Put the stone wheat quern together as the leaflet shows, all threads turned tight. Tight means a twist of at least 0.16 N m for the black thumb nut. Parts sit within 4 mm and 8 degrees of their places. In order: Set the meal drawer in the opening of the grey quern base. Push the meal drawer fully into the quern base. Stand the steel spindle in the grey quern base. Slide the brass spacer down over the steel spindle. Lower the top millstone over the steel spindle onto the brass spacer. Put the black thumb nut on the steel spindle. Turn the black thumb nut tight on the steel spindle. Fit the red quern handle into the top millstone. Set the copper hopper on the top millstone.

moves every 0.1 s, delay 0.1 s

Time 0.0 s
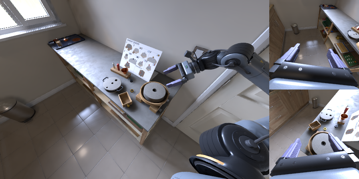C551 R546592345422562506503494600094e645567281 L379571205454553572587509548094e450544091 E451551

hold
E509503
E533510
E566520
E598530
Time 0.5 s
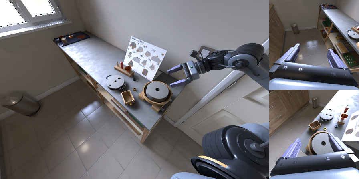C552 R554591342423562512511494599094e648566270 L378570214460553575590509542094e439544096 E456552

E620536
E627538
E618536
E594528
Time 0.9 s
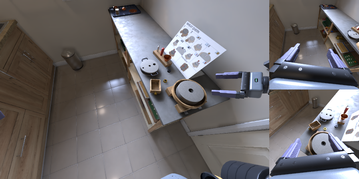C561 R601589304438562548557494582094e648564196 L384568279501553585599509493094e381541145 E485561

E559518
hold
hold
hold
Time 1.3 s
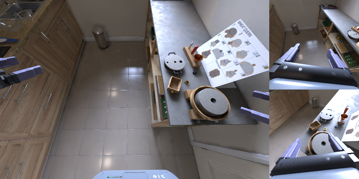C566 R616588277453562563577494564094e633563160 L400567309523553582594509467094e362540180 E500566

hold
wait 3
R500498500 L500498500
R500493500e500493500 L500493500e500493500
R500488500e500487500 L500488500e500487500
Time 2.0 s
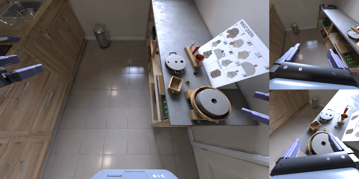C566 R616587276453562563577494563094e632563159 L400566309524553581594509466094e361540181 E500566

R500484500e500482500 L500484500e500482500
R500480500e500480500 L500480500e500480500
R500475500e500478501 L500475500e500478501
R500473500e501477501 L500473500e500478501
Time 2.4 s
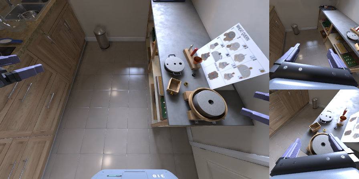C566 R616587276453562563577494563094e632561159 L400566309524553581594509466094e361539181 E500566

R500476500e500478500 L500476500e500478500
R500480500e500479500 L500480500e500479500
R500479500e500479500 L500479500e500479500
R500480500e500479500 L500480500e500479500
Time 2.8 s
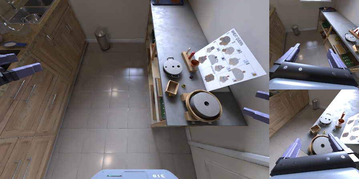C566 R616586276453562563577494563094e632562159 L400565309524553581594509466094e361540181 E500566

R500478500e500479500 L500478500e500479500
R500479500e500479500 L500479500e500479500
R500480500e500479500 L500480500e500479500
R500479500e500479500 L500479500e500479500
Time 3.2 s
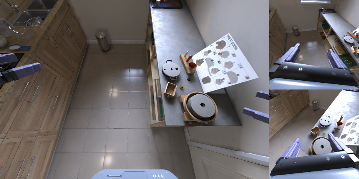C566 R616586276453562563577494563094e632562159 L400565309524553581594509466094e361540181 E500566

R500479500e500479500 L500479500e500479500
R500479500e500479500 L500479500e500479500
R500480500e500479500 L500480500e500479500
R500480500e500479500 L500480500e500479500
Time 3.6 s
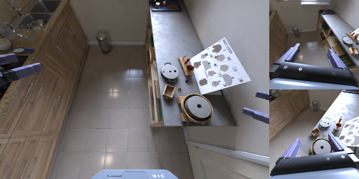C566 R616586276453562563577494563094e632562159 L400565309524553581594509466094e361540181 E500566

R500479500e500478500 L500479500e500479500
R500479500e500478500 L500479500e500478500
R500478500e500478500 L500478500e500478500
R500479500e500478500 L500479500e500478500
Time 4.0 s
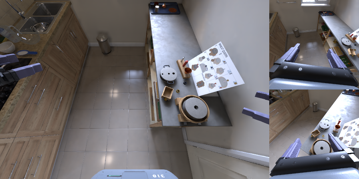C566 R616586276453562563577494563094e632563159 L400565309524553581594509466094e361540181 E500566

R500482500e500479499 L500482500e500478500
R500487500e499483499 L500487500e500482499
R500493500e500490499 L500492500e500491500
Le500498500
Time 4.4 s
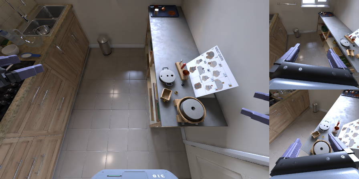C566 R616588276453562563577494563094e632563159 L400567309524553581594509466094e361540181 E500566

hold
hold
hold
R500499500 B501501498
B504503493
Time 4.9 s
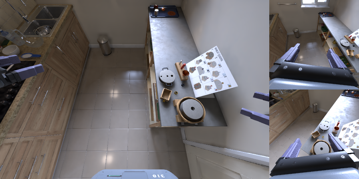C566 R616588276453562563577494563094e632563159 L400567309524553581594509466094e361540181 E500566

B507505486
B510508478
B514511472
B517513466
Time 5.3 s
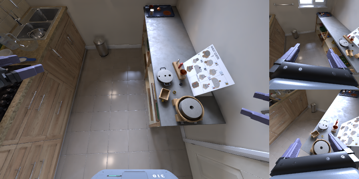C566 R616588276453562563577494563094e632563159 L400567309524553581594509466094e361540181 E500566

B520515460
B523517453
B526519448
B529521443
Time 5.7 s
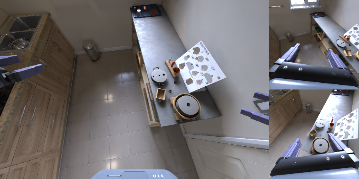C566 R616588276453562563577494563094e634563160 L400567309524553581594509466094e363540177 E500566

B532522438
B534523434
B535525431
B537526427
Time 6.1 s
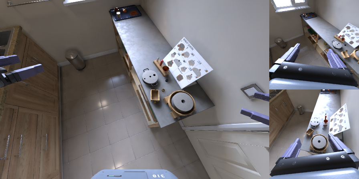C566 R616588276453562563577494563094e635563161 L400567309524553581594509466094e363540176 E500566

B539527424
B540528421
B541528419
B542529418
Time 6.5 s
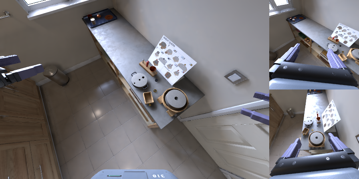C566 R616588276453562563577494563094e635563161 L400566309524553581594509466094e363540175 E500566

B543529417
B542529417
B542529418
B542529419
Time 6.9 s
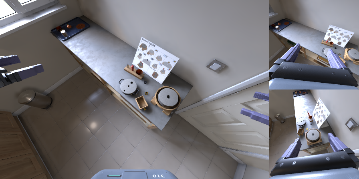C566 R616588276453562563577494563094e635563161 L400566309524553581594509466094e363540175 E500566

B541528420
B540527422
B538526425
B537526428
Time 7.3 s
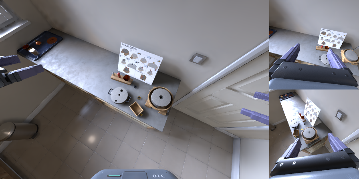C566 R616588276453562563577494563094e635563161 L400566309524553581594509466094e363540175 E500566

B535525431
B533523435
B530521440
B527520445
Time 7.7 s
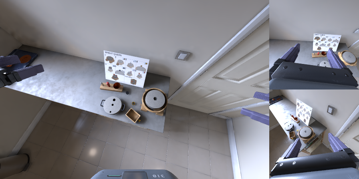C566 R616588276453562563577494563094e634563160 L400566309524553581594509466094e363540177 E500566

B525518450
B522516456
B519514462
B516512468
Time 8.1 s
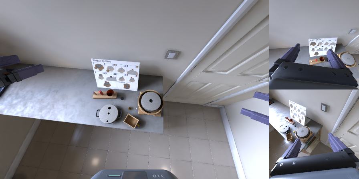C566 R616588276453562563577494563094e634563160 L400566309524553581594509466094e362540178 E500566

B512510475
B509507481
B506505488
B503502495
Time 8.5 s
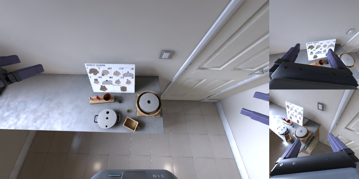C566 R616588276453562563577494563094e633563159 L400566309524553581594509466094e361540180 E500566

hold
hold
hold
hold
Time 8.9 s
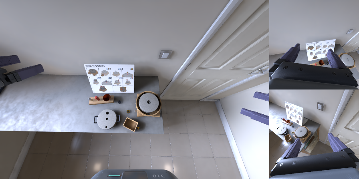C566 R616588276453562563577494563094e632563159 L400566309524553581594509466094e361540181 E500566

hold
L498504502499499498500
L493512506498496496500e495508507
L489522510496493493500e492515513
L487533513493490490500e489520517
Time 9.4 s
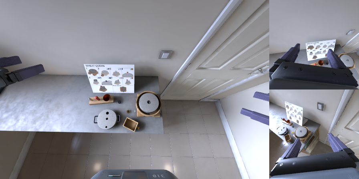C566 R616588276453562563577494563094e632563159 L399569311523553581595506469094e360542183 E500566

L486545515490488488500e488524524
L488556516488487488500e488528529
L492567516486486489500e490529536
L497575514484486491500e492530540
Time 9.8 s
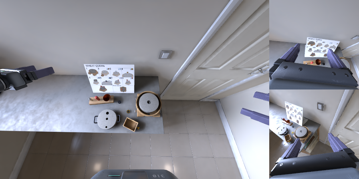C566 R616588276453562563577494563094e632563159 L393588317520561577598486486094e355552193 E500566

L503579510482487494500e495528544
L508579504481488497500
L511576500481490501500
Re499500500 L512570496483492505500e506521546
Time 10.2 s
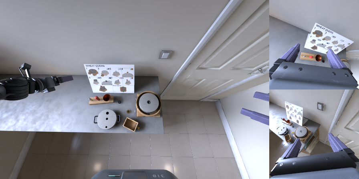C566 R616588276453562563577494563094e632563159 L394627321511580559596476514094e354567217 E500566

L510560494485494507500e508515542
L506548494488495508500e510510538
L504540492490497509500e510509532
L502528494493498508500e509506525
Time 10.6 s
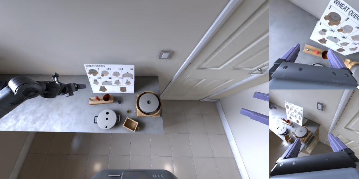C566 R616588276453562563577494563094e632563159 L398650319500590543596488525094e357572230 E500566

L501519495495499506500e506503517
L500510497497500504500e504502510
Le501499504
hold
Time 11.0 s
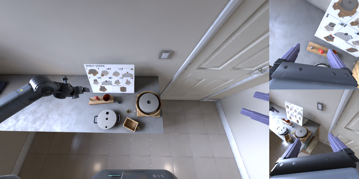C566 R616588276453562563577494563094e632563159 L399659317490593535596500527094e360574239 E500566

hold
L500500500
hold
R500501501
R498503503499500501500
R496505507497501501500
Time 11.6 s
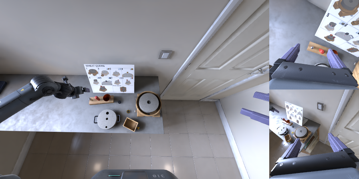C566 R616588277453562563577494563094e632563159 L399659317490593535596500527094e360573239 E500566

R495508510496501501500
R493511513495502502500
R491514516494502503500e512503521
R488518518493502503500e513504525
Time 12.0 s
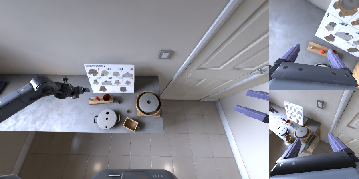C566 R613591281453564560578499562094e635562164 L399659317490593535596500527094e360573239 E500566

R485520520492503502500e512502529
R482523522490504502500e514501534
R479525523489504502500e513500539
R477527523489504501500e513501541
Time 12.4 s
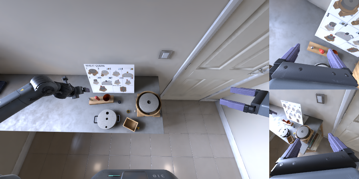C566 R607600290453570553581510558094e641563177 L399659317490593535596500527094e360573239 E500566

R474530522489504500500e511503544
R470532522489505500500e509502546
R468533520488505499500e506503551
R466534518489505498500
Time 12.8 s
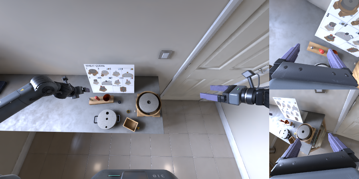C566 R595613300455578544584521550094e646564197 L399659317490593535596500527094e360573239 E500566

R464534516490505497500
R463535512490505496500
R462533511491505494500
R462533508492505494500e486505554
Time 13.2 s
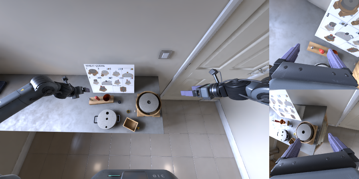C566 R580629307461586533588525540094e645566221 L399659317490593535596500527094e360573239 E500566

R462532505494505494500e483502551
R463530503496504493500
R464528501497503493500
R464526500498503493500e474507544
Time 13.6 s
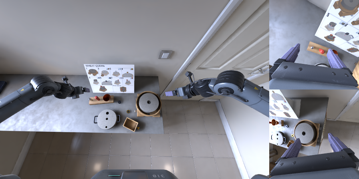C566 R563643310472592527593519531094e637568244 L399659317490593535596500527094e360573239 E500566

R466524498499503494500e472505540
R469521497501503494500e473505535
R471518496501502495500e471503532
R472516496502501496500e471503528
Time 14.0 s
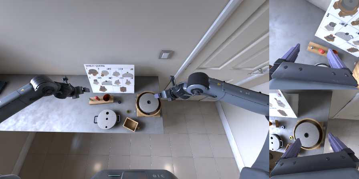C566 R546655309484595527596509526094e622571265 L399659317490593535596500527094e360573239 E500566

R475514496503501496500e473505524
R478512495503501497500e476504520
R480510495502501497500
R483508496502500498500
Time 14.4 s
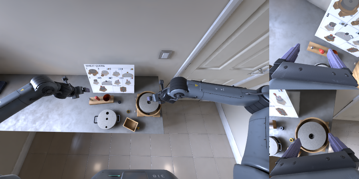C566 R536660307489595530597504525094e613573273 L399659317490593535596500527094e360573239 E500566

R486506497502500499500
R490505497502500499500e488500508
R493503498
R496501499501500500500
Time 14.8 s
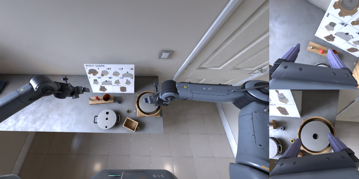C566 R530664305491594533597500525094e605574278 L399659317490593535596500527094e360573239 E500566

R499501499
hold
hold
R497502493500497500500
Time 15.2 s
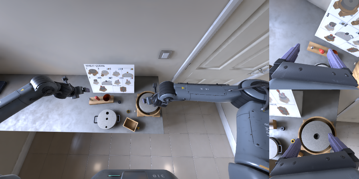C566 R529664305491594534597500524094e605574279 L399659317490593535596500527094e360573239 E500566

R492504485500493500500
R487506476500488500500
R484508469500484500500
R483510465501482500500
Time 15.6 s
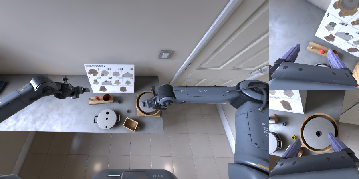C566 R526665299488594533594500534094e604576279 L399659317490593535596500527094e360573239 E500566

R482512464501482501500
R482515464500482501500
R482518464500482500500e492515502
R482522464500481500500
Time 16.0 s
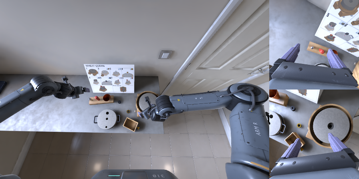C566 R518671283479593529581500559094e603582278 L399659317490593535596500527094e360573239 E500566

R482527464500482501500
R482531463500482501500
R483533464501482501500
R483534466501483501500e489525495
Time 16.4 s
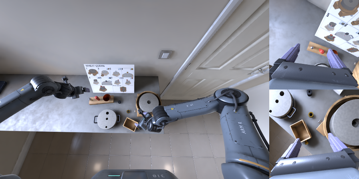C566 R510682267471593522561500579094e599592278 L399659317490593535596500527094e360573239 E500566

R485533470500485500500
R488527483500490500500
R493521495
R498512501
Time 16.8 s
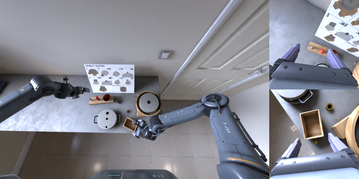C566 R503696255467593516543500590094e593602276 L399659317490593535596500527094e360573239 E500566

hold
hold
hold
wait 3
R499506501
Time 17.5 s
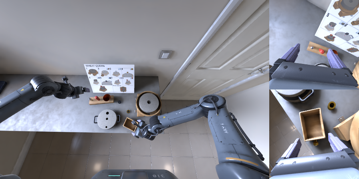C566 R503700255466593516543500590094e592604276 L399659317490593535596500527094e360573239 E500566

R497513502
R495518502
R495519502
R495517502500500501500
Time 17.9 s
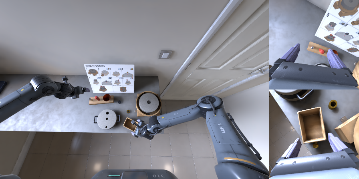C566 R501704256467593516543500590094e590606275 L399659317490593535596500527094e360573239 E500566

R495513503
R498507501
hold
hold
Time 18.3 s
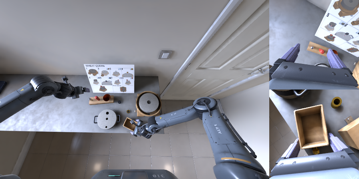C566 R500710257466593516542500591094e588609274 L399659317490593535596500527094e360573239 E500566

R500500501500500500472
hold
hold
hold
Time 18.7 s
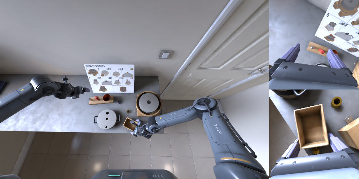C566 R500710257466593516542500591094e588609274 L399659317490593535596500527094e360573239 E500566

hold
hold
hold
hold
R500491499
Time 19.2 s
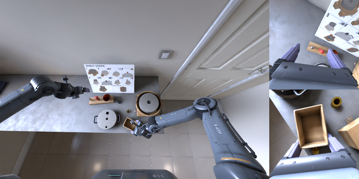C566 R500710257466593516542500591084e588609274 L399659317490593535596500527094e360573239 E500566

R502483498500502500500
R508483492500507500500
R514487484500512500500
R518490479500516500500
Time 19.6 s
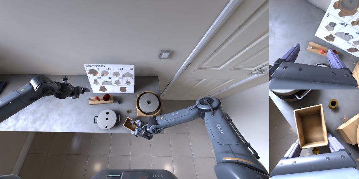C566 R501705256467593518547500588084e591608274 L399659317490593535596500527094e360573239 E500566

R519491478500517500500
R520492479500516500500
R520492481500517500500
R520494486500517500500
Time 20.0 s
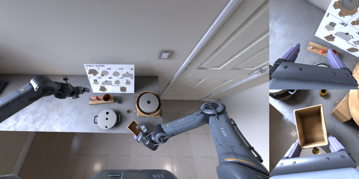C566 R510701246472593525567500574084e598611268 L399659317490593535596500527094e360573239 E500566

R519496491500516500500
R519498496500516500500
R520500499501517500500
R520501503501517500500
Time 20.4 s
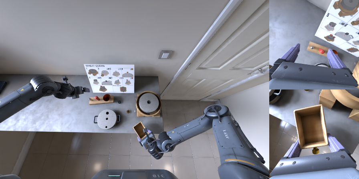C566 R519699242479593531584500554084e602611265 L399659317490593535596500527094e360573239 E500566

R519502506500516500500
R520503507500517500500
R520505508500516500500
R516514512501513500500
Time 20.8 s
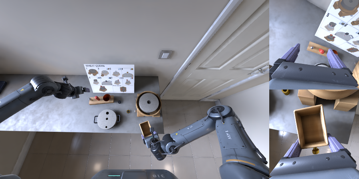C566 R527700243488593536595500531084e605610264 L399659317490593535596500527094e360573239 E500566

R512522512500510500500
R505522511500506500500
R503518508
R500509506
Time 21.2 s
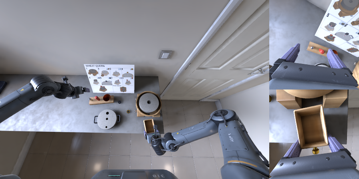C566 R533708248494593537599500515084e608612259 L399659317490593535596500527094e360573239 E500566

hold
hold
hold
R499500504
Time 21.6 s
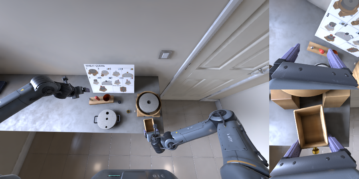C566 R533710250494593537599500515084e608613260 L399659317490593535596500527094e360573239 E500566

R500500508
R501500508
R501500507
R501500507
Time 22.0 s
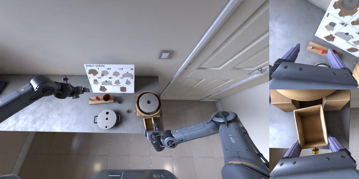C566 R533710253494593537599500515084e609613258 L399659317490593535596500527094e360573239 E500566

R503499506
R503499505
R501500506500501500500
R497500507500503500500
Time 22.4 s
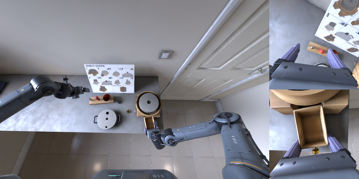C566 R534710255494593537599500515084e611612257 L399659317490593535596500527094e360573239 E500566

R496500507500505500500
R494500508501507500500
R493499510501508500500
R492500513500508500500
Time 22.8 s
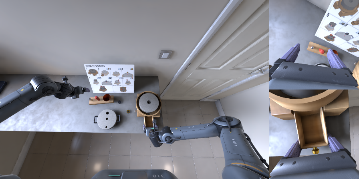C566 R532710259497593538600500507084e612616252 L399659317490593535596500527094e360573239 E500566

R494500516500507500500
R497499519500504500500
R499499520
R500499518
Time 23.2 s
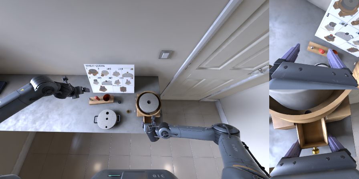C566 R530710266501593537600500498084e611623244 L399659317490593535596500527094e360573239 E500566

R499500515
R500500511
R499499507
R499499504
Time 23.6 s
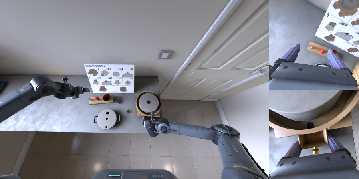C566 R530710272501593537600500498084e611624243 L399659317490593535596500527094e360573239 E500566

hold
hold
R499500501500500500510
hold
R499500500
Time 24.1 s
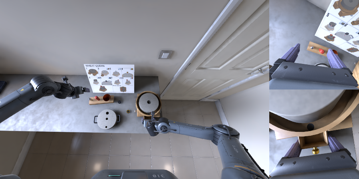C566 R530710272501593537600500498084e611624243 L399659317490593535596500527094e360573239 E500566

hold
hold
hold
R500500495
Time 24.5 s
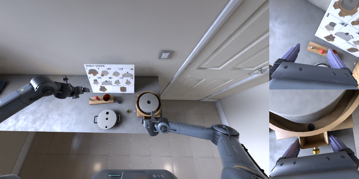C566 R530710272501593537600500498094e610624243 L399659317490593535596500527094e360573239 E500566

R500500487
R500500481
R500500481
R500500486
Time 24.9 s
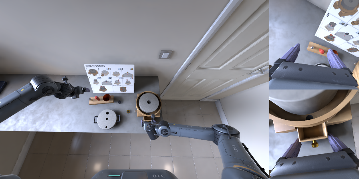C566 R530710266501593537600500498094e611623244 L399659317490593535596500527094e360573239 E500566

hold
hold
R500500500
R500500500500500500460
R500500500500501500460
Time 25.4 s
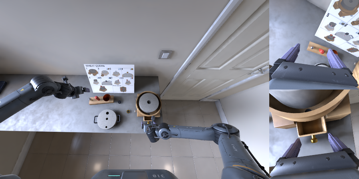C566 R530710264501593537600500498094e611623245 L399659317490593535596500527094e360573239 E500566

R500500500500500500460
R500500500500500500460
R500500501500500500471
R500500500
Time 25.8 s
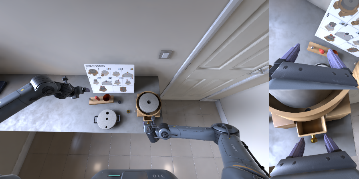C566 R530710264501593537600500498059e611623245 L399659317490593535596500527094e360573239 E500566

hold
hold
R500500503
R500500508
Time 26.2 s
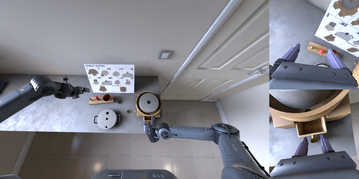C566 R530710264501593537600500498044e611623244 L399659317490593535596500527094e360573239 E500566

R500500513
R500500515
R501500514
R501500512
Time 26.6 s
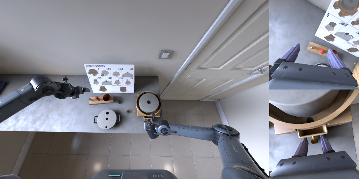C566 R530710269501593537600500498044e611624243 L399659317490593535596500527094e360573239 E500566

R500500510
R500500508
R500500506
hold
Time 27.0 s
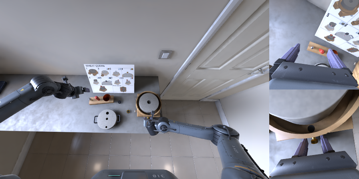C566 R530710273501593537600500498044e610624243 L399659317490593535596500527094e360573239 E500566

hold
hold
R500498496
R500495492
R500490491
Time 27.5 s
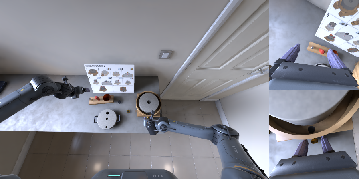C566 R530710273501593537600500498044e610624243 L399659317490593535596500527094e360573239 E500566

R500484493 L500502500500500500490
R500480496 L501508497
R501478497 L501516494500499500469
R505479497 L501520492
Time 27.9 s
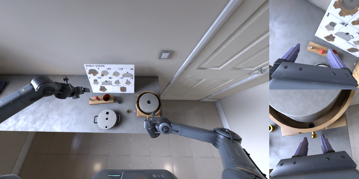C566 R530703270501593537600500498044e612626237 L399660317490593535596500527089e360574239 E500566

R509480498499501500500 L502520492
R511481500 L502520492
R512482499499501500500 L501520492500500500483
R517483503499502500500 L501521493
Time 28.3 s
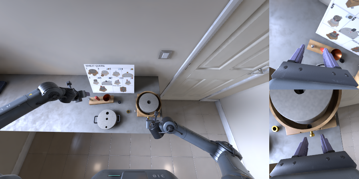C566 R534693269501593536600500498044e608636214 L400670313490593535596500528057e360577238 E500566

R522486505499502500500 L501521493
R526486508499502500500e445520435 L501522493
R529487510498503500500e424518436 L501521495
R535492512498503499500e414511455 L499518498
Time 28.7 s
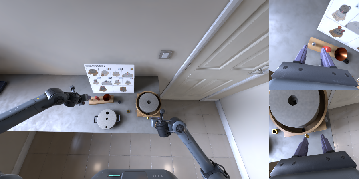C566 R542687271501594535600501496044e593643193 L400679311490593535596500528046e360579238 E500566

R540492521499502499500e415507482 L499515503
R542495527e428504505 L500509504
R539499528e449504525
R532499525e471504530
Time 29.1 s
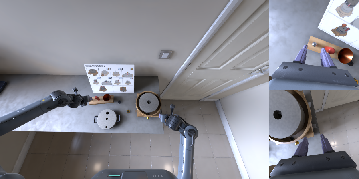C566 R559685278502595531600501493044e555647182 L400685311490593535596500528046e362582239 E500566

R522499519e487503522
R511498512e498502511 L500500500
Re503501503
hold
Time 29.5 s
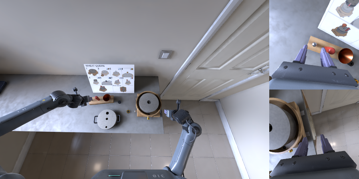C566 R570685286502595532600500492044e546648192 L400685311490593535596500528046e361582239 E500566

R500499501500500500500
hold
hold
L500500500
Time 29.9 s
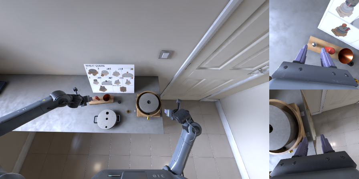C566 R569685286502595532600500492044e545648192 L400685311490593535596500528046e361582239 E500566

hold
hold
L499508503
L498517507
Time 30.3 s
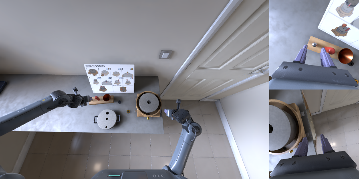C566 R569685286502595532600500492044e545648192 L400685311490593535596500528046e361582239 E500566

L499522509
L498522509
L498521508
L498517507
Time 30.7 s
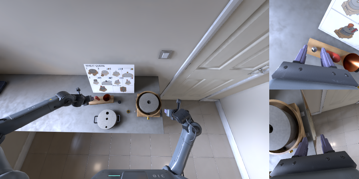C566 R570685286502595532600500492044e545648192 L399695315490593535596500528046e364586243 E500566

L499509503
L499502501
hold
L500500500500500500462
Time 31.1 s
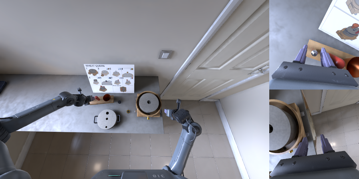C566 R569685286502595532600500492044e545648192 L398698316490593535596500528046e366588245 E500566

hold
hold
hold
hold
hold
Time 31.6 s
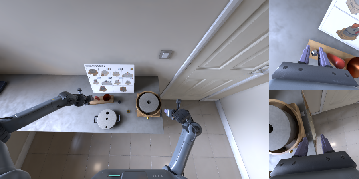C566 R570685286502595532600500492044e545648192 L399698316490593535596500528022e366588245 E500566

hold
hold
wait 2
L500490500
L500478500
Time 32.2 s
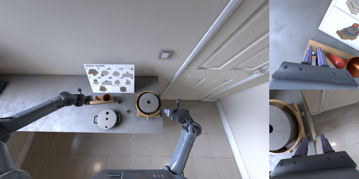C566 R570685286502595532600500492044e545648192 L399698316490593535596500528017e366588245 E500566

L499467501e493483495
L501460500
L503453500500501500500
L507451500500503500500
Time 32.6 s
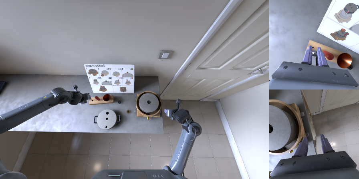C566 R570685286502595532600500492044e546648192 L399683316490593535596500527017e363582242 E500566

L522460499500508500500
L538472498500514500500
L548486498500517500500
L551496498500518500500
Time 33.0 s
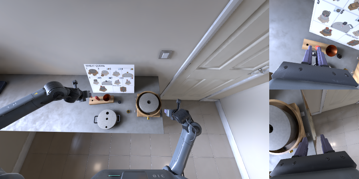C566 R570685286502595532600500492044e546648192 L413667315497593537600500509017e363578243 E500566

L552500497500518500500e514504524
L552501497500519500500
L551500497500519500500
L551501496500518500500
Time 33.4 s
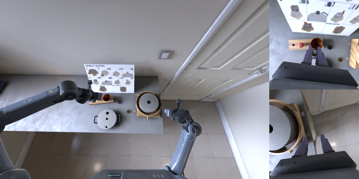C566 R570685286502595532600500492044e546648192 L433667314506593536599500484017e367579251 E500566

L551501496500518500500
L551500496499519499500
L551500496499519499500e525503526
L550501496500518500500
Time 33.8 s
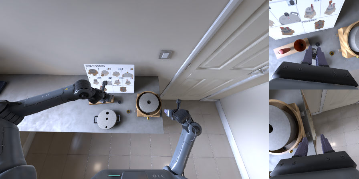C566 R569685286502595532600500492044e546648192 L459668312517593532589500453017e380583265 E500566

L550500496501518500500
L551500495500518500500
L551501496500518500500
L550500496500519500500
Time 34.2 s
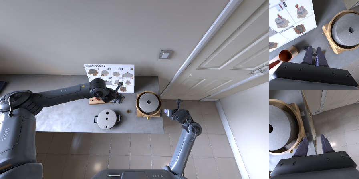C566 R569685286502595532600500492044e546648192 L479668310524593527575500433017e390585274 E500566

L550500495500519500500
L550500496500518500500
L550501495500518499500
L550500495500518499500e542497515
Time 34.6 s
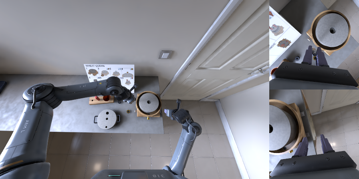C566 R570685286502595532600500492044e546648192 L504668308532593518550500413017e411588284 E500566

L550500495500518500500e543497513
L550500496500518500500e545499510
L547503495500517500500
L541505496500515500500
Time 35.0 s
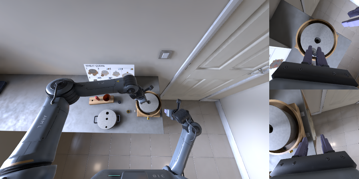C566 R570685286502595532600500492044e546648192 L523669306535593510527500404017e426587288 E500566

L524512498500509500500
L507517499500503499500
L499512500
hold
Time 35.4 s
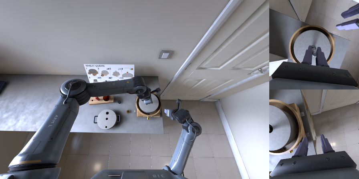C566 R569685286502595532600500492044e546648192 L532675305536593505516499401017e437589288 E500566

hold
hold
hold
L500500500
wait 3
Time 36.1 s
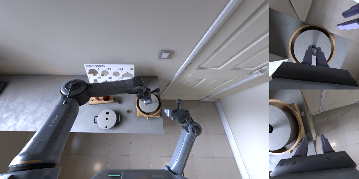C566 R569685286502595532600500492044e546648192 L532675305536593506516500401017e437589288 E500566

L501500500
L502502500
L502504501
L501505501
L500505500
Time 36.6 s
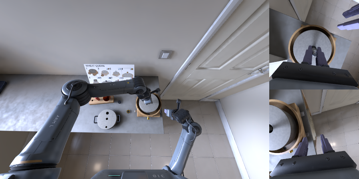C566 R569685286502595532600500492044e545648192 L533676305536593506516500401017e438590288 E500566

L500505500
L500505500
L500505500
L500505500
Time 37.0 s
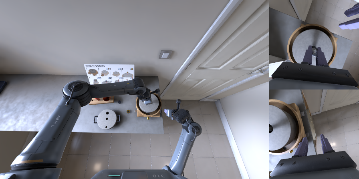C566 R570685286502595532600500492044e545648192 L533679305536593506516500401017e438591288 E500566

L500505500
L500505500
L500505500
L500505500
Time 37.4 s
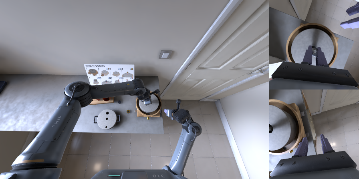C566 R569685286502595532600500492044e546648192 L533681305536593506516500401017e439592287 E500566

L500505500
L500505500
L500505500
L500504500
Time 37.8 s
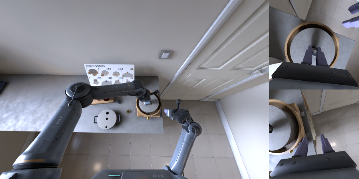C566 R570685286502595532600500492044e546648192 L533684305536593506516500401018e439594287 E500566

hold
hold
L500500500
hold
hold
hold
L500500500500500500528
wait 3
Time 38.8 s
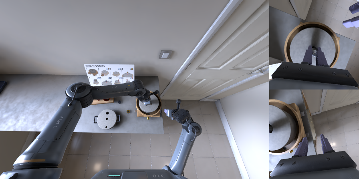C566 R569685286502595532600500492044e545648192 L533684305536593506516500401017e439594287 E500566

hold
hold
hold
hold
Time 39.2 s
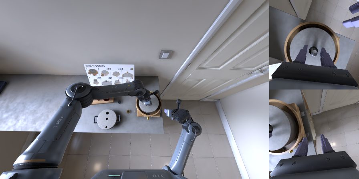C566 R569685286502595532600500492044e545648192 L533684305536593506516500401045e439594287 E500566

L500497500
L500489500
R500500500500500500510 L500481500
L500474500
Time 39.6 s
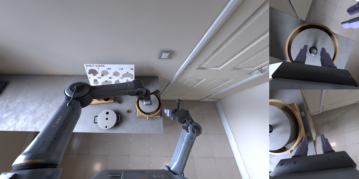C566 R570685286502595532600500492044e545648192 L533680305536593506516500401045e439593287 E500566

L495473499500498501500
L483480496500493501500
L471491493500488501500
L463499492499485500500
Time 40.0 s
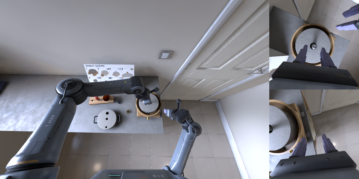C566 R570685286502595532600500492054e545648192 L528671304535593509524500403045e434588288 E500566

L460503491499484500500
L458504491499483501500
L459504490499482501500
L459504490500482500500
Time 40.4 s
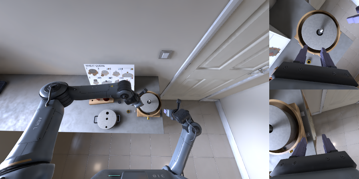C566 R569685286502595532600500492054e545648192 L510672300531594516547499412045e418590285 E500566

L458505490500483500500
L457505490499483501500
L458504491499483501500
L459503491499483501500
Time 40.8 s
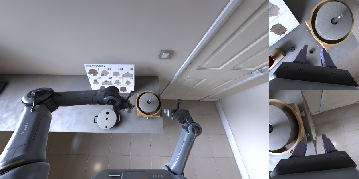C566 R569685286502595532600500492054e545648192 L491673296526594523569499428045e403591279 E500566

L458504490499482501500
L458504490500482501500
L458504491500483500500e471495479
L458504490499483500500
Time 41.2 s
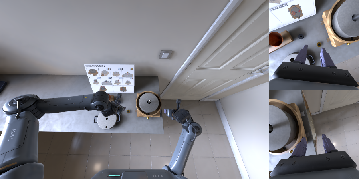C566 R570685286502595532600500492054e545648192 L470675291517594529588499452045e386591269 E500566

L457504490499483501500
L458504490499483501500
L458504490499482501500
L457504490500482501500
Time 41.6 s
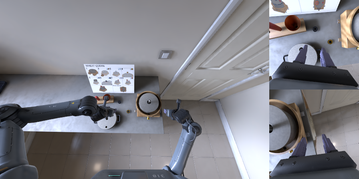C566 R570685286502595532600500492054e546648192 L454677287509595531596499474045e377589260 E500566

L458504489500483500500
L460503490500484500500
L465503491499486501500
L474503494499489501500
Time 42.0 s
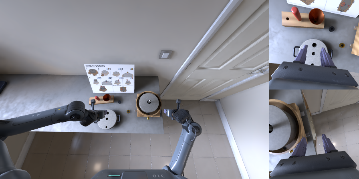C566 R569685286502595532600501492054e546648192 L434678282500595531600500502045e365585245 E500566

L484501496500493500500
L493500498500497500500
hold
L500500501
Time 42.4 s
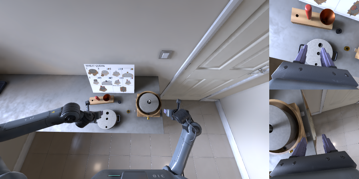C566 R569685286502595532600500492054e546648192 L429679281498595531600500508045e363584241 E500566

hold
R500500501
R498497505501499499500
R494491512503498499500
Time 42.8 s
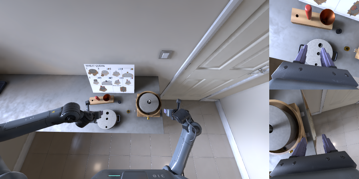C566 R569685287502595532600500493054e547648192 L429679281497595531600500508045e363584241 E500566

R489484520506496499500
R483478528508494498500
R478472533510492497500
R471467535511490497500
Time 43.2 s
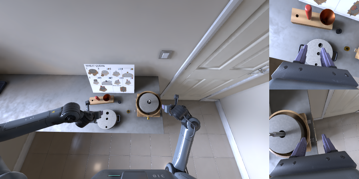C566 R562675298502590543600497502054e556650197 L429679281497595531600500508045e363584241 E500566

R465465532512488497500
R460466527512487497500e528501528
R459469519511486497500e528499529 Le501498503
R456474512510485496500e534494528
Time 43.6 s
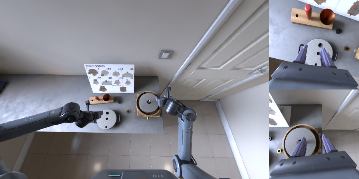C566 R548662309498582557598491517054e566650206 L429679281497595531600500508045e363584241 E500566

R459481503508484495500e539491527
R464490494506485495500e539488526
R470498487504486495500e538486524
R478505482502487494500e536484522
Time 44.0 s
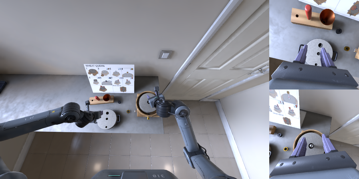C566 R530655309490576564591480537054e582647218 L429679281497595531600500508045e363583242 E500566

R486511480500489494500e533483519
R493515479499491494500e530483516
R499516479498492495500e526484513
R503515482497494495500e521487509
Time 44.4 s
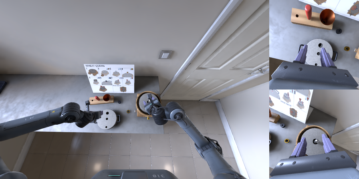C566 R525660300488577563581472551054e597640227 L429679281497595531600500508045e363583242 E500566

R505514485498496496500e517487506 L500500500
R504511489498498497500e513491505
R504507494e506495502
R501503497499499499500e502498501
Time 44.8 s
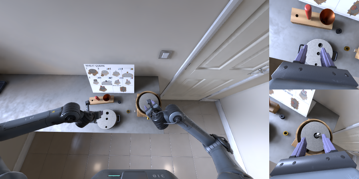C566 R527665294489579560577469555054e605634231 L429679281498595531600500508045e363584242 E500566

hold
R500500500
hold
hold
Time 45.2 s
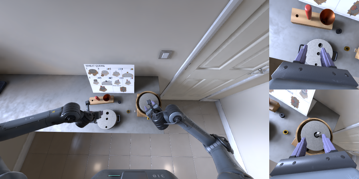C566 R527666294489580559576469556054e605634231 L429679281497595531600500508045e363584242 E500566

R498501500500500501500
R491503499498499503500
R481506499496498505500
R468510496493497507500e481507512
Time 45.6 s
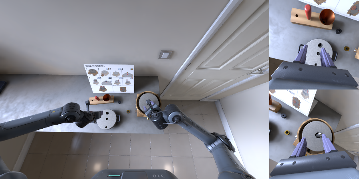C566 R523667294485581557577474558054e605633233 L429679281497595531600500508045e363584242 E500566

R459512494491497508500e477506522
R451514490489496509500e477500528
R446516486487495509500e475496532
R444517483485494508500e472493537
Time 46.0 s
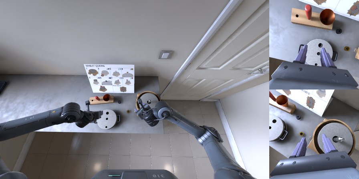C566 R505673290473586544576491564054e597634241 L429679281497595531600500508045e363584242 E500566

R446517480484494506500e469488540
R452518477483495503500e467483541
R460520477483496500500e466478540
R470521481485497497500e466473539
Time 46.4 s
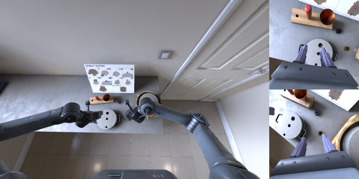C566 R483681281464591520571512570054e583629258 L429679281497595531600500508045e363584242 E500566

R481522487487498493500e465469537
R492521494488500490500e465467533
R501519502491503488500e467466528
R509516509494504488500e470466523
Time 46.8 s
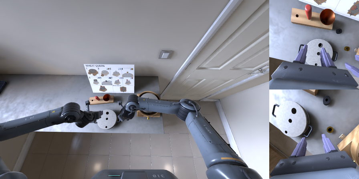C566 R476690277475597502572517567054e568616274 L429679281497595531600500508045e363583242 E500566

R513513515497505488500e474467519
R515509520499506489500e476470515
R514505521500506490500e480475510
R512502519500505492500e484480507
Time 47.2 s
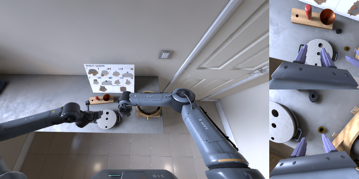C566 R481695284493600499580506560054e556602283 L429679281497595531600500508045e363584242 E500566

R509501514500504494500e489487504
R506500508501502497500e494491503
Re498496501
hold
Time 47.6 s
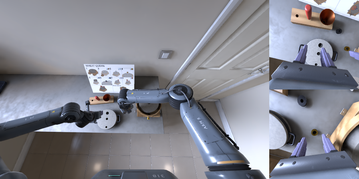C566 R485696289500600500583500556054e551595285 L429679281497595531600500508045e363583242 E500566

hold
hold
R501509500
R501519501
R501525500
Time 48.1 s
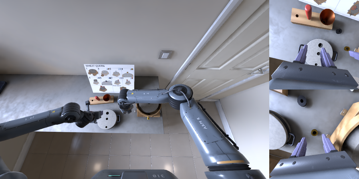C566 R485697289500600500583500556054e551596285 L429679281497595531600500508045e363584242 E500566

R501528500
R501525500
R501519500
R500510500
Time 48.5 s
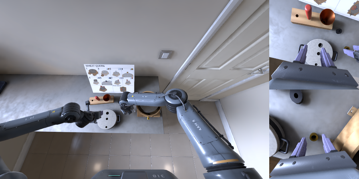C566 R486710289500600500582500557054e548603281 L429679281497595531600500508045e363584242 E500566

R500503500
hold
R500500500500500500465
hold
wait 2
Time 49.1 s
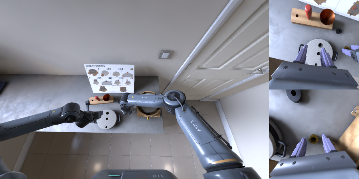C566 R485711289500600500582500557054e548603281 L429679281497595531600500508045e363584242 E500566

hold
hold
hold
hold
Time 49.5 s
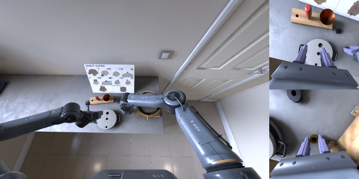C566 R485711289500600500582500557030e548603281 L429679281497595531600500508045e363584242 E500566

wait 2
R500490500
R501479500
R507468503
R514460505
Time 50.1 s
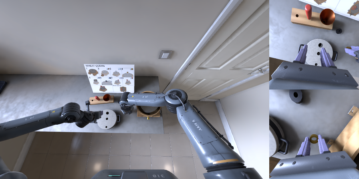C566 R486705289499600500582500557030e552599284 L429679281497595531600500508045e363584242 E500566

R523458509
R530460511
R533461512e532466510
R534462512e531461508
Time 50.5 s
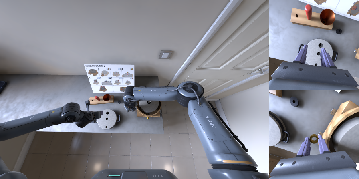C566 R497687293499600501582500557030e566586288 L429679281498595531600500508045e363584242 E500566

R536465513e534467503
R539469513
R542473514
R544477515e537470493
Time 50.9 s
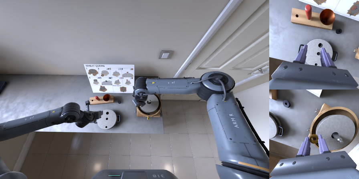C566 R511673298500600500583500556030e578576289 L429679281498595531600500508045e363583242 E500566

R542483515e532472492
R537489513e528483491
R522503507e516499494
R507514503e502507499
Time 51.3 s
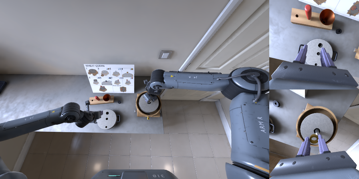C566 R529666304500600500582500557030e593566285 L429679281498595531600500508045e363584242 E500566

R500512500e499507500
R499504501
hold
hold
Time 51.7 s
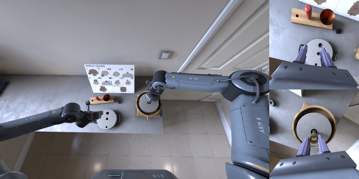C566 R531670305500600500582500557030e594569285 L429679281498595531600500508045e363584242 E500566

hold
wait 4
R500508499
R500516499
R500521499
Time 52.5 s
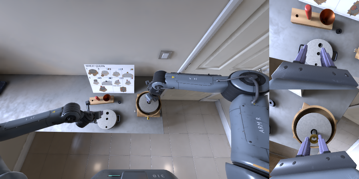C566 R531671305500600500582500557030e594570285 L429679281497595531600500508045e363584242 E500566

R500523500
R500522500
R500519500
R500513500
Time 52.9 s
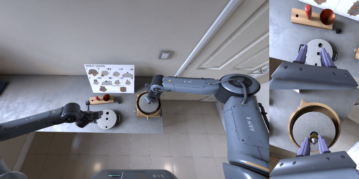C566 R531681305500600500582500557030e592576285 L429679281497595531600500508045e363584242 E500566

R500509500
R500508500
R500507500
R500504500
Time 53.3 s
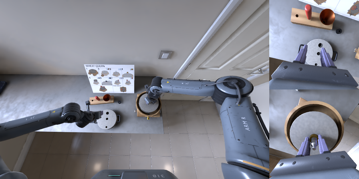C566 R531686305500600500582500557030e591579285 L429679281497595531600500508045e363584242 E500566

hold
hold
R500500500500500500516
hold
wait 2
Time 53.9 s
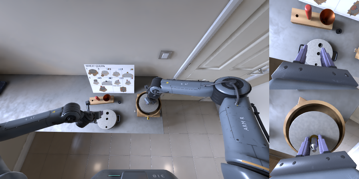C566 R531687305500600500582500557030e591579285 L429679281497595531600500508045e363584242 E500566

hold
hold
R500498500 L499501500500500500497
R500490500 L495504498497500500500
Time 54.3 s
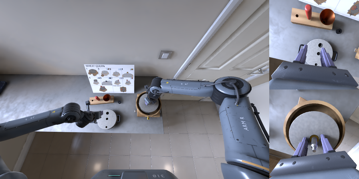C566 R531687305500600500582500557046e591579285 L429679281497595531600500508045e363584242 E500566

R500481500 L490508495493500500500
R500473501 L484512493488500499500
R500468500 L478516490484500498487
R500462500e504475501 L475518489483500498500
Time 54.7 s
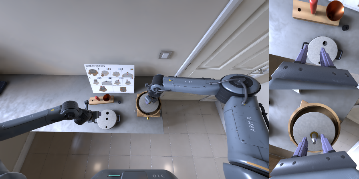C566 R531676305500600500582500557046e593573284 L422685278499599515600500508029e362583240 E500566

R497460499500501500497 L475519488482500499494
R485470493500504500500 L476519488483501499500
R471485486499507500500 L478519489485501499500
R461503480499509500500 L485520491490500500500
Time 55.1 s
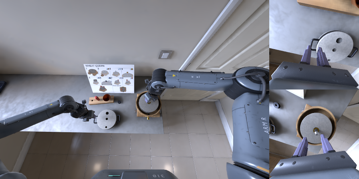C566 R527663303499600501585500553046e593565285 L413692274501600492600500507023e362583241 E500566

R458517479500511499500 L495519497
R456524478500512500500 L500512498
R456525479500511500500
R457524479500511500490
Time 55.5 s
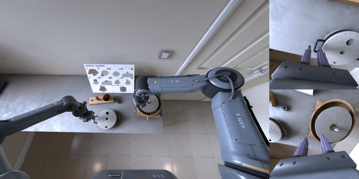C566 R508670294500600500592500538043e577572289 L410698272501599486600500507023e364586243 E500566

R457524478500511500487
R457523478501511501500
R457523479501511501496
R457524479500511500500
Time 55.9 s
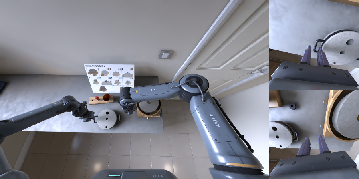C566 R486682283500600500598500520026e554585289 L411698272501599486600500507023e364586243 E500566

R457524479500511500497
R459523480500511500500e459517485 L500500500
R465523483500509500500
R479522490500505500500
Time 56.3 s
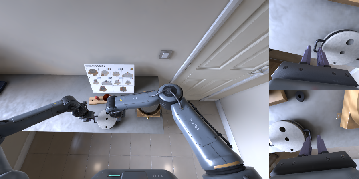C566 R470691275500600500600500505023e539592284 L411698272500599486600501507023e364586243 E500566

R493520496
R501512500
R501504501
hold
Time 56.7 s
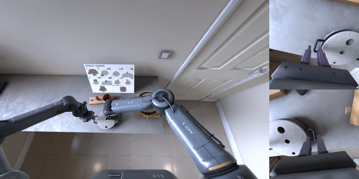C566 R467698273501600500600499502023e532597280 L411698272501599486600500507023e364586243 E500566

hold
hold
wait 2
R501504500 L502505500
R502510500500501500500 L503510500
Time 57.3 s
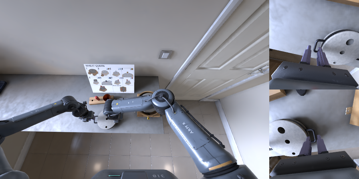C566 R467698274500600500600500502023e532597280 L411698272501599486600500507023e364586243 E500566

R503513500 L503513499
R503514500 L502515498
R501515500 L501515498
R500514500501500501500 L500513498
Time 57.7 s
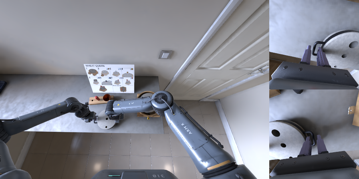C566 R468705274500600500600500502023e532600278 L412705271501599486600500507023e366590245 E500566

R500511500 L500511498
R500509500500500500500 L501510499
R500505500
hold
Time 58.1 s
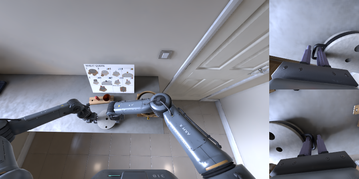C566 R468709274500600500600500502023e532602277 L412709271501599486600500507023e367592245 E500566

R500500500 L500500500
R500500500500500500477 L500500500500500499477
hold
hold
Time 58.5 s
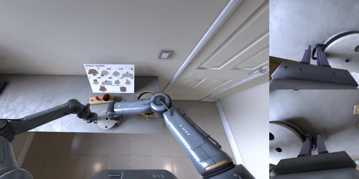C566 R468709274500600500600500502023e532602277 L412709271501599486600500507023e367592245 E500566

hold
hold
hold
hold
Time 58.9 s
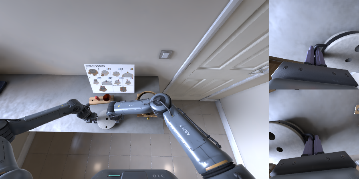C566 R468709274500600500600500501009e532602277 L412709271501599486600500507009e367592245 E500566

hold
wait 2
R502491500 L500491500
R504482502500499500500 L502481499500499501500
R511472511500494500500 L510472501500495501500e496487501
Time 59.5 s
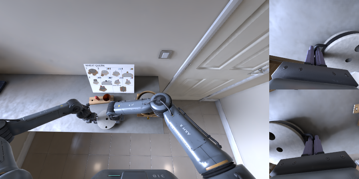C566 R468707273500600500600500502009e532602277 L413707270501599486600500508009e367591245 E500566

R520467521500490499500 L521464502500490500500
R528467526500487499500 L530464501500487500500
R530468528500485500500 L534467499500486500500
R530469528500484500500 L536469499500485500500
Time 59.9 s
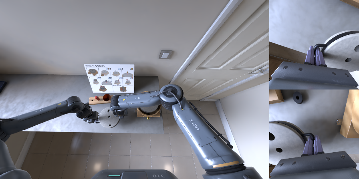C566 R479693283500600500598500521009e544590286 L425693269504599486596500527009e367587247 E500566

R529469528500484500500 L536469500500485500500
R527468528500485500500 L537468500500485500500
R527468527501485499500 L538468500500485500500e516497523
R527469528501484499500 L540469501500485500500e521489531
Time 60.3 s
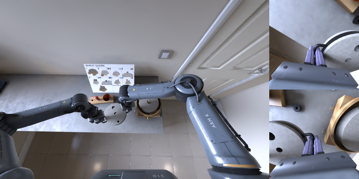C566 R491681294500600500590500543009e556579290 L441680268507599488587500549009e372588255 E500566

R526468528500484500500 L541471501500485500500e525482536
R526470528500483500500 L543473502500484500500e530477539
R526474527500483500500e520474501 L545476502500484500500e536481538
R526479526500483500500e518477500 L546479502500484500500e540482536
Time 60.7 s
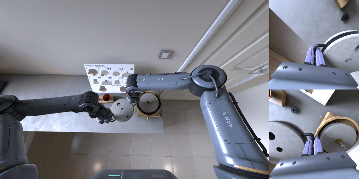C566 R500671304500600500579501561009e564570291 L458671268509599490575500566009e380582267 E500566

R525482526501483500500e516481499 L548482502500483500500e543487533
R524485526501483500500e514484498 L548485504500483500500e545494528
R524487525501482500500e512486498 L550488505500483499500e549488526
R523490525501482500500e510488498 L550490506500483499500e550489522
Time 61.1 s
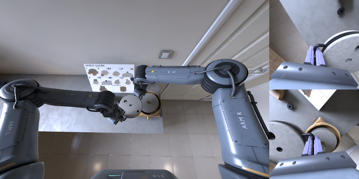C566 R511666314500600500561501579009e571563291 L479666269511599492556500583009e399578281 E500566

R522492524501483500500e508490498 L550492507500483500500e550498517
R522494522500482500500e506491498 L551494507500483500500e549502513
R522496521500483500500e505492498 L552496508500483499500e549503509
R521496520501482500500e505493499 L553496509501483499500e550501507
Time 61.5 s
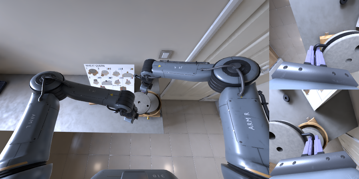C566 R521665324500600499535501594009e576559290 L504665272513599495530501595009e426577290 E500566

R520496519501482500500e504493499 L553496510501483499500e552490505
R520496517501483500500e503494499 L551496511500484499500e551491501
R518496516501485500500e503495499 L546496512500486499500e542497498
R513499511501489500500e501497500 L534499508500489499500e531502497
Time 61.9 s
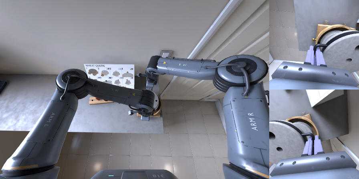C566 R529665330500600500514500599009e577557289 L523665275513599499508500600009e443575291 E500566

R508501507501493500500e499500500 L521501505500493499500e519503497
R503499504501496500500e498501500 L509499503e510502498
R501497503e499499500 Le502498500
Re498498500
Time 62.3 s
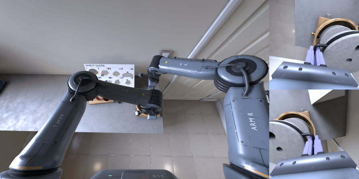C566 R532667332500600500506500600009e578557289 L531667277514599500500500600009e453577290 E500566

L501495501
hold
R501495502500499500500
hold
R500496502
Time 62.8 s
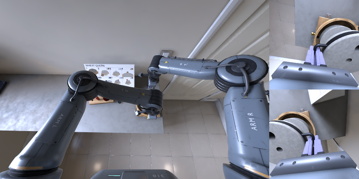C566 R532666332500600500506500600009e578557289 L531667277514599500500500600009e453576290 E500566

hold
hold
R500503503 L501503502501499500500
R499510504 L501510502
R499515502500499500500 L500515501
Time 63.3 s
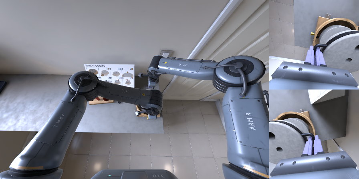C566 R532669333500600500505500600009e577558289 L531669277514599500500500600009e453577290 E500566

R500516502 L500517501
R501516502e500518501 L501517501
R500515502 L501515500
R500510501 L501510500
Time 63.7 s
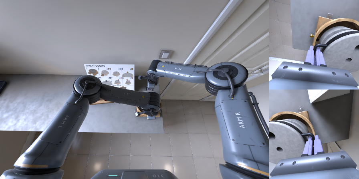C566 R531678333500600499505501600009e576566290 L531678277514599500499500600009e454583289 E500566

R500506502 L500507500
R501504502 L501504501
R501503502 L501504501
R500500502
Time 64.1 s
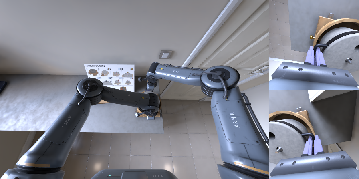C566 R531683333500600500505500600009e575570290 L531683277514599501499500600009e454586288 E500566

hold
hold
R500496501 L500496501
hold
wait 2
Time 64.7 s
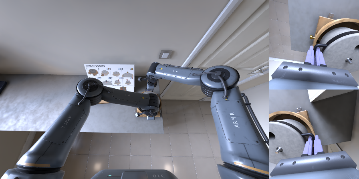C566 R531682333500600500505500600009e574570290 L531682277514599501499500600009e454586288 E500566

R500496501500500500500 L500496501
hold
hold
hold
R501499501500500500513 L501500501500500500513
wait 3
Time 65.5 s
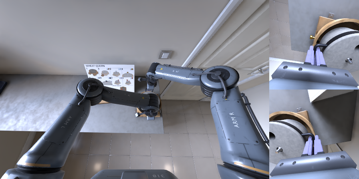C566 R531683333500600500505500600009e574570290 L531683277514599501499500600009e454586287 E500566

L500500501
R500501499
R500499500 L499498500
R500491500500499500500 L500491500
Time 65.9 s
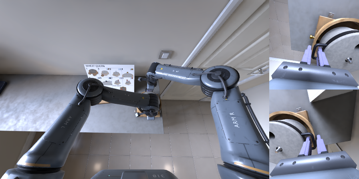C566 R531682333500600500505500600022e574570290 L531683277514599500499500600022e454586287 E500566

R500482500 L500483500
R501471501 L500473500
R503467500501502500500 L496469502500501500507
R510475500502509501500 L483475509500507501500
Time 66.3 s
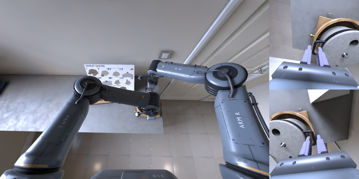C566 R531673333500600500505500600022e578562289 L531673277514599501499499600022e452580289 E500566

R517488498503515502500 L468486516500513502516
R520498498503517503500 L460496519501516502500e467484505
R521503498503518503500 L458504521501517502512
R521505498503518503500 L458507522501518503500
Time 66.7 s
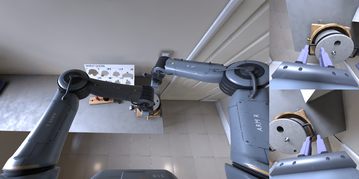C566 R538668333497600504523496597022e587561287 L519668283512599500516499599038e442575291 E500566

R521505499504518503500 L457508521501518503505
R521505499504518503500 L457511521501518502500
R521505499504518503500 L457514522501518502500
R521505499503517503500 L458517522501517503500e478495497
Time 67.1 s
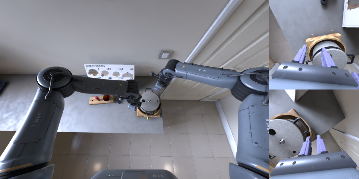C566 R547670332495599511549493587022e599564282 L500672293508600498542498591049e428572291 E500566

R522504499503517503500 L458520522501517503500
R522504498504518503500 L458523522502517502500
R521504498504518503500 L458525521502517502503
R521505499503517503500e516502488 L459526520501517502500e491503498
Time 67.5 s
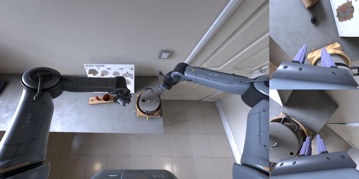C566 R557671332494598518571491570022e609566277 L481680303504600499564498576049e418571289 E500566

R521505499503517503500 L462528520501517502500e490508496
R522504499504518502500 L471532516501513502500e490523494
R522505498504518502500 L481537509501508501500
R522505498504518503500 L492531504
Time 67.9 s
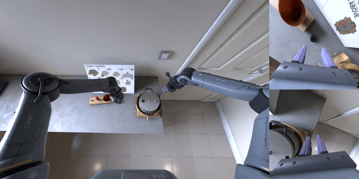C566 R566674331496597525588492547022e616569271 L465694311500600499581500559053e413577287 E500566

R522504499504518503500 L498521502e504516498
R522504498503517503500 L500510500e501511498
R522504498503517503500 L500503500e500505499
R522505499504518503500 Le500501500
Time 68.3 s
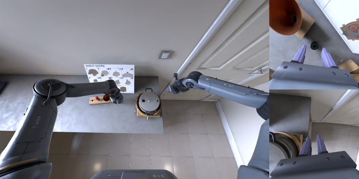C566 R576676330499595531598494521022e622571265 L463704312500600500582500557052e414585286 E500566

R522505499504518503500
R521504498503517502500
R519503498503515502500
R515503499503512502500
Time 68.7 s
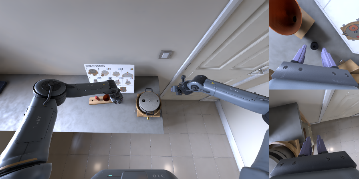C566 R586678330504594535600498494022e627573260 L463704312500600500582500557052e414585286 E500566

R511502499502508501500
hold
R501500500500501500500
hold
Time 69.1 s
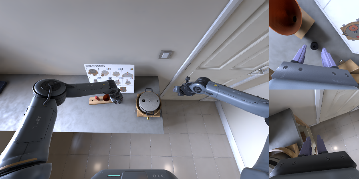C566 R590679329507593537598500481022e629574257 L463704312500600500582500557052e414585286 E500566

hold
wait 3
L500509500
L501518500
L501521500
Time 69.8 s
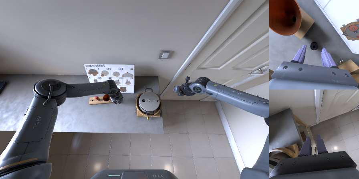C566 R590679329507593537598500481022e629574257 L463705312500600500582500557052e415586286 E500566

L501518500
L500510500
hold
hold
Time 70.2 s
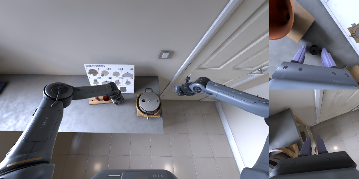C566 R590679329507593537598500481022e629574257 L463713312500600500582500557052e417591285 E500566

L500500501500500501467
hold
hold
hold
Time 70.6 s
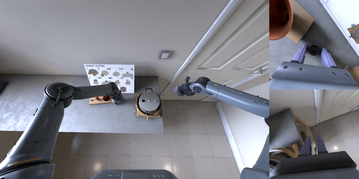C566 R590679329507593537598500481022e629574257 L463713312499600500582500557052e418591285 E500566

hold
hold
hold
hold
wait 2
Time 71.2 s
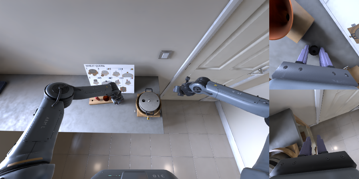C566 R590679329507593537598500481022e629574257 L463713312499600500582500557032e418591285 E500566

hold
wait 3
L500490500
L503480500500499500500
L512471500500495500500
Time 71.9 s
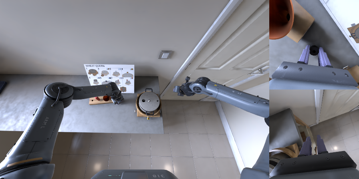C566 R590679329507593537598500481022e629574257 L463711312500600500582500557031e417590285 E500566

L524466497500491500500
L531462497500489500500
L532461497500489500500e513482507
L532461496499488500500
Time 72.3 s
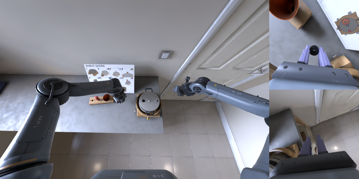C566 R590679329507593537598500481022e629574257 L472696311500600501575500566031e418584287 E500566

L533461496499488500500
L533461497500488500500
L535463496500487500500
L539468496500486500500
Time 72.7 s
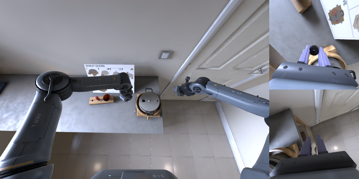C566 R590679329507593537598500481022e629574257 L487679310500600500562500579031e425576290 E500566

L543474495500484500500e538485505
L545481495500483500500e544477503
L546487496500483500500e547481500
L546493495500483500500e546494497
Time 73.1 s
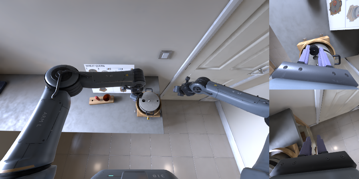C566 R590679329507593537598500481022e629574257 L505667308500600500541500591031e440569291 E500566

L546497495500483500500e546496493
L543501495500484500500e544501491
L538505496501486499500e537506491
L522512497501492499500e522511494
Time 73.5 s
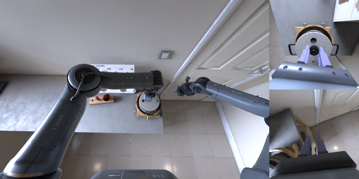C566 R590679329507593537598500481022e629574257 L525666306499600500517500599031e461567288 E500566

L506516499500498500500
L499511501
hold
hold
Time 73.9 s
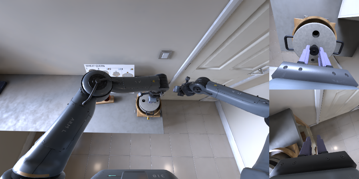C566 R590679329507593537598500481022e629574257 L531671305500600500510500600031e467572286 E500566

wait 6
L500501500
L500503500
L501505500
L500505500
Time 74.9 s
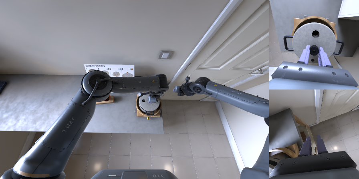C566 R590679329507593537598500481022e629574257 L531672305500600500510500599031e467572286 E500566

L500505500
L500505500500499500500
L500505500
L500505500
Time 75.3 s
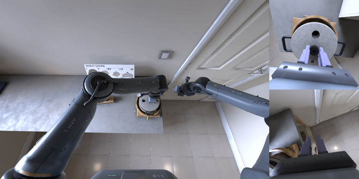C566 R590679329507593537598500481022e629574257 L531674305500600500509500600031e468573286 E500566

L500503500
hold
hold
L500502500500523500500
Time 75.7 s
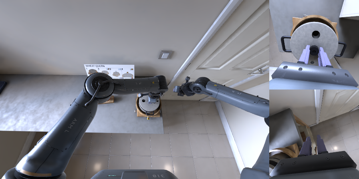C566 R590679329507593537598500481022e629574257 L531675305499600500509500600031e468574286 E500566

L500502500500546500500
L499502500500554500500
L499502499500554500500e504489499
L499501499500554500500e502497501
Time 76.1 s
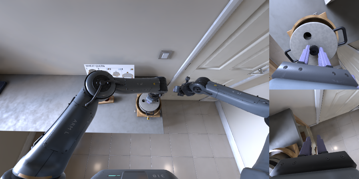C566 R590679329507593537598500481022e629574257 L531675305500600500567500574031e469570285 E500566

L499501499500554500500e499501501
L499501500499554500500e500500500
L500501500499554500500e501501500
L499501499500554500500e500502501
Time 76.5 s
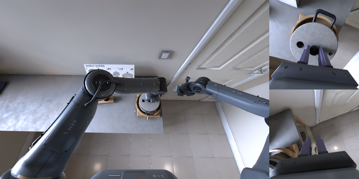C566 R590679329507593537598500481022e629574257 L531675305500600500600500502031e469569285 E500566

L499501499500554501500e501503500
L499501499499554501500e502500499
L499501499499554501500e503499499
L500500500500554500500e501499500
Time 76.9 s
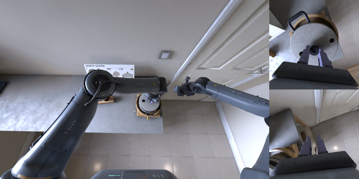C566 R590679329507593537598500481022e629574257 L531675305500600500569500428031e469569286 E500566

L500500500500553500500e500500500
L500500500500554500500e501500501
L500500500500554500500e500499500
L500500499499554500500e500501500
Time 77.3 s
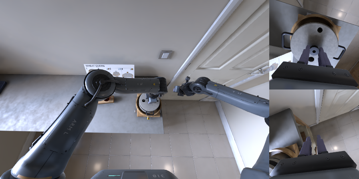C566 R590679329507593537598500481022e629574257 L531675305500600500495500400031e469569286 E500566

L500500499499553501500e502501499
L500500499499553501500e502500498
L500500499499550500513
L500500499499531500500e503496500
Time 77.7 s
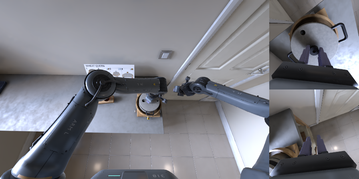C566 R590679329507593537598500481022e629574257 L531675305500600500424500434031e470569285 E500566

L499500499500511501500
hold
hold
hold
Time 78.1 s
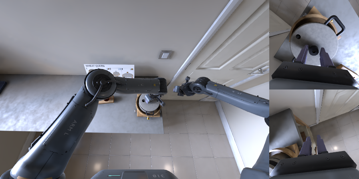C566 R590679329507593537598500481022e629574257 L531675305499600500413500450044e470568285 E500566

L500500501500496500500
L501500500500477500500
L500499500500457500500
L500500500500448500500
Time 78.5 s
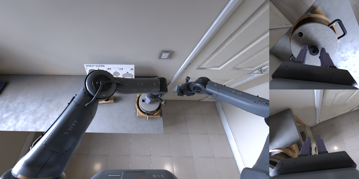C566 R590679329507593537598500481022e629574257 L531675305499600500428500431044e470569285 E500566

L500500501500447500500
L500500500501447500500
L500500500501447500500
L500501500500447500500
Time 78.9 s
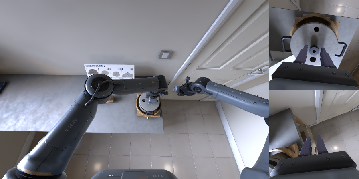C566 R590679329507593537598500481022e629574257 L531675305499600500501500400044e467576286 E500566

L500500500500447500500
L500500500500447500500e497509499
L500500500500447500500e498506499
L500500500501447500500e499502500
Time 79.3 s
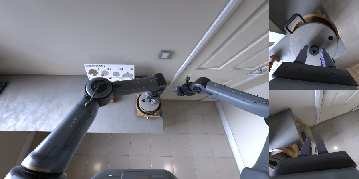C566 R590679329507593537598500481022e629574257 L531675305500600500573500432044e466582285 E500566

L500500499501447500500e501500501
L500500500500447500500e500499500
L500500500500447500500e501499500
L500500500500447500500e501501500
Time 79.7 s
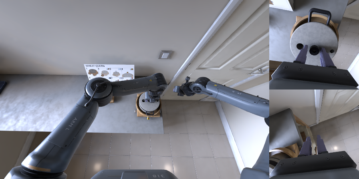C566 R590679329507593537598500481022e629574257 L531675305500600500600500506044e465582285 E500566

L500500500500447500500e501500500
L500500500500446500500e500499500
L500500500500447500500e500501500
L500500500500447500500e500500500
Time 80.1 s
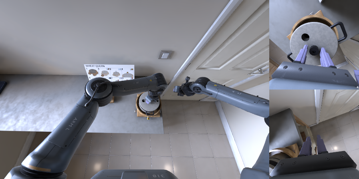C566 R590679329507593537598500481022e629574257 L531675305500600500564500577044e465582285 E500566

L500500500500446500500e500500500
L500500500500447500500e502499501
L500500500500447500500e502499501
R500500500 L500500500500447500500e501502500
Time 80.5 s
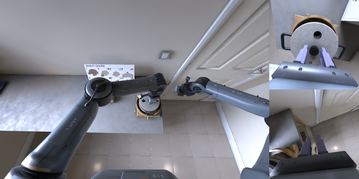C566 R590679329507593537598500481022e629574257 L531675305500600500488500599044e465582285 E500566

L500500500500447500500e501500500
L500500500500447500500e500500500
L500500500500450500500e500501500
L500500500500469500500
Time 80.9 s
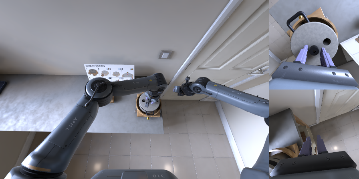C566 R590679329507593537598500481022e629574257 L531675305500600500420500560044e465582285 E500566

L500500500
L500500500500498500500
L499500500500500500475
hold
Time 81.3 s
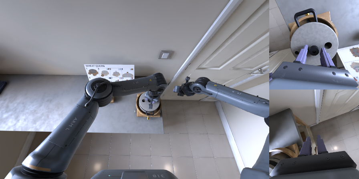C566 R590679329507593537598500481022e629574257 L531675305500600500410500544044e465583285 E500566

L500500500
hold
hold
hold
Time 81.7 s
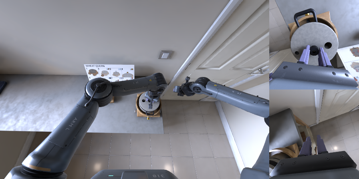C566 R590679329507593537598500481022e629574257 L531675305500600500411500545032e465583285 E500566

hold
hold
L500500500500522500500
L500500500500545500500e505486502
L500500500500553500500
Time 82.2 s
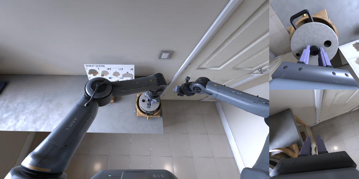C566 R590679329507593537598500481022e629574257 L531675305500600500424500565031e465582285 E500566

L500500500500553500500
L500500500500553500500
L500500500500553500500e507484500
L500500500500553500500
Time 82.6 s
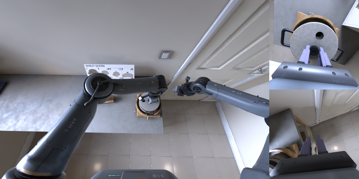C566 R590679329507593537598500481022e629574257 L531675305500600500494500600031e467575286 E500566

L500500499500553500500
L500500499500553500500e506490500
L500500499500554501500e503496498
L500500499500553501500e501501499
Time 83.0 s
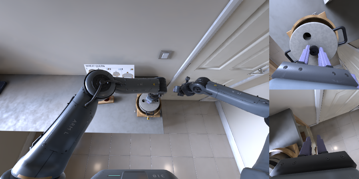C566 R590679329507593537598500481022e629574257 L531675305500600500568500573031e469569286 E500566

L500500499499553500500e501499500
L499500499499553500500e499501501
L499500499500553501500e501501500
L499500499500553501500e501502500
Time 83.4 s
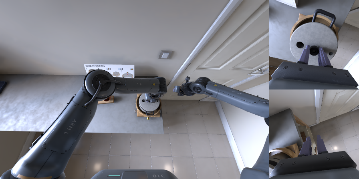C566 R590679329507593537598500481022e629574257 L531675305500600500600500501031e469569286 E500566

L499500500499554501500e501501499
L499500500499554501500e502499499
L499500500500553500500e501498501
L499500500500553500500e500500501
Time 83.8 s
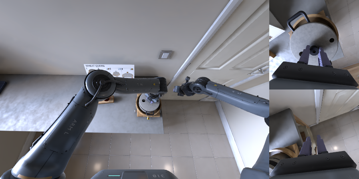C566 R590679329507593537598500481022e629574257 L531675305500600500561500421031e469569285 E500566

L500500500499554500500e501501500
L500500500499554501500e502501498
L500500500500554500500e501499500
L499500500500553500500e500499501
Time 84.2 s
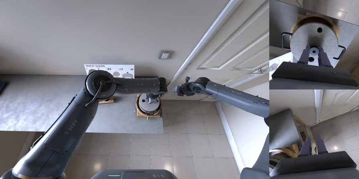C566 R590680329507593537598500481022e629574257 L531676305500600500484500401031e470569285 E500566

L499500500499553500500e498501500
L500500500499553500500
L500500499499550501513e507491497
L500500499500531501500
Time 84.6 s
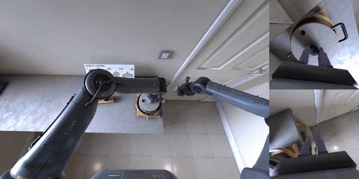C566 R590679329507593537598500481022e629574257 L531675305500600500424500435031e470568285 E500566

hold
hold
L499500500499500500500
hold
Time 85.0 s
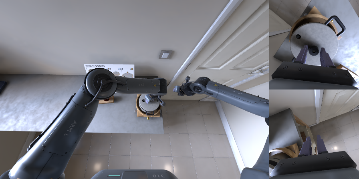C566 R590678329507593537598500481022e629574257 L531675305500600500414500449044e471566285 E500566

L500500500500496500500
L501500499500478500500
L500500500500458500500
L500500501500448501500
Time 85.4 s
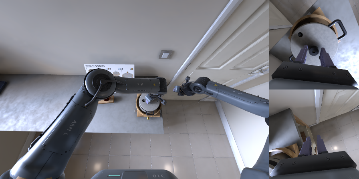C566 R590679329507593537598500481022e629574257 L531675305500600500428500431044e470567285 E500566

L500500500500447501500
L500500500501447500500
L499500500501447500500
L500500500500447500500
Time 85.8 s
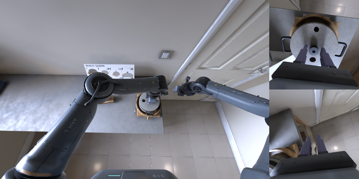C566 R590679329507593537598500481022e629574257 L531675305500600500501500400044e468574286 E500566

L500500500500447500500
L500501500500447500500
L500501500501447500500e500508499
L500500500501447500500
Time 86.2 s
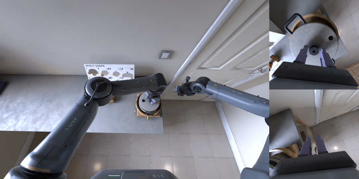C566 R590679329507593537598500481022e629574257 L531675305500600500573500432044e466581286 E500566

L500500500500447500500e501500500
L499500500500447500500
L501499500500447500500e501499500
L500501500500446500500e502498500
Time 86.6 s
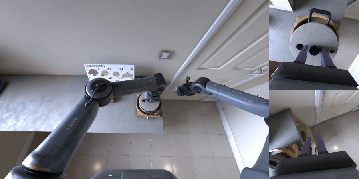C566 R590679329507593537598500481022e629574257 L531675305500600500600500506044e465583285 E500566

L500500500501446500500e500501500
L500500500500447500500e500500500
L500500500500447500500e501500500
L500499500500447500500e500501500
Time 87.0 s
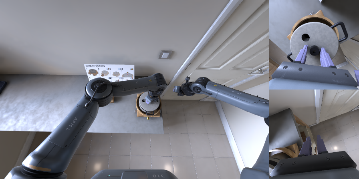C566 R590679329507593537598500481022e629574257 L531675305500600500564500577044e465583285 E500566

L500500499500447500500e500499500
L500500500500447500500e500499500
L500500500500447500500e502499501
L500500501500446500500e500500500
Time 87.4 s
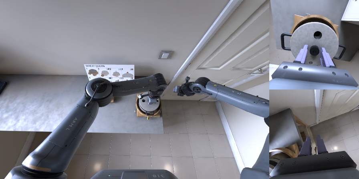C566 R590679329507593537598500481022e629574257 L531676305500600500488500599044e465583285 E500566

L500500500500447500500e501501500
L500500500500447500500e500500500
L500500500500450500500
L500500500500469500500e500503500
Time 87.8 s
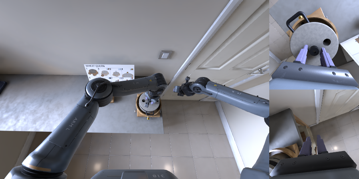C566 R590679329507593537598500481022e629574257 L531675305500600500420500560044e465583285 E500566

hold
L500499500500499500500
L500500500500500500475
hold
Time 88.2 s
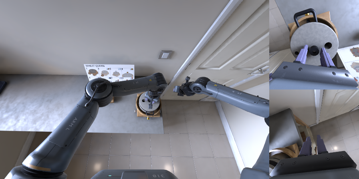C566 R590679329507593537598500481022e629574257 L531675305500600500411500545044e465583285 E500566

L500500500
hold
hold
hold
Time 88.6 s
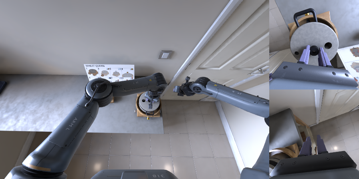C566 R590679329507593537598500481022e629574257 L531675305500600500411500545031e465583285 E500566

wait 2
L500500500500522500500
L500500500500545500500
L500500500500553500500
L500500500500553500500e505484501
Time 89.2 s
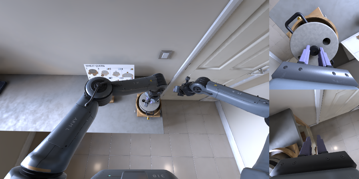C566 R590679329507593537598500481022e629574257 L531675305500600500438500578031e466581285 E500566

L500500500500553500500
L500500499500553500500
L500500499500553500500
L500500499500554501500e508483498
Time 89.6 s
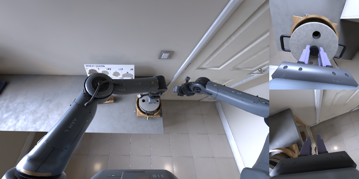C566 R590679329507593537598500481022e629574257 L531676305500600500514500599031e467575286 E500566

L500500499500554501500
L500500499499553500500e505493500
L500500499499553500500e501499500
L500500499499553501500e500501500
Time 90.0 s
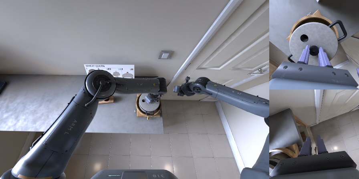C566 R590679329507593537598500481022e629574257 L531676305500600500582500558031e470569285 E500566

Re500499500 L500500499500554501500e501501500
L499500499500553500500e499502501
L499500500499553500500e500500500
L499500500499553501500e502500499
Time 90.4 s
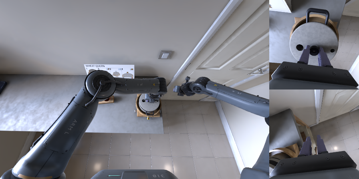C566 R590679329507593537598500481022e629574257 L531676305500600500598500480031e469570285 E500566

L500500500500553501500e502501499
L500500500500553500500e499501500
L499500500500554500500e498499500
L499500500499554500500e501497500
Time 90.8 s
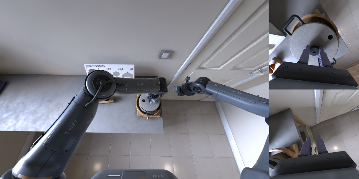C566 R590679329507593537598500481022e629574257 L531675305500600500553501415031e470570285 E500566

L499500500499553500500e499499500
L500500500499553500500e500502500
L500500499499553500500e501500500
L500500499499553500500e500501500
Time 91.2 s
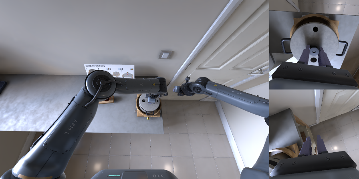C566 R590679329507593537598500481022e629574258 L531676305500600500475500403031e470570285 E500566

L499500499499554500500e499500500
L499500499499550501513
L499500500500531501500
hold
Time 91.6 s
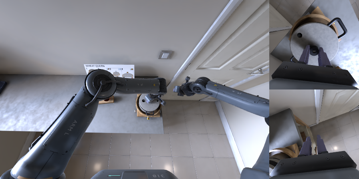C566 R590679329507593537598500481022e629574258 L531676305500600500416500446031e470568285 E500566

hold
hold
hold
L501500499500497500500
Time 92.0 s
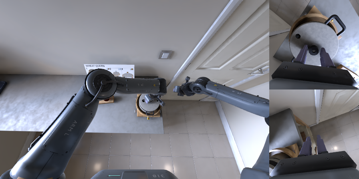C566 R590679329507593537598500481022e629574258 L531676305500600500414500449044e471567285 E500566

L501500499500478500500
L500500500500457500500
L500500501500448500500
L500500500500447500500
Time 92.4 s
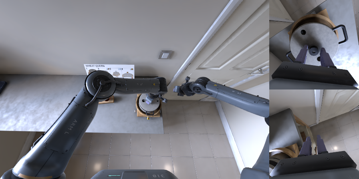C566 R590679329507593537598500481022e629574258 L531676305500600500443500418044e469570285 E500566

L500500500500447500500
L500500500500447500500
L499500500501447500500
L500500500501447500500
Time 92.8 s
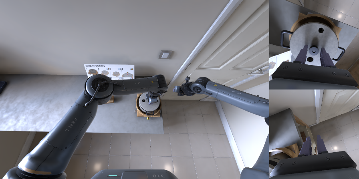C566 R590679329507593537598500481022e629574258 L531675305500600500521500402044e467577286 E500566

L500500500500447500500
L500500500500447500500e500507499
L500500500500447500500e501501500
L501500500500447500500e502501500
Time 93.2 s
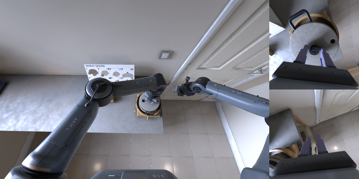C566 R590679329507593537598500481022e629574258 L531676305500600500585500448044e465582285 E500566

L500500500500447500500e500501500
L500500500501447500500e500501500
L500500500501447500500e500501500
L500500500500446500500e501499500
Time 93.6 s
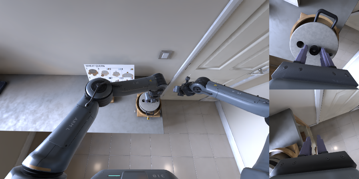C566 R590679329507593537598500481022e629574258 L531676305500600500597500526044e465583285 E500566

L500500500500447500500e501500500
L500500500500447500500e501500500
L500500500500447500500e501500500
L500500501500446500500e500500500
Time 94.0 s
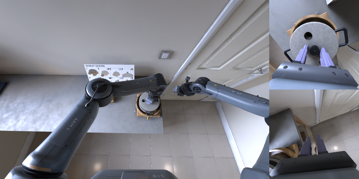C566 R590679329507593537598500481022e629574258 L531676305500600500547500588044e465583285 E500566

L500500500500446500500e500500500
L500500500500447500500e500500500
L500500500500447500500e499500500
L500500500500447500500e500500500
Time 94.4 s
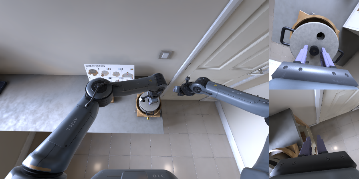C566 R590679329507593537598500481022e629574258 L531676305500600500459500591044e465583285 E500566

L500500500500447500500e500500500
L500500500500450500500
L500500500500469500500
hold
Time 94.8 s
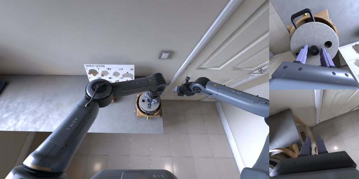C566 R590679329507593537598500481022e628574258 L531676305500600500412500548044e465584285 E500566

L500500500500499500500
L500500500500500500475
hold
hold
hold
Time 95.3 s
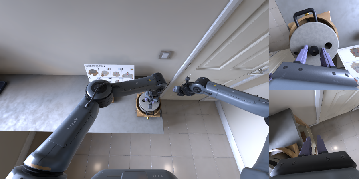C566 R590679329507593537598500481022e628574258 L531676305500600500411500545039e465585285 E500566

hold
hold
L500500499500504500500
L500500500500522500500
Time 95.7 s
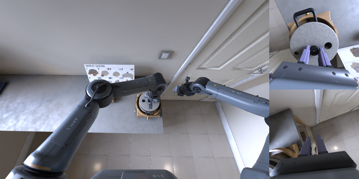C566 R590679329507593537598500481022e628574258 L531676305500600500411500546031e465585285 E500566

L500500500500540500500
L500500500500549500500
L500500499500551500500e504484502
L500500499500550501500
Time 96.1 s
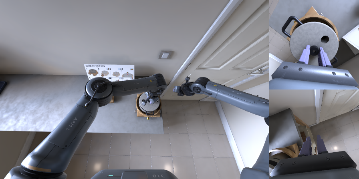C566 R590679329507593537598500481022e629574258 L531676305500600500453500588031e466582285 E500566

L500500499499550501500
L500500499499551500500
L500500499499551500500
L500500499500551500500e507483500
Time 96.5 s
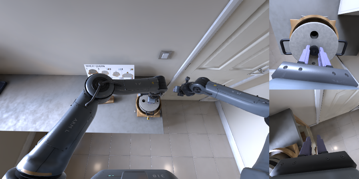C566 R590679329507593537598500481022e628574258 L531676305500600500537500593031e468574286 E500566

L500500499500551500500e506486500
L500500499499551501500e505492498
Re501500499 L500500499499550501500e502497498
L499500499499551500500e500499500
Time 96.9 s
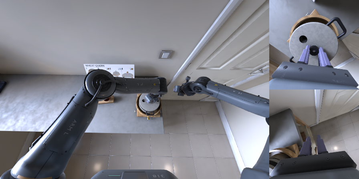C566 R590678329507593537598500481022e629573257 L531674305500600500587500549031e470568285 E500566

L499500500500551500500e500500501
L500500500500550500500e501502501
L500500500500550500500e501502501
L500500500500551500500e500502501
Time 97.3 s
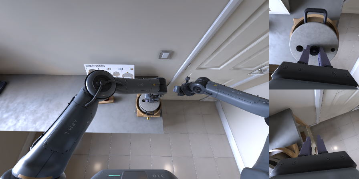C566 R590679329507593537598500481022e629574258 L531676305500600500597500475031e470569285 E500566

L500500500499548500500
L499500500499529500500
L500500500500510500500
hold
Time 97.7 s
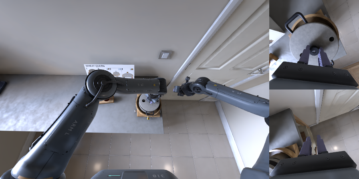C566 R590679329507593537598500481022e629574257 L531676305500600500569500428031e470568285 E500566

hold
L499500500500508500500e497504501
L499500500500515500500e497507502
L500500500499518500500
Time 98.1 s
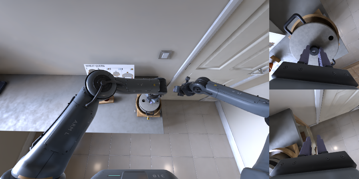C566 R590679329507593537598500481022e629574258 L531676305500600500562500422031e470569285 E500566

L500500500499518500500e500502500
L500500500500518500500
L499500500500518500500e498500500
L499500500500518500500
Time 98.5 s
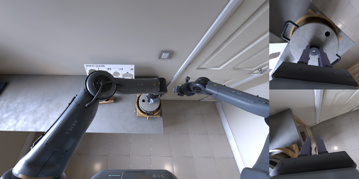C566 R590679329507593537598500481022e629574258 L531676305500600500539500408031e470570285 E500566

L499500500500518500500e500500501
L500500500499518500500e500502500
L499500500499518500500
L499500500500518500500
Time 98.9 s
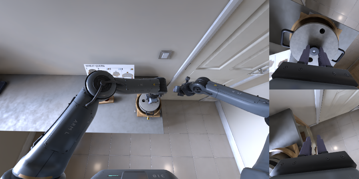C566 R590679329507593537598500481022e629574258 L531676305500600500510500400031e470570285 E500566

L499500500500518500500e499499500
L499500500500514501500
L500500500500499500500
hold
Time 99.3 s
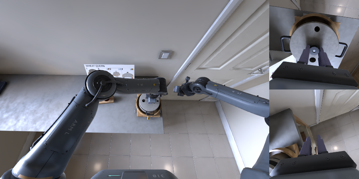C566 R590679329507593537598500481022e629574257 L531676305499600500492500400031e470569285 E500566

hold
hold
hold
L501500500500511500500e499501499
L501500500500522500500
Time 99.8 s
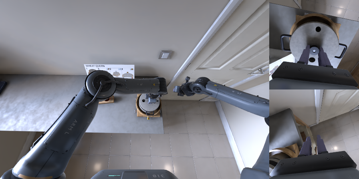C566 R590679329507593537598500481022e629574258 L531676305500600500497500400031e470570285 E500566

L500500500500527500500e501497500
L499500500500526500500e498502501
L500500500500515500500
L500500500500505500500
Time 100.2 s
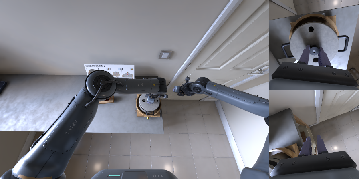C566 R590679329507593537598500481022e629574258 L531676305500600500462500407031e470570285 E500566

hold
hold
L500500499500501500520
hold
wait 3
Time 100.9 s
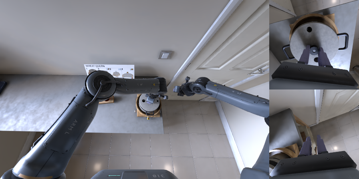C566 R590679329507593537598500481022e629574257 L531676305500600500459500409030e470570285 E500566

hold
hold
L500500501
L500495501
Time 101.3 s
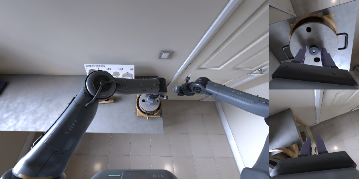C566 R590679329507593537598500481022e629574258 L531676305500600500458500409050e470570285 E500566

L500486500
L498475500
L494467500500498499500
L482473501500493498500
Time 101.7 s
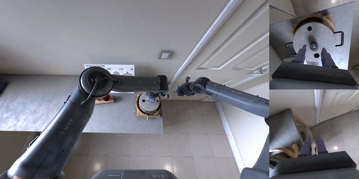C566 R590679329507593537598500481022e629574258 L530668305500600501458500409050e468566286 E500566

L465490502501488497500
L455503502501484496500
L453507502501483495500
L453507502501483495500
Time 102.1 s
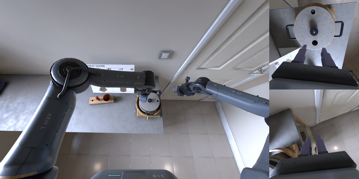C566 R590679329507593537598500481022e629574257 L512665306506600503480504402050e443562291 E500566

L452508502501483495500
L452508502501483496500
L453507502501483496500
L453507503501483495500
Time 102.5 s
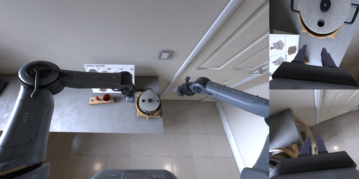C566 R590679329507593537598500481022e629574257 L494667307511599507503506400050e424564290 E500566

L452508503501483495500
L452508502501483496500
L452507502501483496500
L452507503502483496500
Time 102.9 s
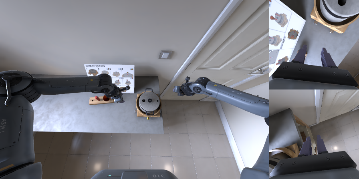C566 R590679329507593537598500481022e629574257 L472671308516598512530507405050e401567283 E500566

L452507503502483496500
L453507503501484495500e460501469
L452507503501483495500
L452507503502483495500
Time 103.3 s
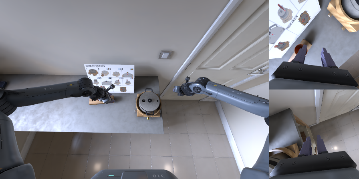C566 R590679329507593537598500481022e629574258 L451674310519596519554506416050e382569270 E500566

L452508502502483496500
L451507503501483496500
L452507504501483495500
L453507504502484495500
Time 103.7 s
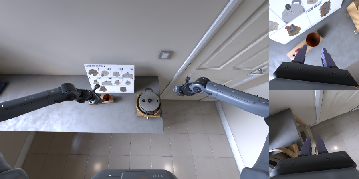C566 R590679329507593537598500481022e629574258 L430677311519595526574503433050e368571254 E500566

L456509503501485496500
L468512504501488497500
L487516505
L500514504e504503508
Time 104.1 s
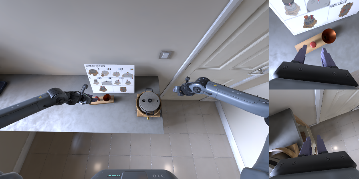C566 R590679329507593537598500481022e629574258 L413682313519593531586499449050e362573243 E500566

L502507502
hold
hold
hold
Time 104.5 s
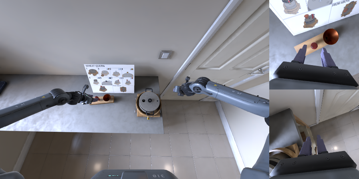C566 R590679329507593537598500481022e629574257 L414684313519593531586500449050e363574245 E500566

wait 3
L502506502
L503513505
L504518507
L503518507
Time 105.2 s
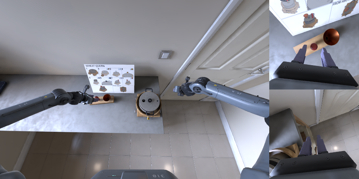C566 R590679329507593537598500481022e629574258 L415687314519593531586500449050e364575247 E500566

L503517506
L503513505
L502507502
hold
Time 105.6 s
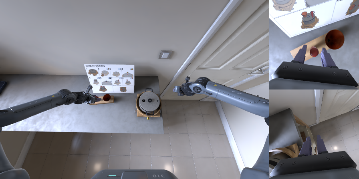C566 R590679329507593537598500481022e629574258 L416695317519593531586500449050e368579252 E500566

L499500500
L500500500500500500463
L500500500
hold
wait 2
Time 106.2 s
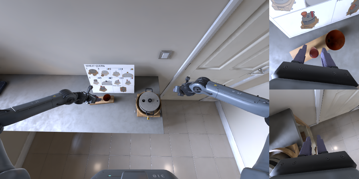C566 R590679329507593537598500481022e629574258 L416695317519593531586500449050e368579252 E500566

hold
hold
hold
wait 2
L500490500
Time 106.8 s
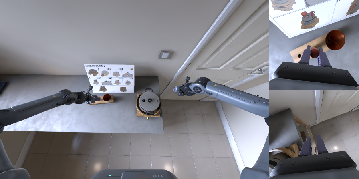C566 R590679329507593537598500481022e629574258 L416695317519593531586500449027e368579252 E500566

L500478500
L499467501
L501460501e492482490
L510456500e495481494
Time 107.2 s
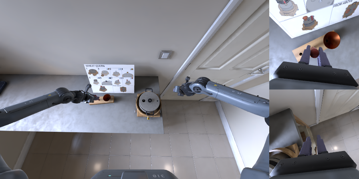C566 R590679329507593537598500481022e629574257 L416684317519593532586500449027e364573248 E500566

L520456498e498484498
L534463497e505487509
L545472497500501500500
L550477497500502500500
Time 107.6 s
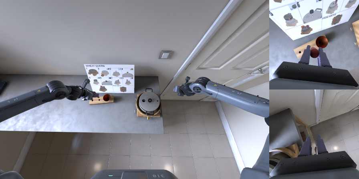C566 R590679329507593537598500481022e629574258 L425668316519593531586500449027e364568248 E500566

L550478496
L550478496500501500500
L551478496500502500500e527490533
L551479496e532487534
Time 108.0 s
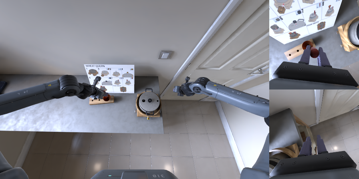C566 R590679329507593537598500481022e628574258 L447658315519593531585500447027e372565260 E500566

L551481496499501500500e537488534
L552484496500501500500e538490531
L553486496500502500500e542493530
L554489496500502500500e546492528
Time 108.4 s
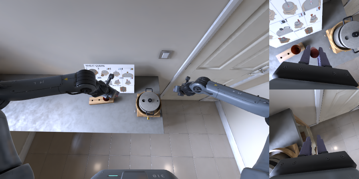C566 R590679329507593537598500481022e629573257 L469649313520593531584500446027e388560275 E500566

L554493496
L555496495500501500500
L555498495500502500500
L555501496
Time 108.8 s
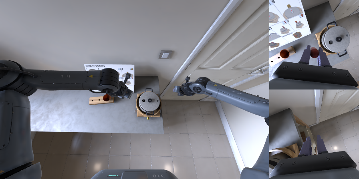C566 R590679329507593537598500481022e629574257 L497645311520593530583500443027e416558288 E500566

L554504496500501499500
L554507495500502499500
L554507495501502500500e553505503
L554507496e554503499
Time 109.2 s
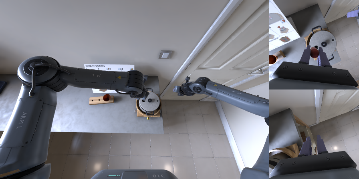C566 R590679329507593537598500481022e629574257 L518647309521593529581499442027e433560291 E500566

L554508496500501500500
L551510495500502500500
L545512496
L526516498
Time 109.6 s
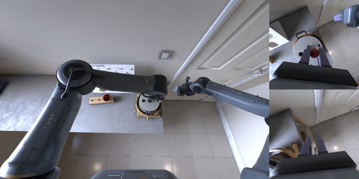C566 R590679329507593537598500481022e629574258 L541651307521593529580500440027e457563289 E500566

L508518499
L499512501
hold
hold
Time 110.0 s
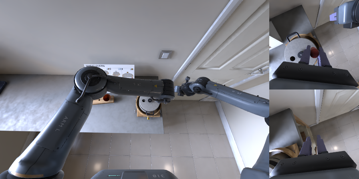C566 R590679329507593537598500481022e629574258 L548658306522593529580500440027e464568287 E500566

hold
L500500500
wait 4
L500501499
L500503498
L500505498
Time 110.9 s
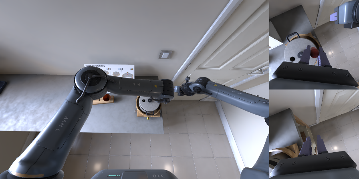C566 R590679329507593537598500481022e629574257 L548658306522593529580500440027e464568287 E500566

L500506499
L500505500
L500505500
L500506500
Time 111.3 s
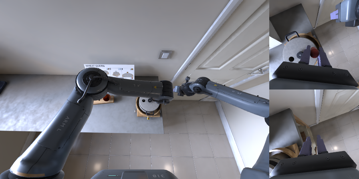C566 R590679329507593537598500481022e629574257 L548660306522593529580500440027e464569287 E500566

L499507500
L499508500
L498508500
L498509500
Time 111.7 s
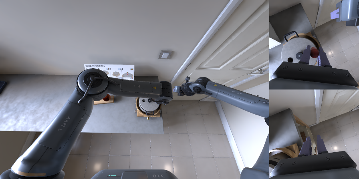C566 R590679329507593537598500481022e629574257 L549662306522593529580500440027e464571287 E500566

L498509500
L498509500
L498509500
L498510500
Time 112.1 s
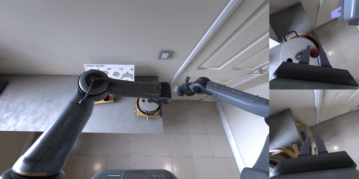C566 R590679329507593537598500481022e629574257 L549664306523593529580500440027e464572287 E500566

L498510499
L499509499
L499509499
L498508499
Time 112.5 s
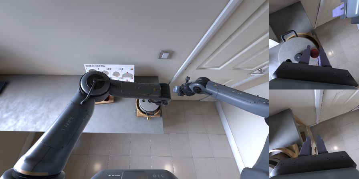C566 R590679329507593537598500481022e629574257 L549667306522593530580500440027e465574287 E500566

hold
L497508499
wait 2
L497502499
L497499499499500501525
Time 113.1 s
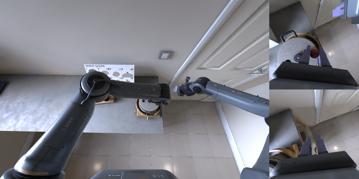C566 R590679329507593537598500481022e629574257 L549667306523593530580500440027e465574287 E500566

L498498500
L499499500
hold
hold
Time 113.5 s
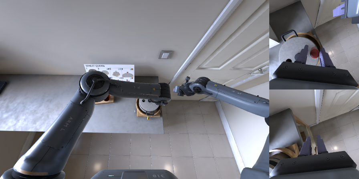C566 R590679329507593537598500481022e629574257 L548666306522593529580500440053e465573287 E500566

hold
L500498500
L500490500
L500482500
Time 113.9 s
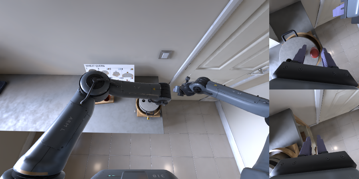C566 R590679329507593537598500481022e629574257 L548666306522593529580500440052e465573287 E500566

L500475500
L498470500500500500504
L490469501500499500500
L479474502500497500512
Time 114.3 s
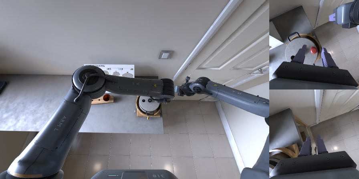C566 R590679329507593537598500481022e629574257 L547654306522593529580500440052e463567288 E500566

L464489503500494500500
L453503504500492500521e462496507
L449510505500491500500
L449511505500491500507
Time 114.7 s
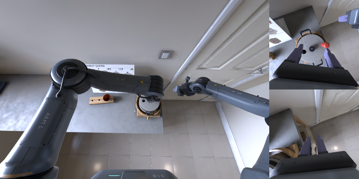C566 R590679329507593537598500481022e629574257 L528651308519593532586500450073e445563291 E500566

L449512504499491501500
L449512504499491501506
L449512504500492500500
L449514504500492500504
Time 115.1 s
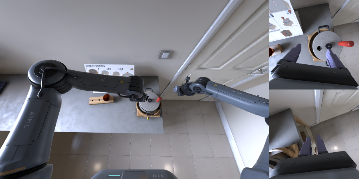C566 R590679329507593537598500481022e629574257 L508655309515593533592500460086e431564291 E500566

L450516504500491500500
L451517504500491500503e461505490
L451518504500492500500
L452519504500492500500
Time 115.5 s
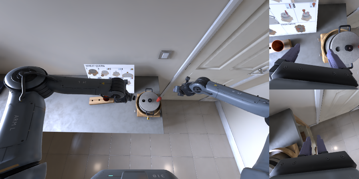C566 R590679329507593537598500481022e629574257 L483663311510593535597499474093e408568286 E500566

L452521504500492500500
L453522503500492500500
L453523503499492501500e470506483
L453523504500492501500
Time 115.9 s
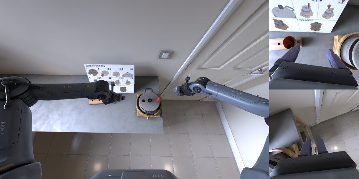C566 R590679329507593537598500481022e629574257 L464672313506593536599500485093e396572280 E500566

L454523504500492500500
L454524503500492500500
L457523504500493500500
L463523504500494500500
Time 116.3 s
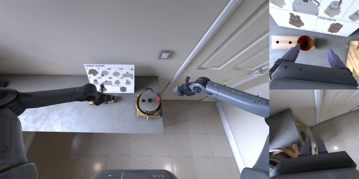C566 R590679329507593537598500481022e629574257 L444682314501593536600500497093e384575271 E500566

L478522505500496500500
L493519505
L501510503
hold
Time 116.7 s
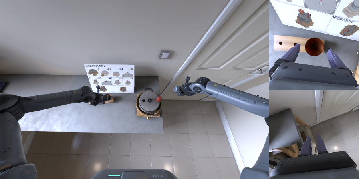C566 R590679329507593537598500481022e629574257 L436691316499593536600500502093e380580267 E500566

L500500500
hold
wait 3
L501507503e504501504
L501514507e508505506
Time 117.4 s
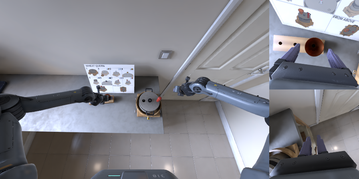C566 R590679329507593537598500481022e629574257 L436691316499593536600500501093e381580267 E500566

L501516508e508508505
L500515506e506509503
L500509503e503504502
hold
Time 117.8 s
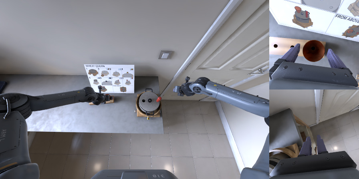C566 R590679329507593537598500481022e629574258 L436698319499593536600500501093e384583270 E500566

hold
L499501500501500500470
hold
L500500499
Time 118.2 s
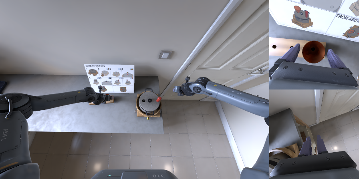C566 R590679329507593537598500481022e629574258 L436699320499593537600500501093e384583270 E500566

hold
hold
hold
hold
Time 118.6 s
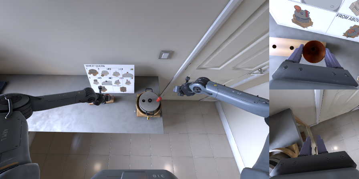C566 R590679329507593537598500481022e629574258 L436699319500593537600500501071e384584270 E500566

L500500500500500500492
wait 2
L500490500
L501479500
L509471500500503500500
L521469498499507500500
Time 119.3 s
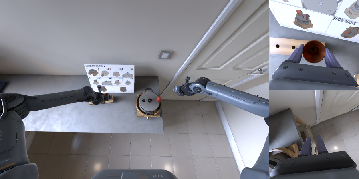C566 R590679329507593537598500481022e629574258 L438691319500593537600500500071e382580269 E500566

L534469495499511500500
L543470494500515500500e513485514
L548471493500516500500e519486517
L548472492500516500500e521487517
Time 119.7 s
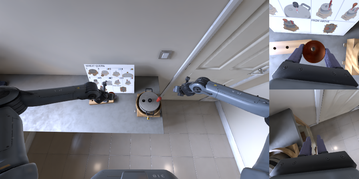C566 R590679329507593537598500481022e629574258 L453679317507593536598500482071e386575273 E500566

L549473492500517500500e524487517
L549475492500517500500e527487517
L551477493500517500500e530488518
L553480492500518500500e533490517
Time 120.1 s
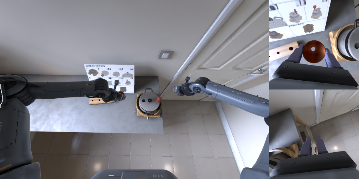C566 R590679329507593537598500481022e628574258 L474667314515593533591500458071e396569280 E500566

L553483491500518500500e534493516
L554484492500518499500e535492513
L553488491500518499500
L554489491500518500500
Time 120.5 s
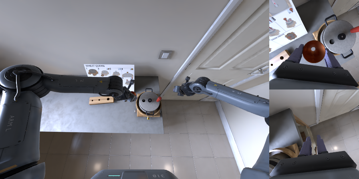C566 R590679329507593537598500481022e629574258 L498660310524593528575500434071e411565287 E500566

L551493491500518500500
L546496492500516499500
L527507495500509500500
L509516499500503500500
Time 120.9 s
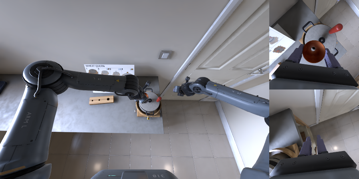C566 R590679329507593537598500481022e628574258 L519658306530593521557500418071e428565291 E500566

L500513500
hold
hold
hold
hold
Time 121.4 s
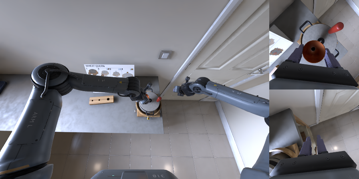C566 R590679329507593537598500481022e629574258 L520662306531593521556500417071e430568291 E500566

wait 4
L500501500
L500503500
L500505500
L500505500
L500505500
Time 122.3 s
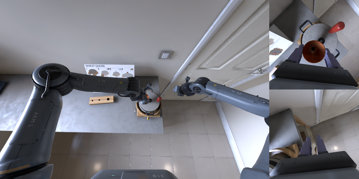C566 R590679329507593537598500481022e629574258 L520663306531593521556500417071e430568291 E500566

L500505500
L500505500
L500505500
L500505500
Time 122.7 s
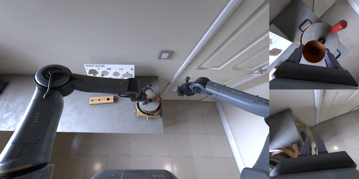C566 R590679329507593537598500481022e629574258 L520665306531593521556500417071e431570291 E500566

L500505500
L500505500
L500505501
L500505501
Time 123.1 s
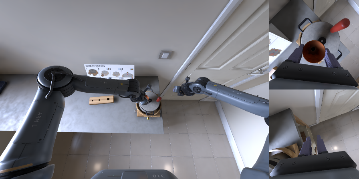C566 R590679329507593537598500481022e629574258 L520668306531593520556500417071e431572291 E500566

L500505500
L500504500
L500500500
hold
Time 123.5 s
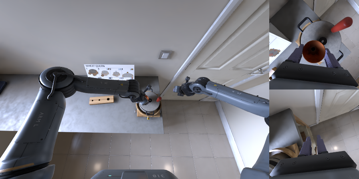C566 R590679329507593537598500481022e629574258 L520669306531593521556500417071e431573291 E500566

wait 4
L500500500500500500523
hold
hold
hold
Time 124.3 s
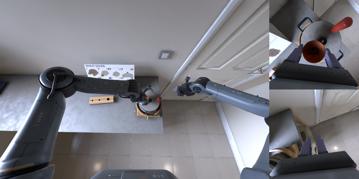C566 R590679329507593537598500481022e629574258 L520669306531593521556500417081e431572291 E500566

hold
hold
L500499500
L500492500
L500483500
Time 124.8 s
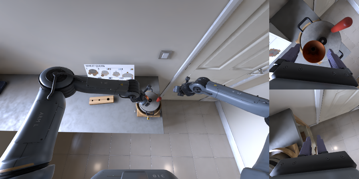C566 R590679329507593537598500481022e629574258 L520669306531593520556500417094e431572291 E500566

L499474500
L500468498
L500463492
L500460486
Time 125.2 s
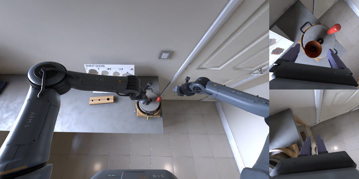C566 R590679329507593537598500481022e629574257 L520657305531593521556500417094e429566291 E500566

L500466486
L500476490
L500487494
hold
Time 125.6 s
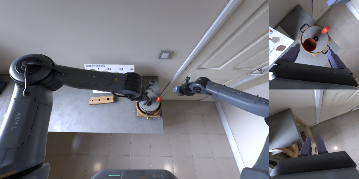C566 R590679329507593537598500481022e629574258 L520643300531593521556500417094e428558291 E500566

hold
hold
hold
hold
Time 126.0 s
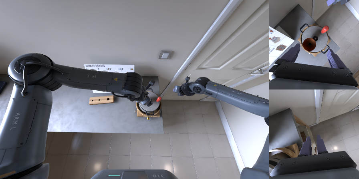C566 R590679329507593537598500481022e629574258 L520643300531593521556500417094e428557290 E500566

hold
hold
hold
hold
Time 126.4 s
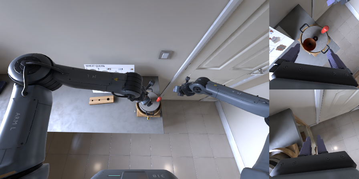C566 R590679329507593537598500481022e629574258 L520643300531593521556500417094e428557290 E500566

done
